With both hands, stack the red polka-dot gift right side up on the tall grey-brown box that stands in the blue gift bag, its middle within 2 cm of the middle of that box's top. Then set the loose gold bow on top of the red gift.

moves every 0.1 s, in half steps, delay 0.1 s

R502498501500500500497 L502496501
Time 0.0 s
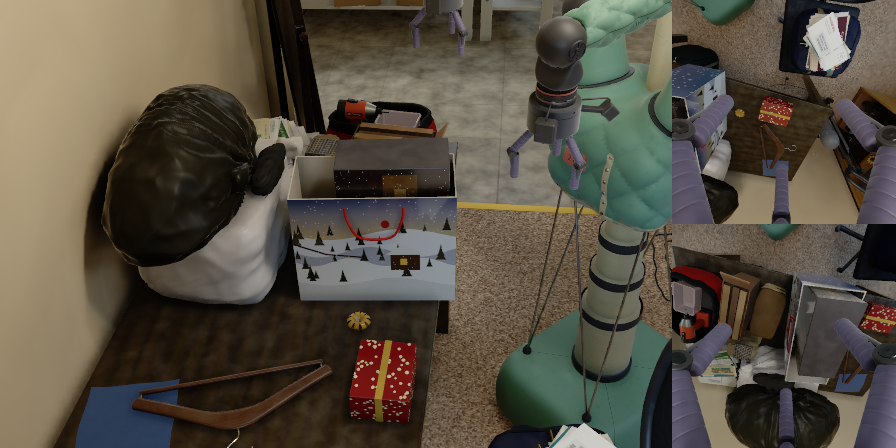C538 R543707668500600500557500418102e601628731 L575709545500600500557500418102e650645591

R496502486499498502500 L490500499501494504500
R487506460500496506493 L472506495505484512500
R478512435500496513500 L453510490507474519500
R476516417502494515490 L440512485509468524500
R473516412499494516500 L436512484513464525500
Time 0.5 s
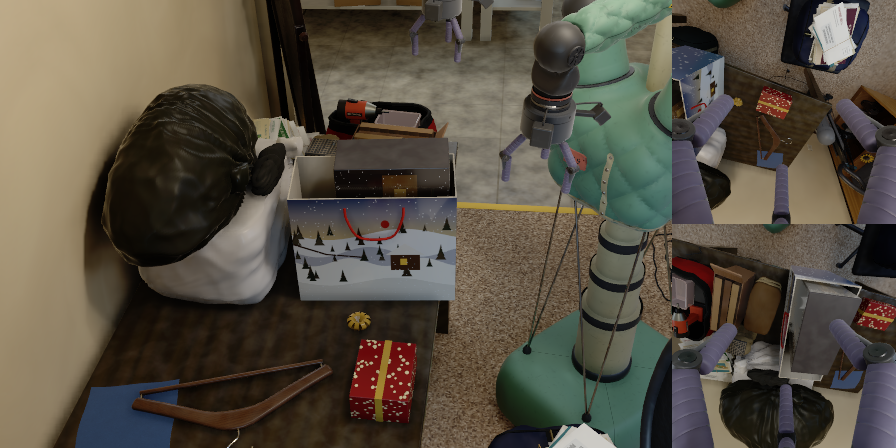C538 R540709660496600500559503419093e599629727 L570710543493600502565506424102e648646590

R474516416499492516497 L437510487515462526500
R474514423499492516500 L441508488515462526500
R476514428499492516496 L445508489517462526500
R480514431499494516500 L449508488518464524500
R480514435498494518496 L451508489519464525500
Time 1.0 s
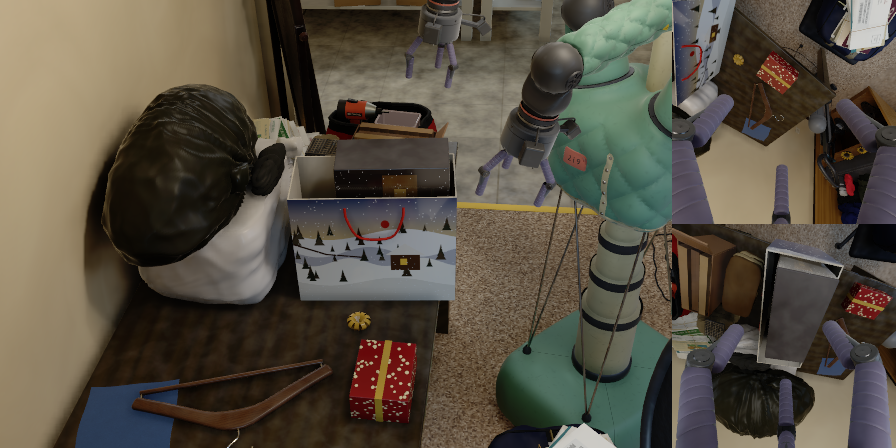C538 R534713643484599500562510422084e593632714 L556713540474596509580527446102e644652586

R479512439498492518500 L451508489522464524500
R480510443501492517497 L455508490522464524500
R481510448501492517500 L456508493524466522500
R482510450501494517496 L459504491524466522500
R483510453499494516500 L461506492527466521500
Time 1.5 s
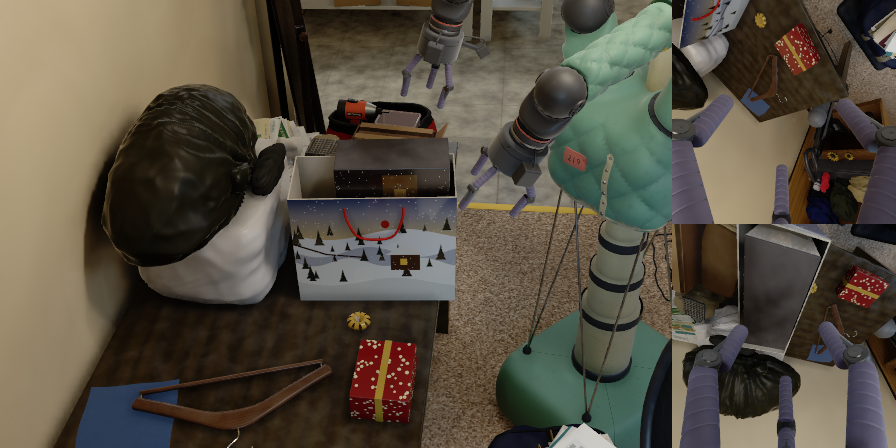C538 R529716630472596500565519426075e590634704 L546715537455588515584547474102e643656583

R485510453499492516497 L461504492527468521500
R485510455499492516500 L462506494529468520500
R484510457499492516496 L464504493529468520500
R485508460499494516500 L466504494531470520500
R485508460501494517496 L466502494531470520500
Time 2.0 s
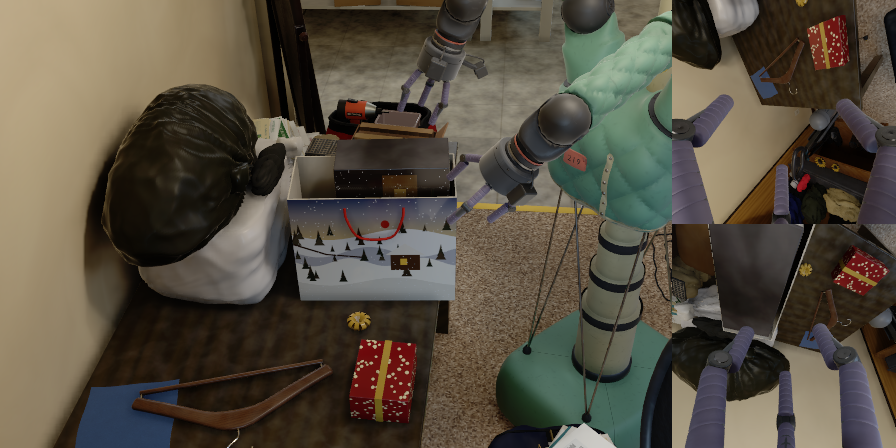C538 R526719619461592498566526429066e588637697 L537717535439577520579561506102e642660579

R485506460500494519500 L466502496534472519500
R485508460500492519497 L466502496534472517500
R485508460499494516500 L466502496536474518500
R485506460499494516496 L468502496536474518500
R485506460501494517500 L468502494536476518500
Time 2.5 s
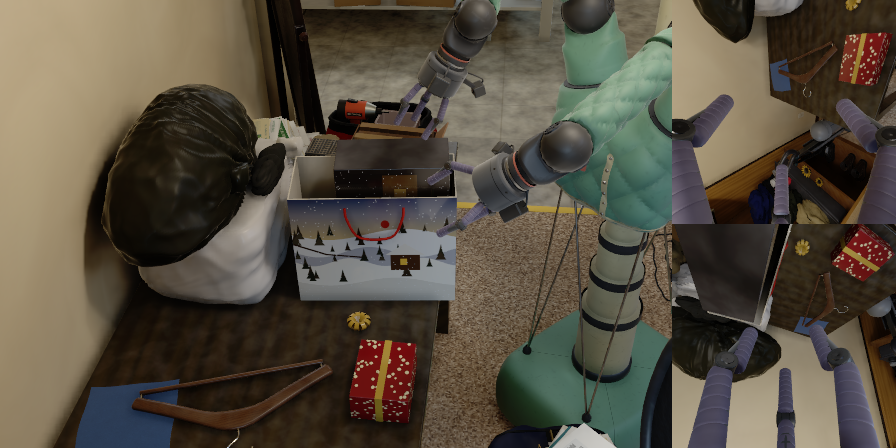C538 R522721610450587497565535432056e588640689 L530718533426563524566565538102e641665576

R486506458501494517497 L468502494536476518500
R486506458501494517500 L468500494538478518500
R484506457501494517496 L468500496538478518500
R485506455501494517500 L467500498540480519500
R483506453501494517496 L466500496541480517500
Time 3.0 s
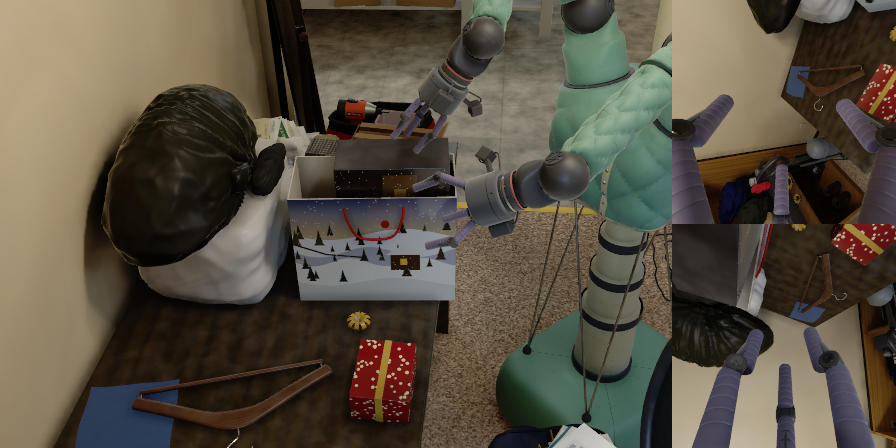C538 R519723600440580495563543436047e587644681 L522720532415546525550557565102e639671573

R484506451498494518500 L463502497541482517500
R481508448498494518496 L463500497541484517500
R481508446498494518500 L461502496541486517500
R478508443501494517496 L461502496543486518500
R479512439501494517500 L459504498543488518500
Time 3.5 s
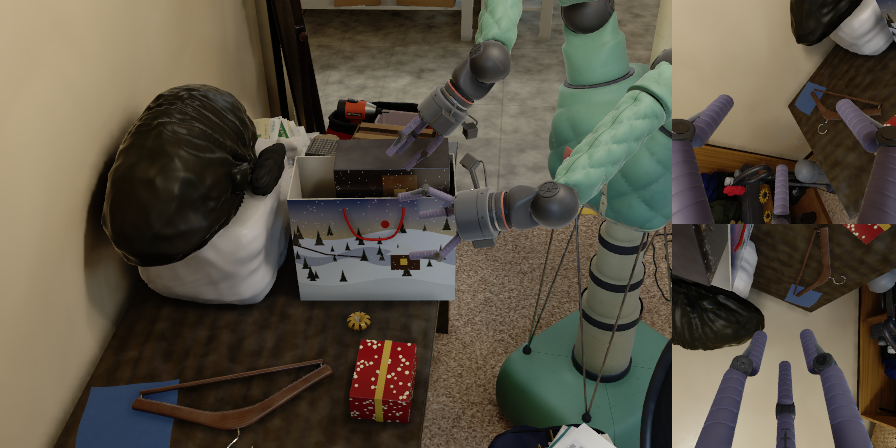C538 R514725587430571492559552438035e586652670 L513721530407525525534536587102e634682571

R475516438501494517496 L456506499543488518500
R476524442499496516500 L456514501537492516500
R475534452500496515500 L459522504529494513500
R480532469 L469520505518496510500
R488520486 L484512505
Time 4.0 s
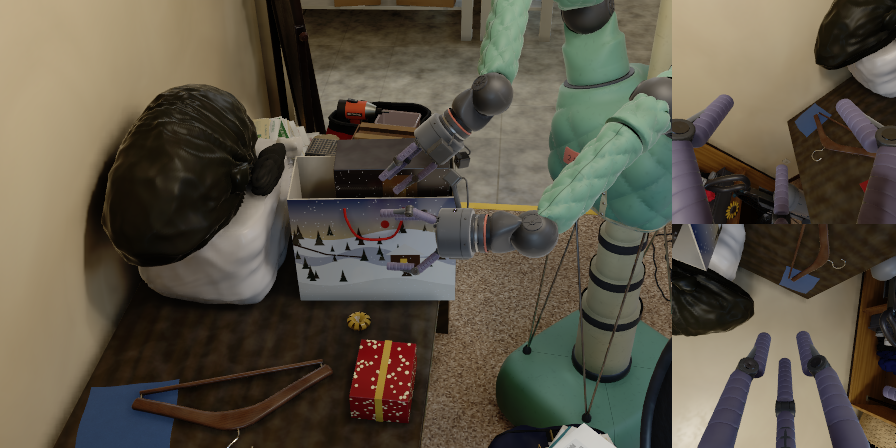C538 R509731576424564491556558440031e585661660 L505724529404510524526517595102e628694571

L496500507503498503500
L502496507
hold
hold
hold
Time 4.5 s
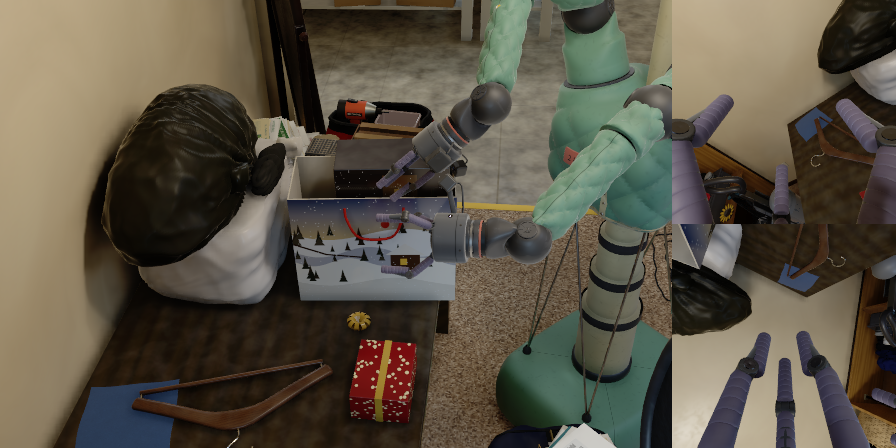C538 R508732574423563491555559441031e585664658 L503725529403508524525514596102e626698571

hold
R503494505 L504494508
R502492507 L505492510
L503492509
hold
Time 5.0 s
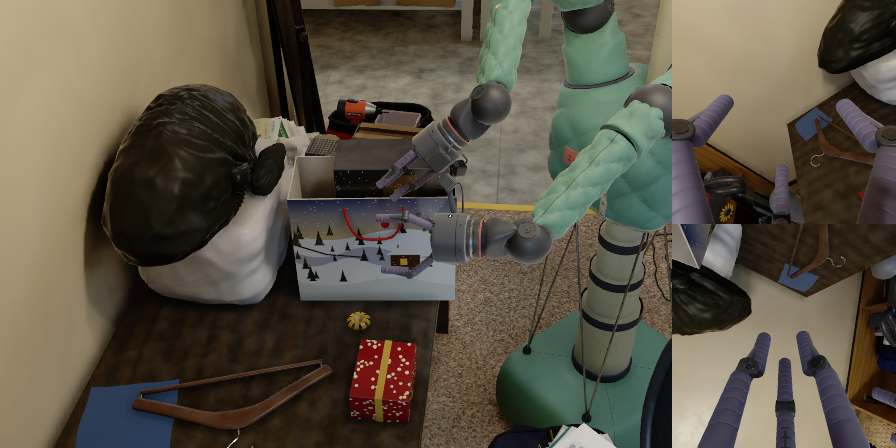C538 R508732575423563490555559441031e585664658 L503725529403508524525514596102e626697571

hold
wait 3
R501502504 L503500505
R501508504e495518494 L503508505e494526500
R501518504e495528494 L503518505e494536500
R501528504e497538495 L503528505e496544501
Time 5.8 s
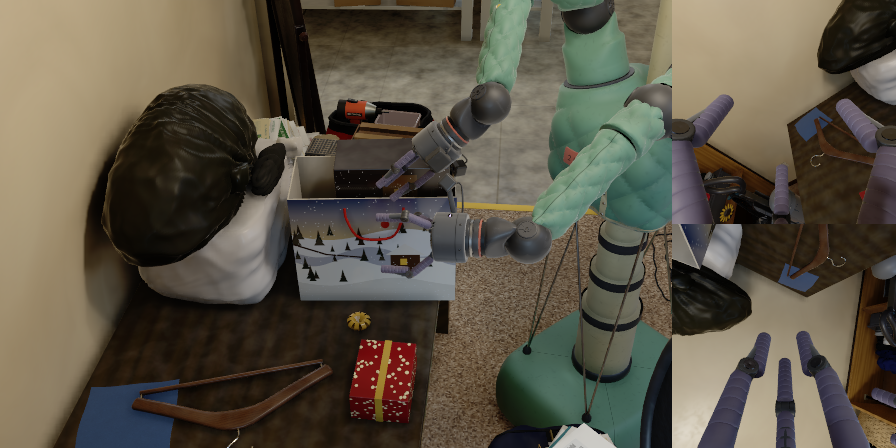C538 R508733575423563490555559441031e585664658 L503726529403508524525515596102e626697571

R501536503e497546495 L503536505e496552501
R501544504e497554495 L503542505e496560501
R501552504e495560494 L502552507e494568500
R501560504e496566492 L502558507e494574500
R501560503e496568492 L503558505e494574500
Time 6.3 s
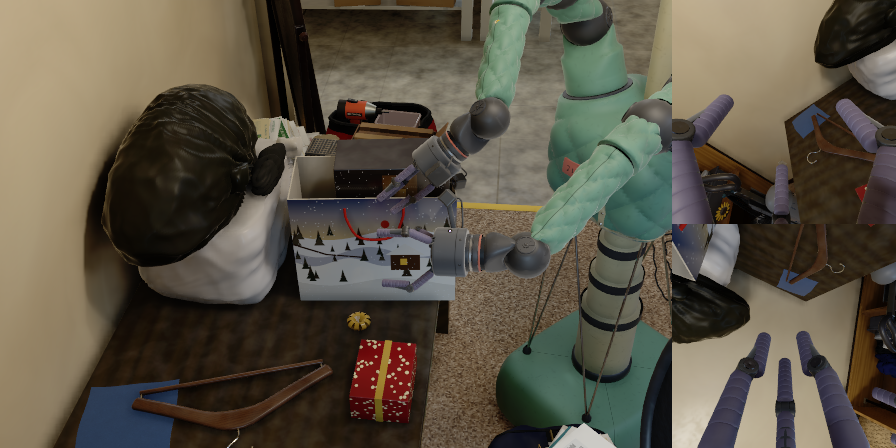C538 R508741575423563491555559441031e585673658 L503735529403508524525514596102e626706571

R501560503e498568493 L503558505e494574500
R501550503e497560495 L503548505e496568501
R501550504e497560495 L503550505e496568501
R501546504e497560497 L503546505e496566501
R501552504e497564495 L503552505e496570501
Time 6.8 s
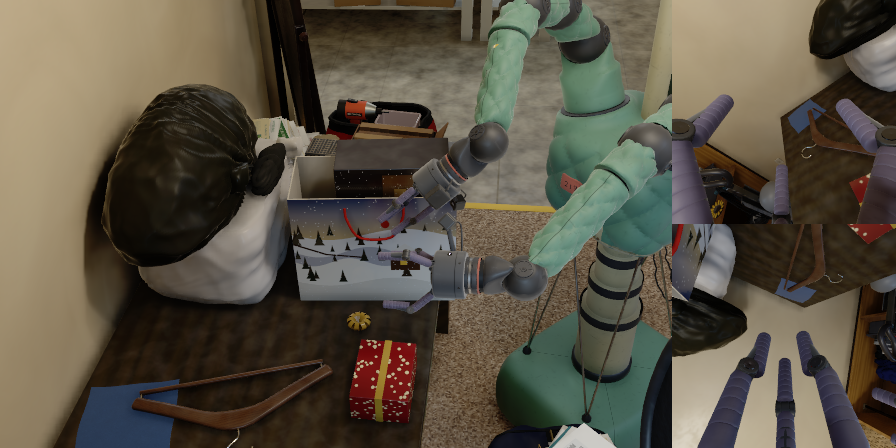C538 R508754575423563490555559441031e584685658 L503747529403508524525515596102e626718571

R501552504e497564495 L503552505e496570501
R503556503e497566495 L502556507e495572503
R501554503e497566495 L503554505e496572501
R501554503e497566495 L503554505e494572500
R501552504e497564495 L503550505e496570501
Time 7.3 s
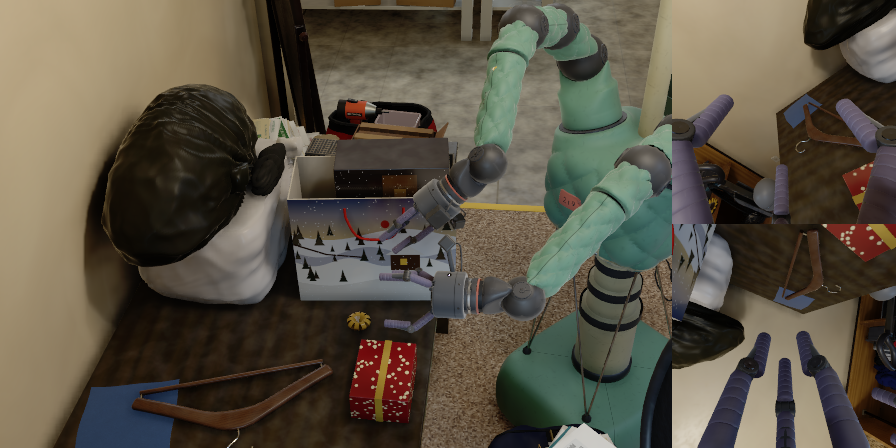C538 R508766575423563490555559441031e584697658 L503760530403508524525514596102e626730571

R501552504e497564495 L503552505e496570501
R501554504e497564495 L503552505e496570501
R501552504e497564495 L503550505e494570500
R501554503e497564495 L501552504e494570500
R501552503e497564495 L501552504e494570500
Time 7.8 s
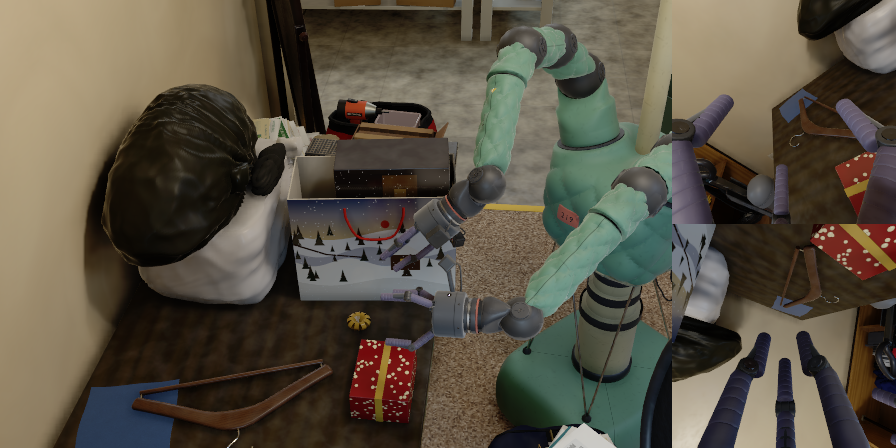C538 R508778575423563491555559441031e584709658 L503772530403508524525514596102e626742571

R501556503e497566495 L502556507e494572500
R501556504e497566495 L503556505e496572501
R501554504e497564495 L503552505e496570501
R501552504e497564495 L503550503e496568501
R501548503e497560495 L503546505e496564501
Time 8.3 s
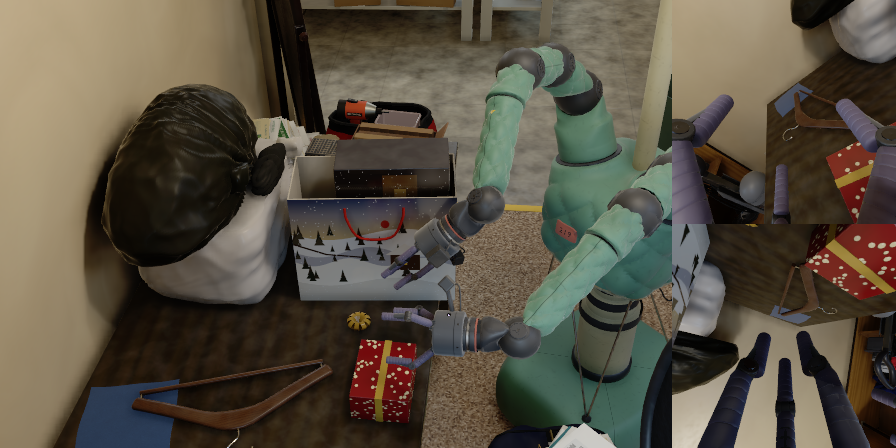C538 R508792575423563491555559441031e584724658 L503785530403508524525514596102e626757571

R501550503e497562495 L503550505e496566501
R501550503e497562495 L503552505e496568501
R501554503e497564495 L501554504e494570500
R499550504e497562495 L501550504e494568500
R501548504e497560497 L501548504e496564501
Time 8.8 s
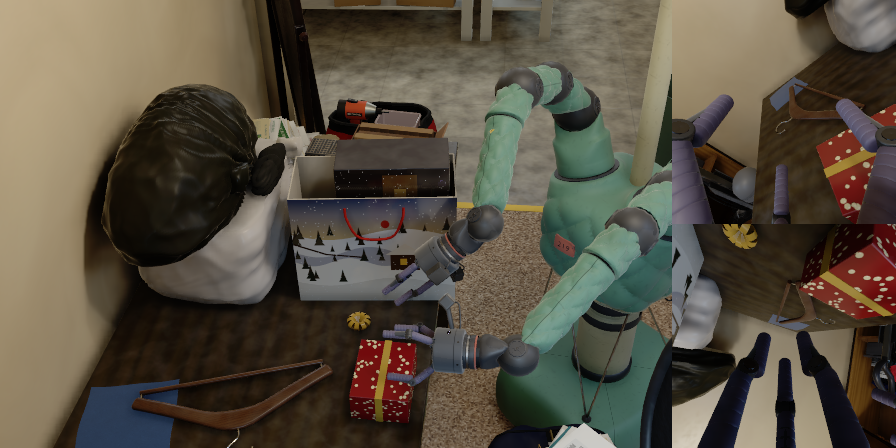C538 R508802575423563491555559441031e584733658 L503795530403508524525515596102e626766571

R501550504e497562497 L503550505e496566501
R501554503e497564495 L503552505e496568501
R501552503e497564495 L503552505e496568501
R501544503e499560497 L501542503e496562501
R501534503e501552498 L503534503e496554501
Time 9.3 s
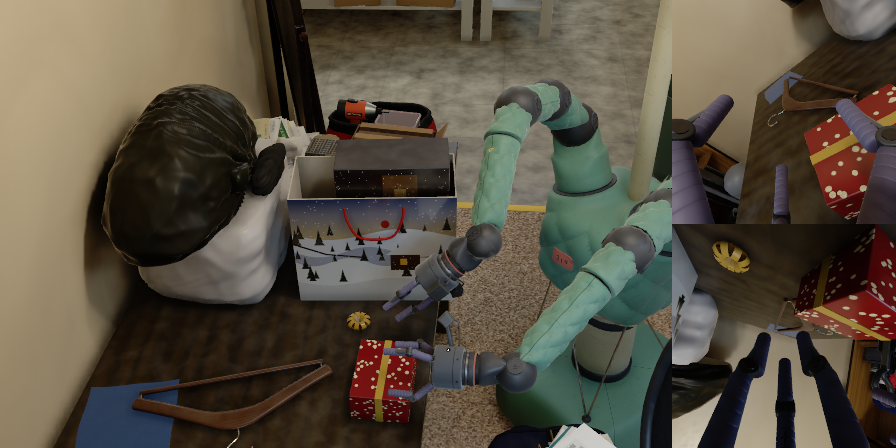C538 R508814575423563491555559441031e584745658 L503807530403508524525515596102e626778571

R501524503e499540497 L503524505e496544501
R501516503e499528497 L503512503
hold
L501502504
hold
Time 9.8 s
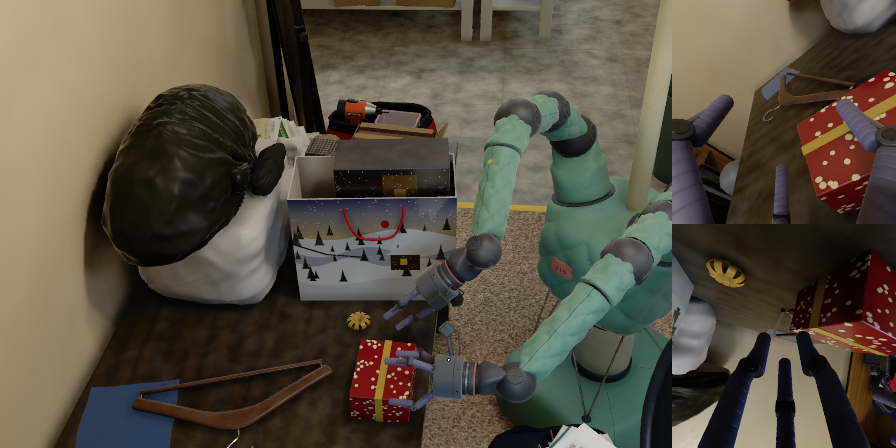C538 R509820575423563490555559441031e585752658 L504813530403508524525515596102e626785571

hold
hold
R492526504 L494514506
R487552502 L485530508
R483578501 L477544512
R482582497 L479546514
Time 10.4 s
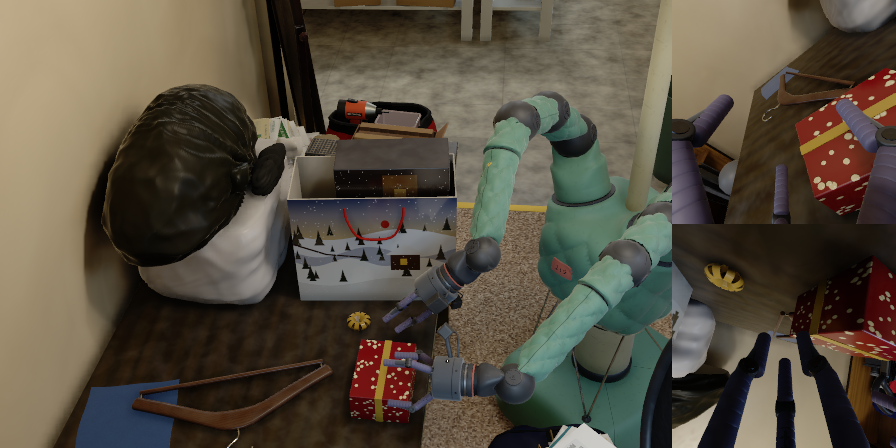C538 R508823575423563491555559441031e584754658 L502815530403508524525514596102e625787572

R485566489 L487536521
R489546480 L495524528
R493522477499500502500 L503512530500502500500
R496506480 L506500529
R499484489 L506482521
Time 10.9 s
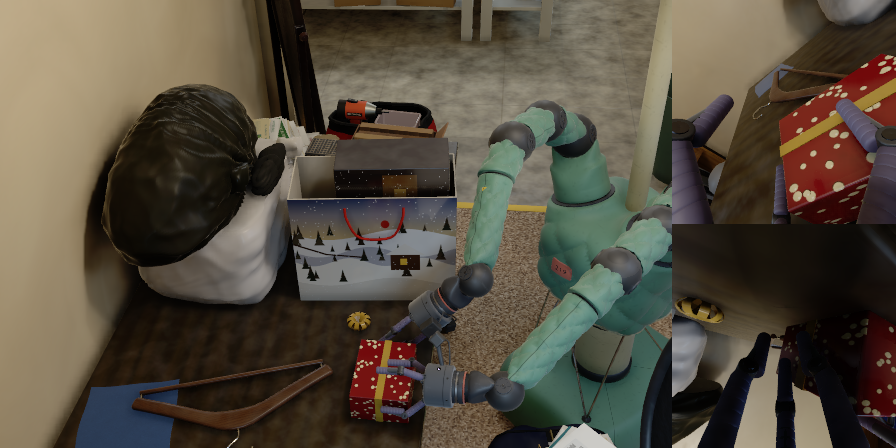C538 R504837571423563491555559441031e581765652 L499823534403508524525515596102e623791573

R502466492498500499500 L502466520
R505442497498500499500 L502448521
R508422500497500501500 L504434522503506499500
R511414504497500501500 L507428525
R513418504 L508430528
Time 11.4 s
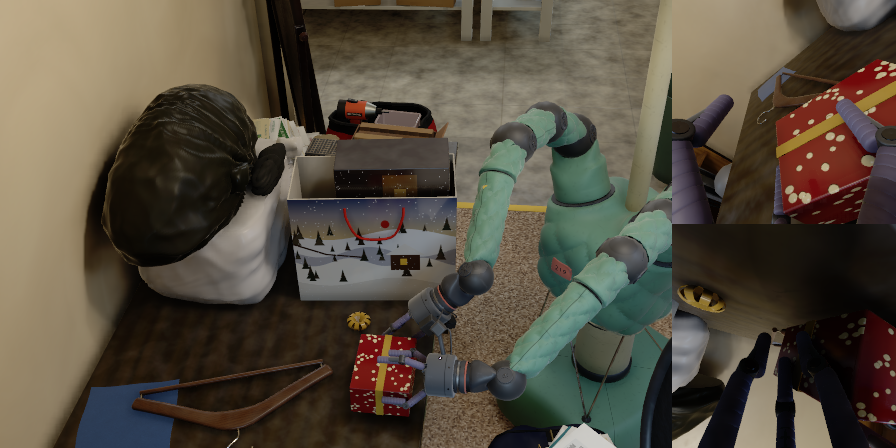C538 R504831571423563493554559440030e582762652 L500816535403508524525516596102e625784573

R510440503497500501500 L505450525
R506462500 L504472522504504499500
hold
L500500515
hold
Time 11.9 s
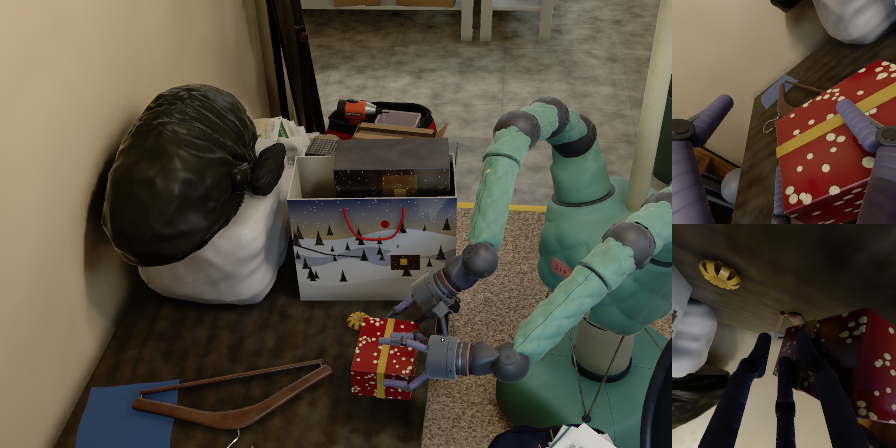C538 R506822573423563494553560440030e584757654 L501806536403508525526516595102e627776574

hold
R508452502496500501500 L506464523504504499500
R515416511 L511428533504506499500
R524380522495502503500 L518392543504508501500
R531366529495504503500 L522378551503508499500
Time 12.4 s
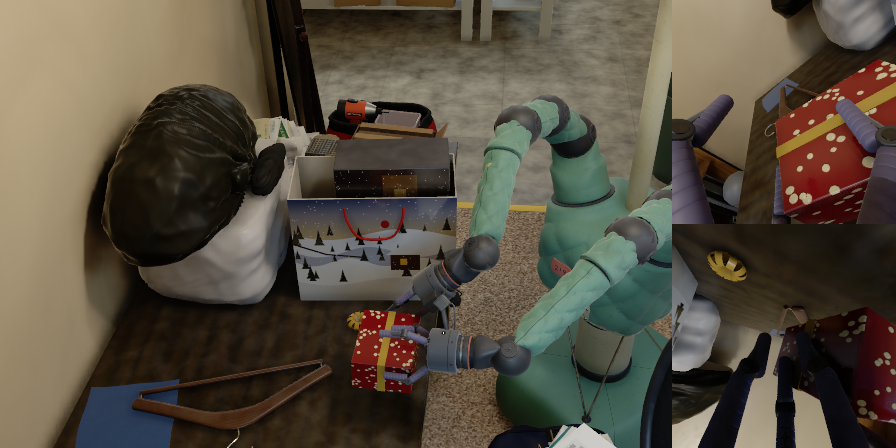C538 R508813575423563495553559439030e586751657 L503797539404508526527516595102e629770575

R532364533 L523376555504510499500
R531362535496504501500 L524374558504510499500
R532362539497504501500 L525374562504510499500
R533364542497504501500 L522374565504510499500
R532364546497504501500 L521374567505510497500
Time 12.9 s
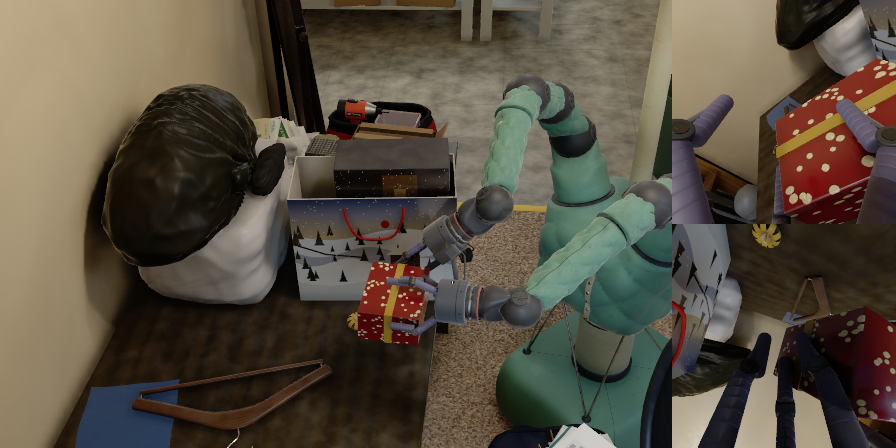C538 R514789582422563498550560437030e590740665 L507773546405507529530517594102e635755579

R529366547496504501500 L520376571505510497500
R528368551496506501500 L519376575504512499500
R525368554496506501500 L515376578504512499500
R523370560497506501500 L512380583504512499500
R520374565497504501500 L508382588505512497500
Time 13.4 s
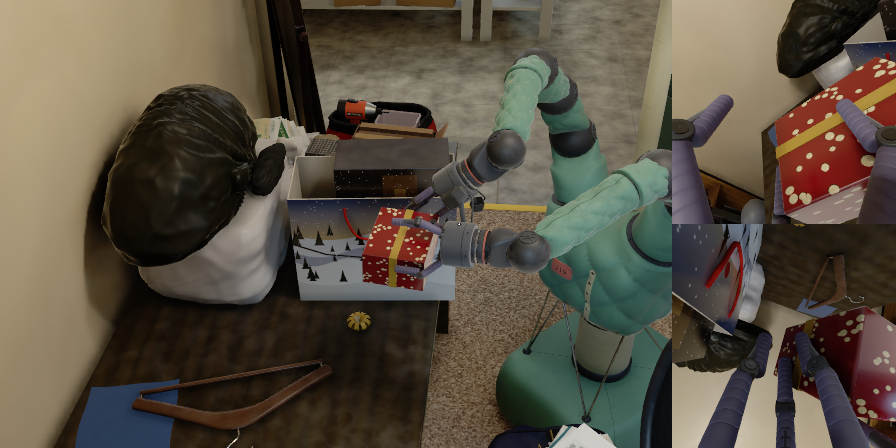C538 R519763594422563502547560435029e596729675 L511748558406508534535517592102e641742586

R515380572496504501500 L505386598505512497500
R509386578496504501500 L501392605504512499500
R504398589496506501500 L494402613504512499500
R499410598 L488416624
R493430609497504503500 L486432634507510498500
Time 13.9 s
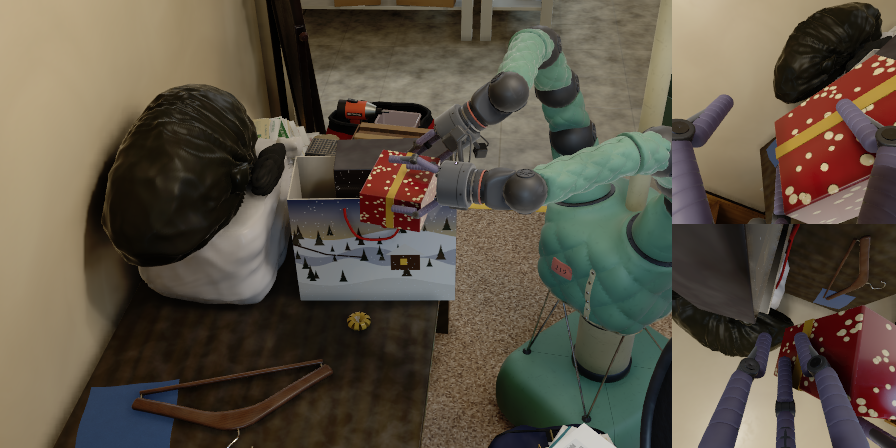C538 R521740611423563506543559432029e599722686 L511726576408508539540517590102e643734594

R490446618497502503500 L487448643507510498500
R493466623497502501500 L489470650
R494482626 L493486651
R500498628 L499502652504506499500
R505512625 L504516648
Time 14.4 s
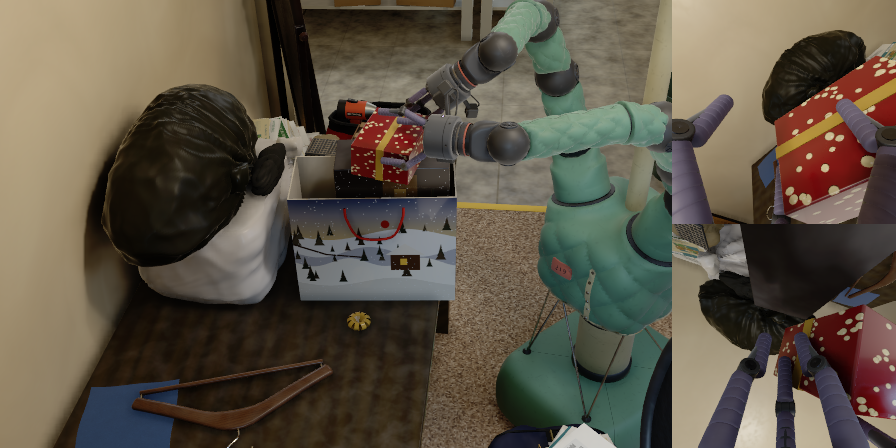C538 R519732638423563509541559431029e602715707 L508718603410508542543517589102e645727604

R509528614 L510532635
R511538593 L512544615
R509546557 L511552579
R507548523 L507552544
R504540501 L506544523
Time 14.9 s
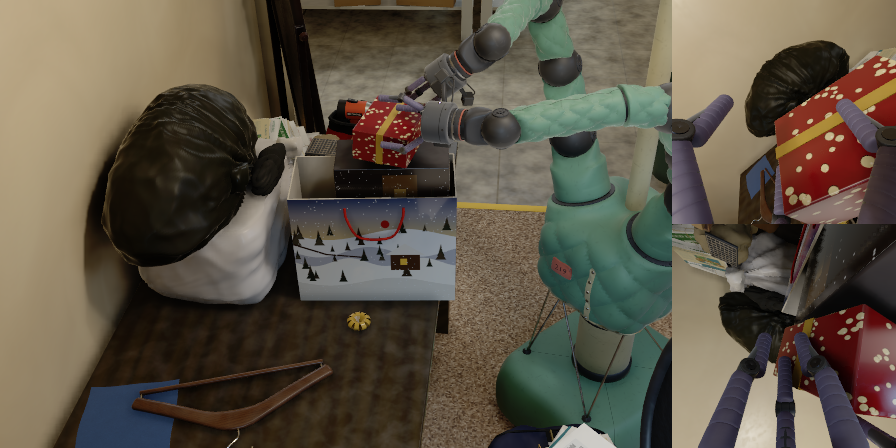C538 R520740659423563509541559431029e608714729 L509725625410508542543517589102e651721611

R502530492 L504534514
R502514492
L506508514
hold
hold
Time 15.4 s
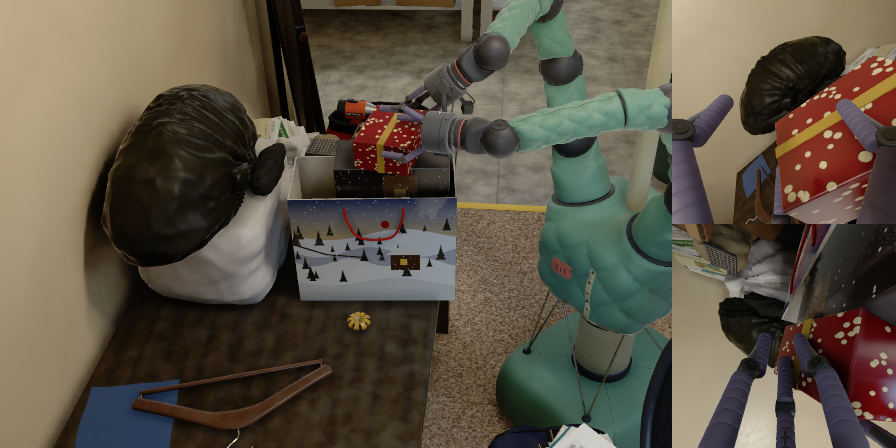C538 R520745660423563509540559430029e609714731 L509731625410508542543517589102e651722611

hold
R507498504 L499500502
R514496515 L498496487
R527490529 L509488463505504497500
R537482543499498502500 L528478437502504494500
R540482548 L555480417499510489500
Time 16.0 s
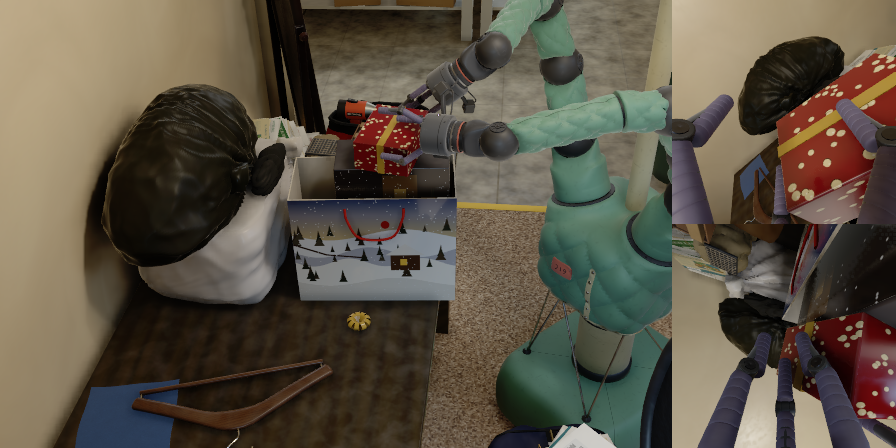C538 R522745662423563507541559430031e610714734 L509731623411508544545515588102e650722610

R537488549499500502500 L575492408494516486500
R527496546499500502500 L570526402491520482500
R520502544 L555562404486522483496
R511504537 L529596413484522484500
R507502531 L507614423483520488495
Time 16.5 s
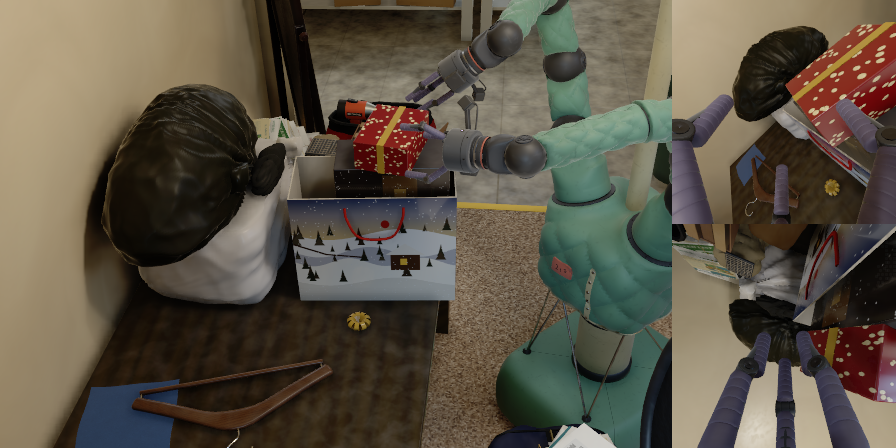C538 R529743672421561507541559430031e616716745 L521733604417518553555514582102e654724603

R503500524 L490624438483518493500
R502500520 L478628449483516495500
R502500515 L471628459484514497500
R502498513 L465630466484512499500
R503496511 L460630475484510499500
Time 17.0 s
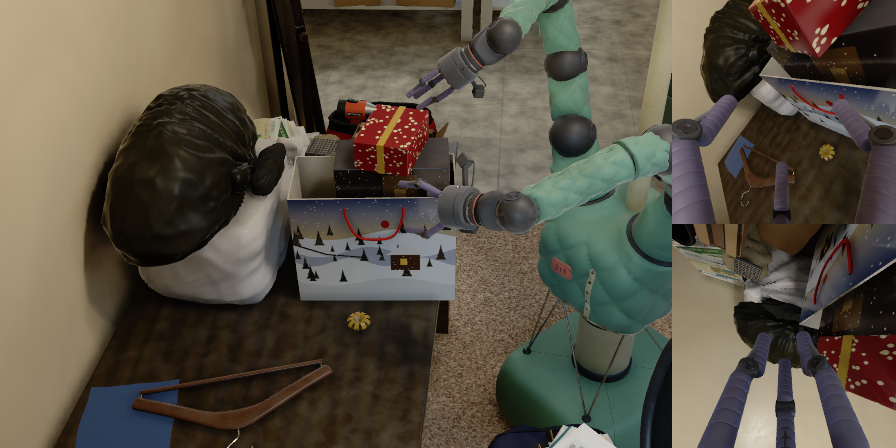C538 R529744677421562507541559431031e618717749 L519761590426531560567521571097e640738592

R501496511 L457630482483508501500
R501496509 L453628490481508500500
R502498507 L451628495480506502500
R503498505 L449628501480506502500
R503496505 L448628507482506503500
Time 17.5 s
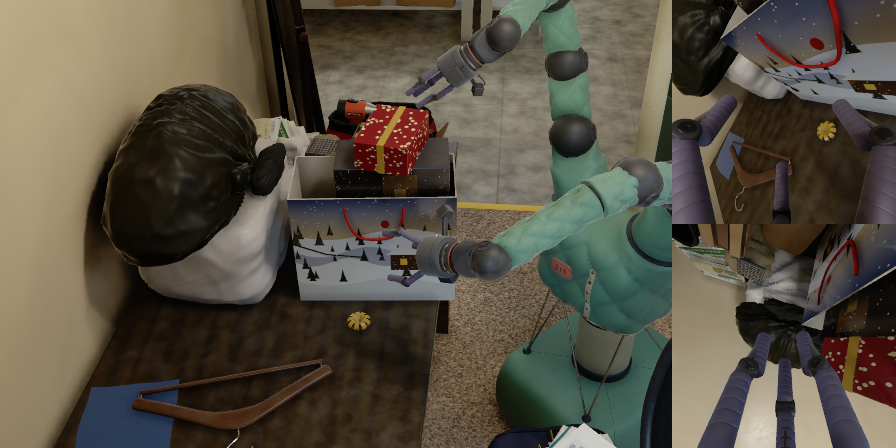C538 R529744679421562507541559430031e619717750 L510787587430538561571529564097e629750589

R505496506 L447626515482504505500
R506496506 L447626521482504505500
R508496507501500498500 L447624529480504504500
R508496507 L449620535480504504500
R508498509 L455610536
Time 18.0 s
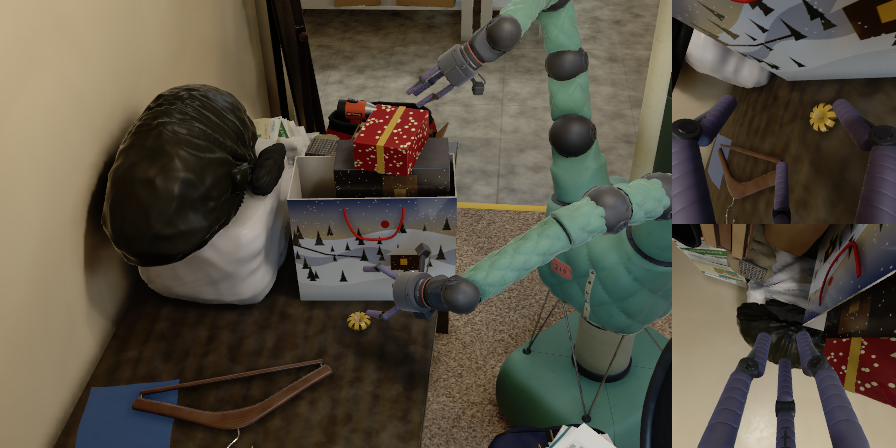C538 R530744680422562507541559431031e620717752 L497817590432545558573540555097e615770590

R510498509 L466592534491500503500
L481558521
R507496504 L493526510
L499504502500498500500
hold
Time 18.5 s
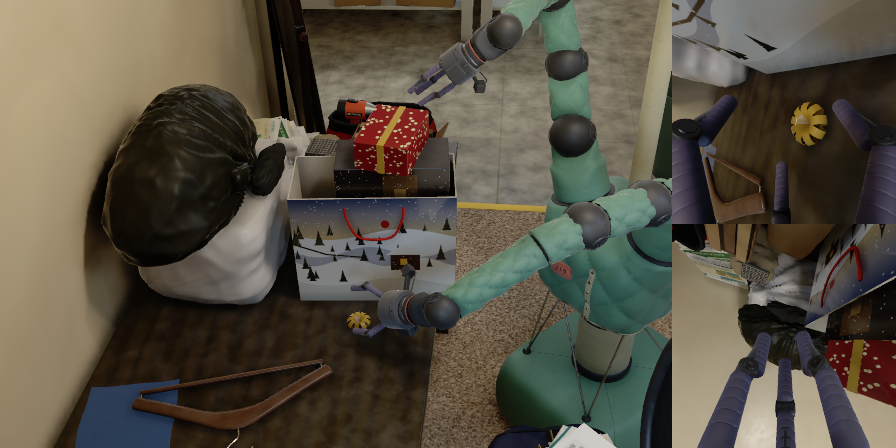C538 R530744681422562507541559431031e621718753 L491833595432547556573544552097e610778593

hold
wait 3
R505496497 L503496497
R506496495
L503496497
hold
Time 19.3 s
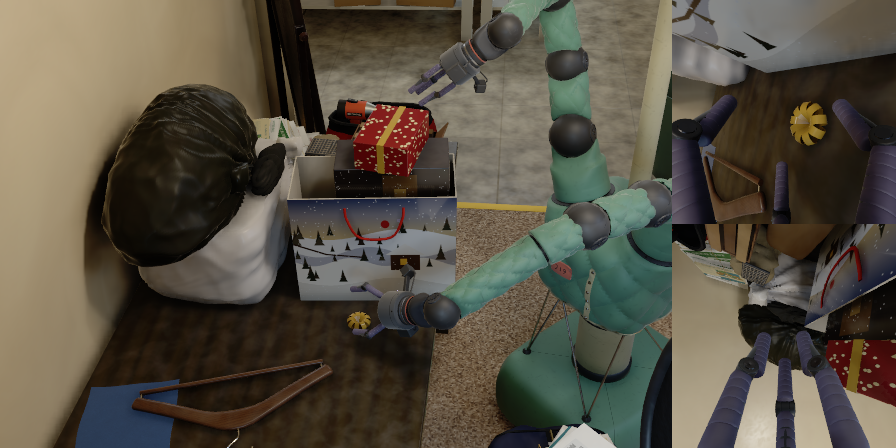C538 R531744681422562507541559431031e620718753 L491833595432547556573544552097e610778593

hold
L496502505
L490510512
L486518517
L484522516
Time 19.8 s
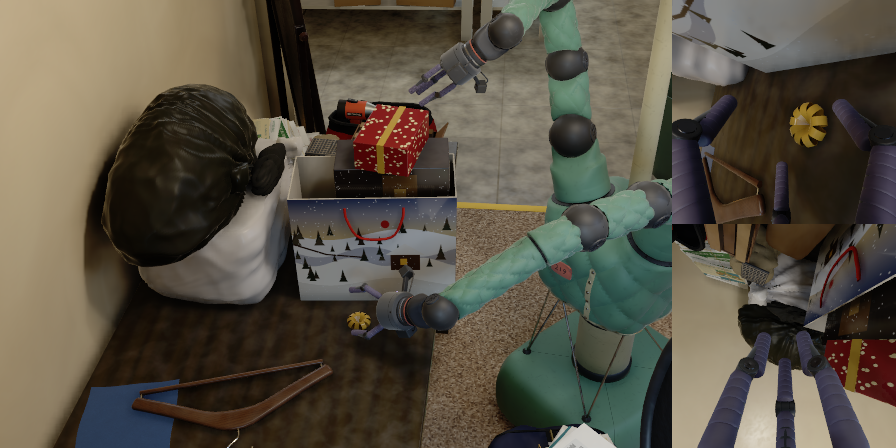C538 R531744681422562507541559431031e620718753 L490834596432547556573544552097e609779593

L487520515499500502500
L491516510
hold
L501502503
hold
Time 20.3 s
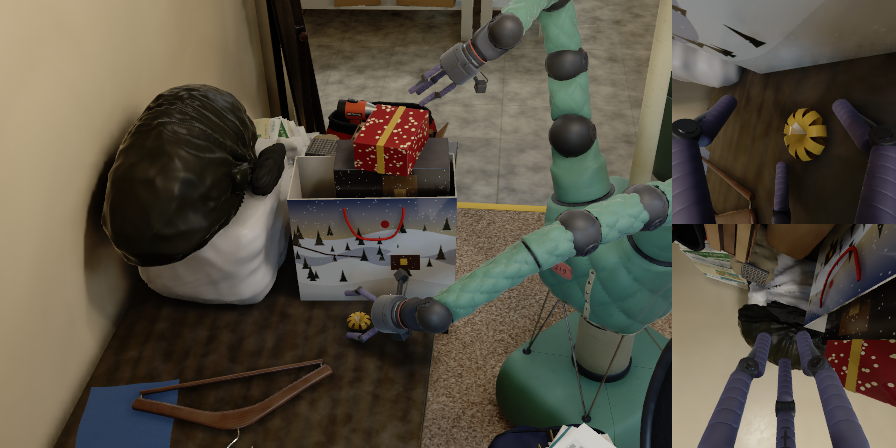C538 R531744681422562507541559431031e620718753 L487838598431547556573544552097e607784595

L504496501500500500463
L502496501
hold
hold
hold
hold
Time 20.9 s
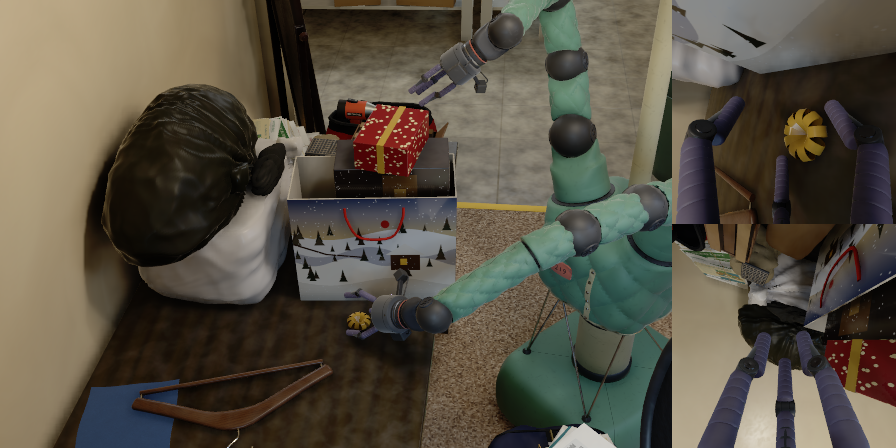C538 R531744681422562507541559431031e620718753 L487838598431547556573544552076e607784595

hold
L504496501502500501497
hold
hold
L503496499500500500496
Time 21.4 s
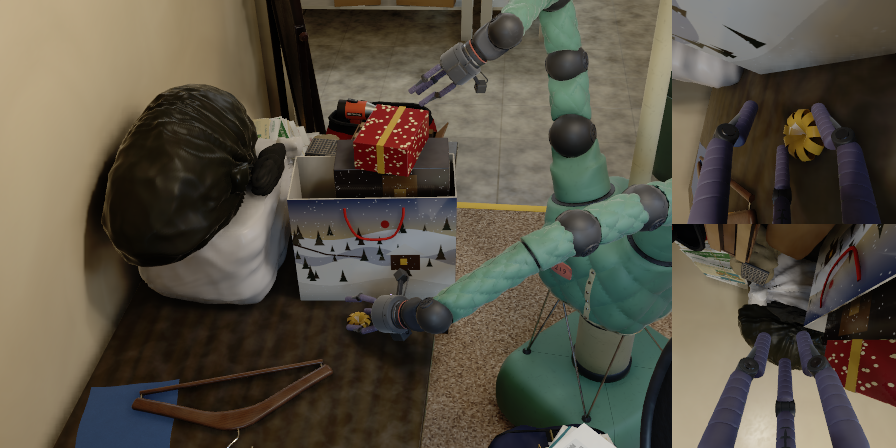C538 R531744681422562507541559431031e620718753 L487838598431547556573544553060e607784595

L503496499500500500509
L502496501500500500490
hold
hold
hold
L504496501499500502510
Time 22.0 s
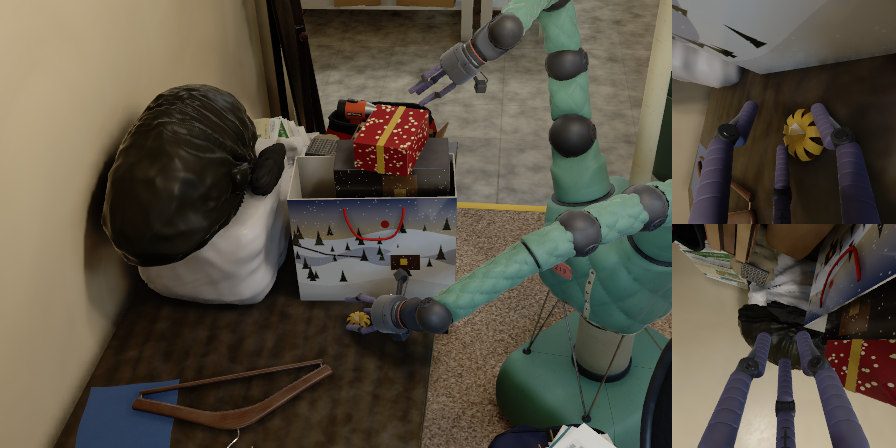C538 R531744681422562507541559431031e620718753 L487838598431547556573544553059e607784595

hold
L504496499
L503496499500500500500
L503496499500500500492
hold
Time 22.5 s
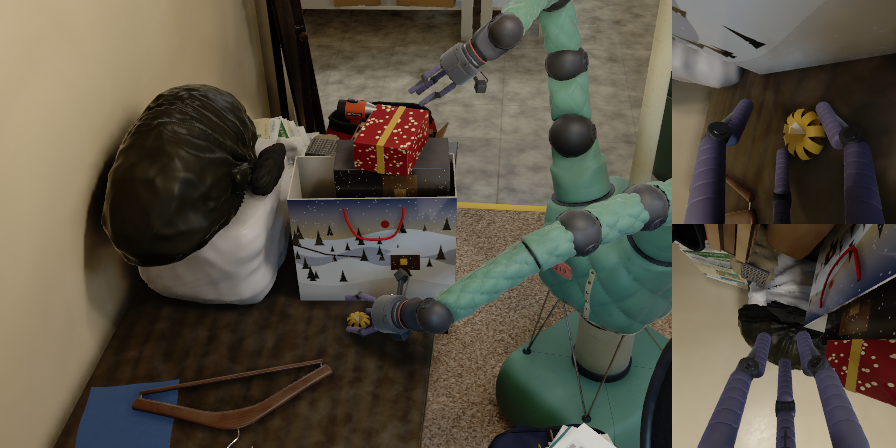C538 R531744681422562507541559431031e620718753 L487838598431546556573544552069e607784595

hold
L504482499
L504464499
L508444496
L513432493
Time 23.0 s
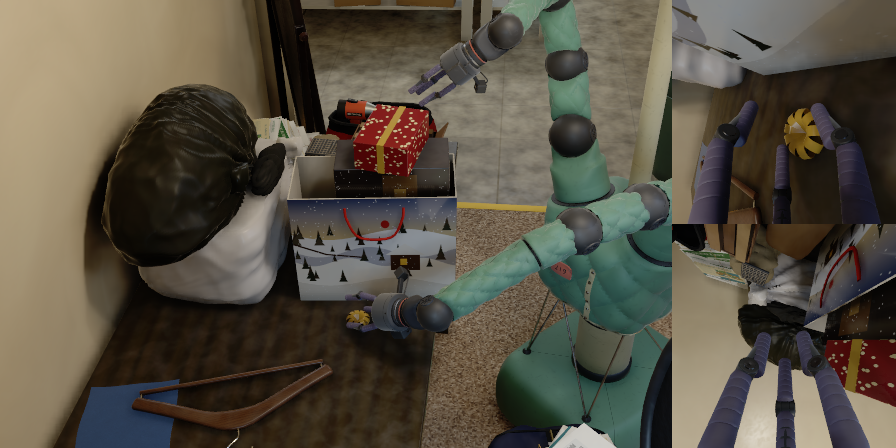C538 R531744681422562507541559431031e620718753 L487834598431546556572545553060e608781595

L516432490
L513452492
L508474496
hold
hold
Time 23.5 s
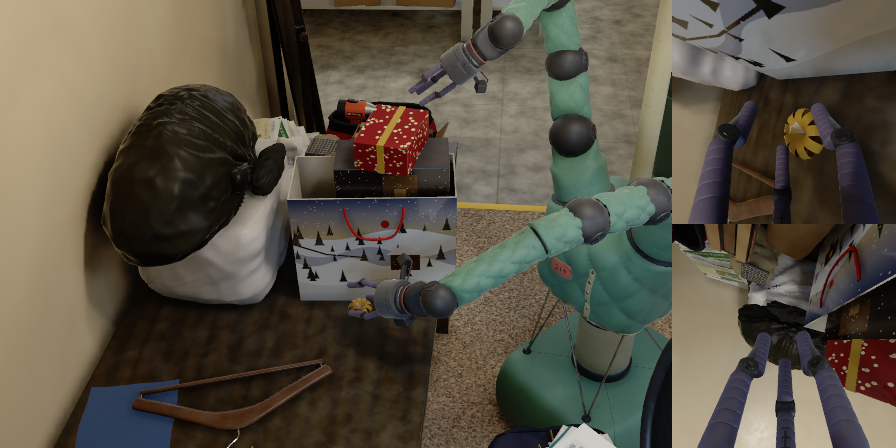C538 R531744681422562507541559431031e620718753 L489826597431546556573544552060e610775594

hold
L504492499500500500497
L511462497502500501496
L519426493502502501500
L531392487503504503500
L541376483
L550372480504504501500
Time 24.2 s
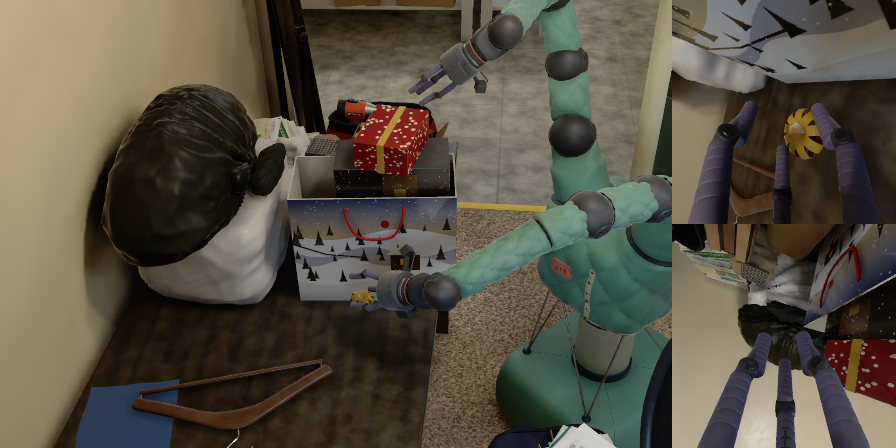C538 R531744681422562507541559431031e620718753 L491816596431545557573544552060e612770594

L555370479504504501500
L558370482
L558370482504504501500
L559370487
L560370489
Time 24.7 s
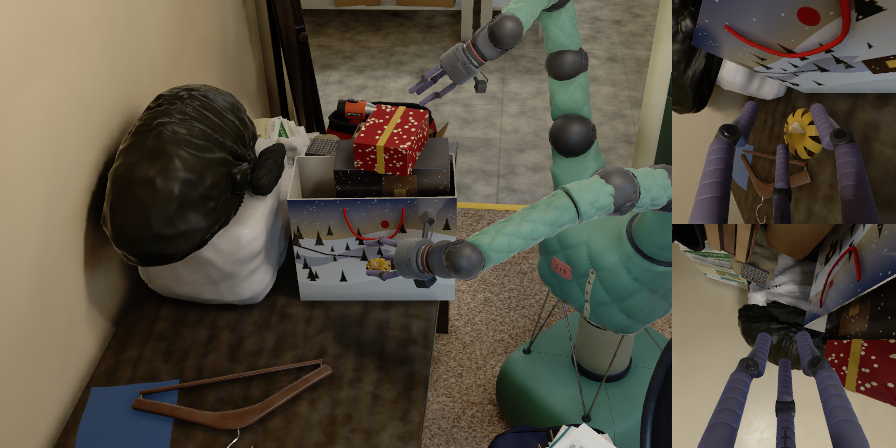C538 R531744681422562507541559431031e620718753 L503787591432543560573544552058e625752592

L561370494502502501500
L559370498
L558370503504502501500
L558370510
L555370517
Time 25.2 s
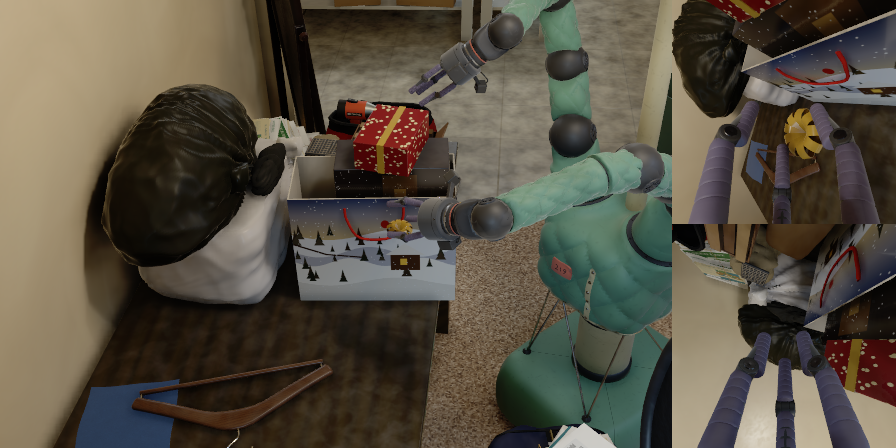C538 R531744681422562507541559431031e620718752 L514762590432542561574543552058e633742593

L552370527501500503500
L546372540502498501500
L538376552500496500500
L527384569500494500500
L514394584498492499500
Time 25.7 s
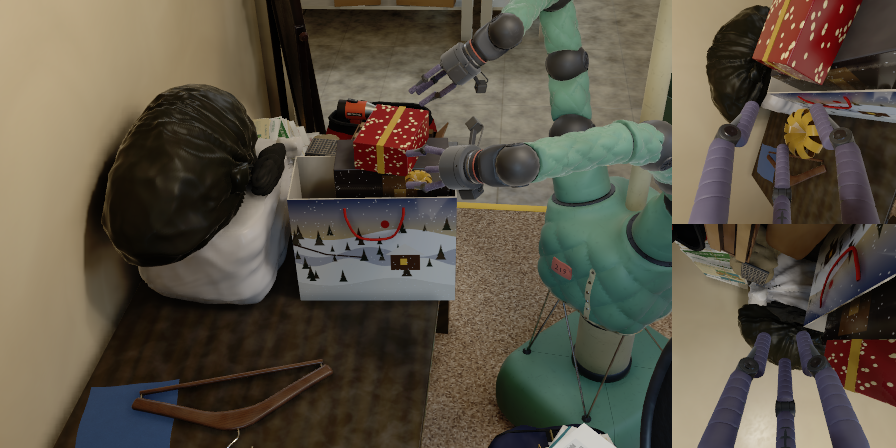C538 R531744681422562507541559431031e620718752 L524733598431541560573543553058e642731600

L498414602498492499500
L481434614497490497500
L464460621497488497500
L452480621494486498500
L443506616494484498500
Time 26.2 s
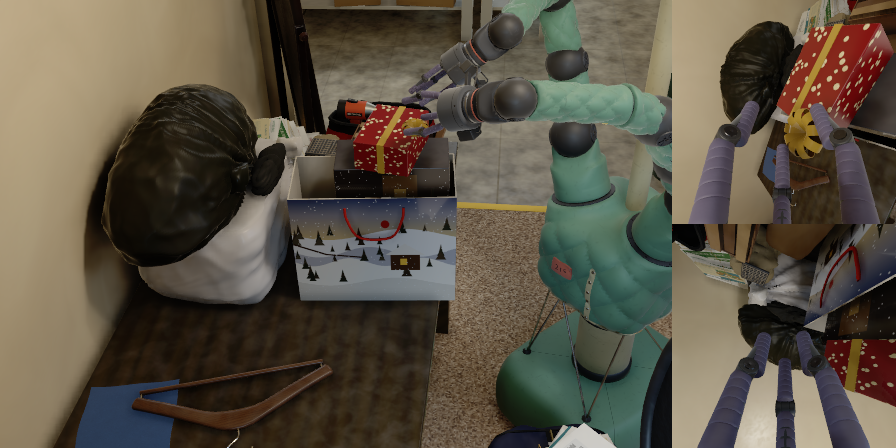C538 R531744681422562507541559431031e620718752 L522719617429543555570543557058e643726609

L442526606494484498500
L456542572494486498500
L477548539
L494542513
L502530501500498500500
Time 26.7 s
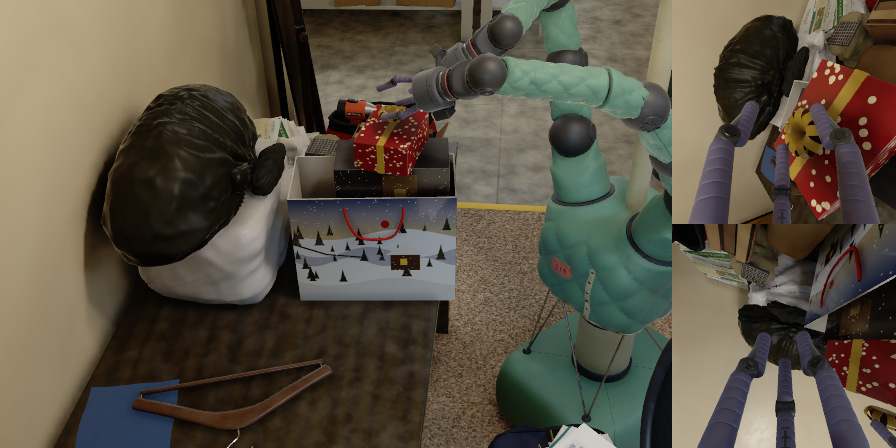C538 R531744681422562507541559431031e620718752 L511724637424547546565544562058e640724619

L503518499
hold
hold
hold
L504500501500500500521
hold
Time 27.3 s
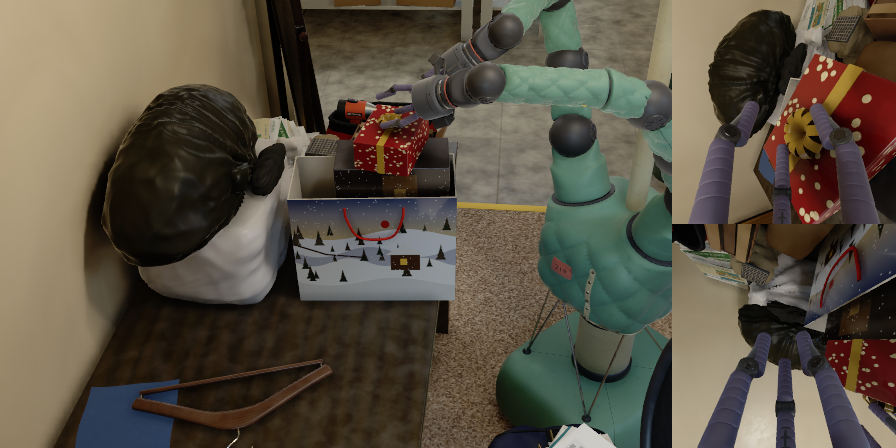C538 R531744681422562507541559431031e620718752 L511729637424547545564544563058e642723618

hold
hold
hold
hold
L505492497
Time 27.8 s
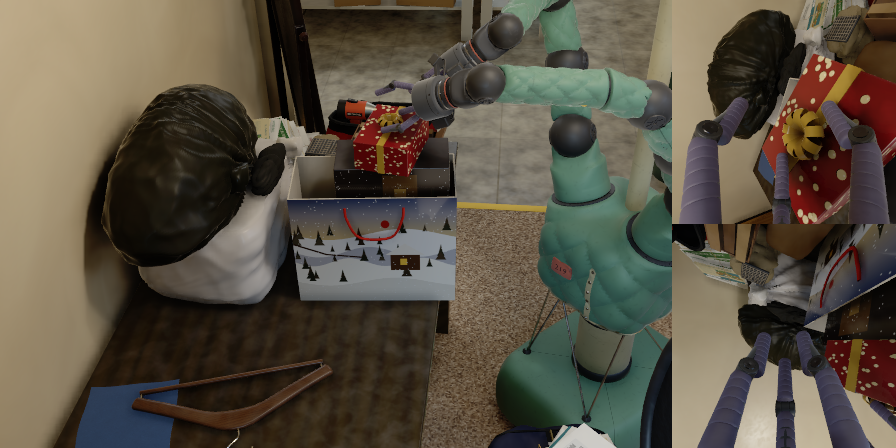C538 R531744681422562507541559431031e620718752 L511729637424547545564544563079e642723618

L511476493
L521456488500500500506
L533436481
L546426474500500500509
L558420468
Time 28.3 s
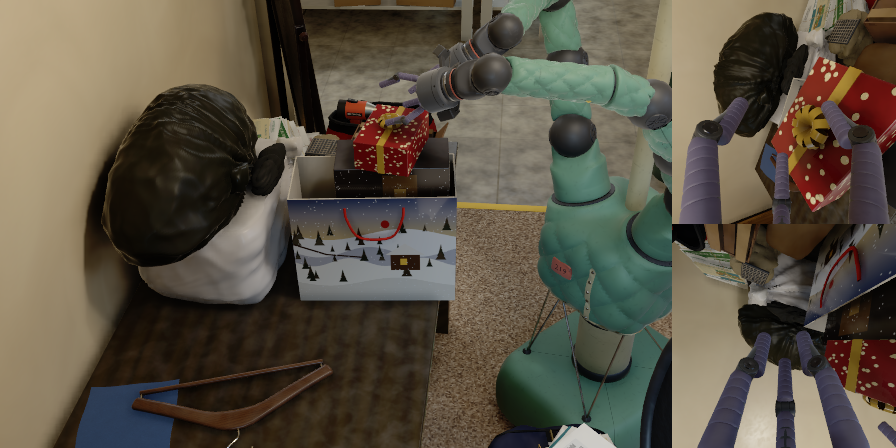C538 R531744681422562507541559431031e620718752 L514722635424547545564544563081e643723618

L566418464500500500504
L566424462
L561434467
L543456476
hold
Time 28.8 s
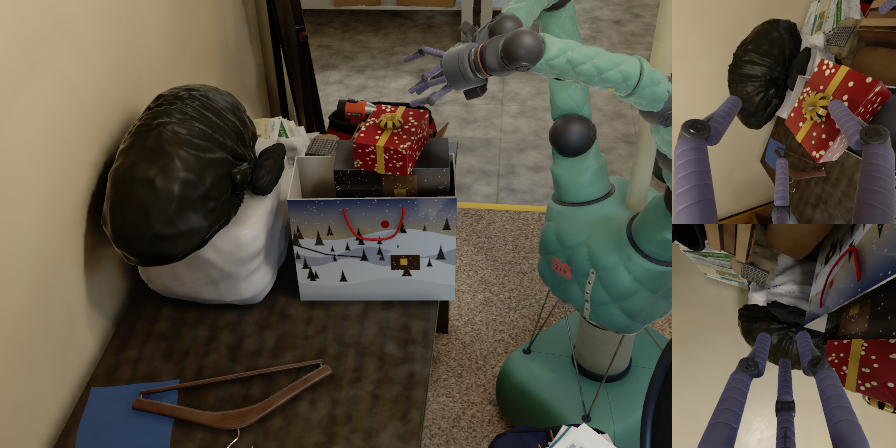C538 R531744681422562507541559431031e620718752 L527707628424547545564544563090e648720617

hold
hold
L502496501
hold
hold
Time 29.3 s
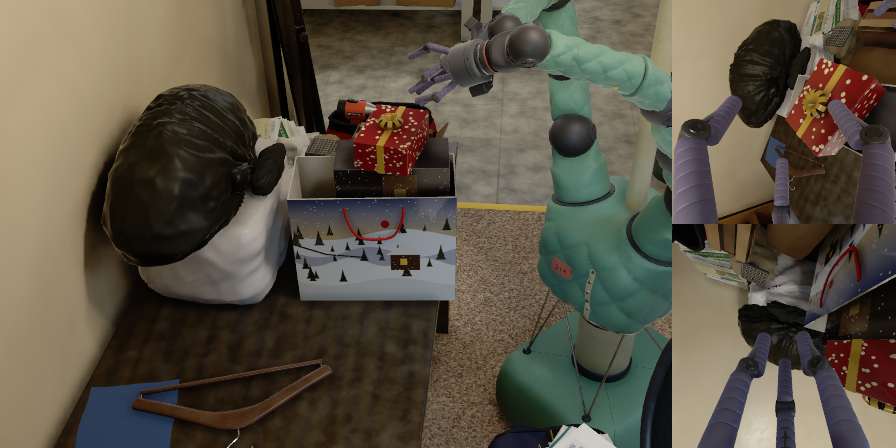C538 R531744681422562507541559431031e620718752 L528705627424547545564544563090e649720616

hold
hold
hold
hold
hold
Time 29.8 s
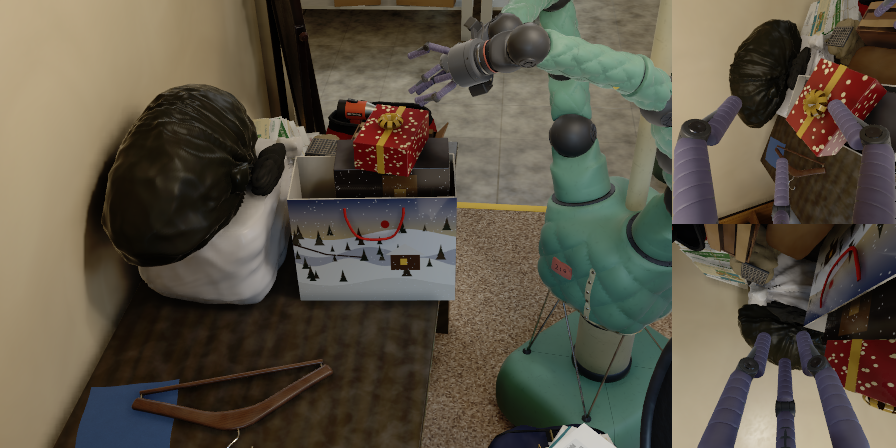C538 R531744681422562507541559431031e620718752 L528705627424547545564544563090e649720616

done
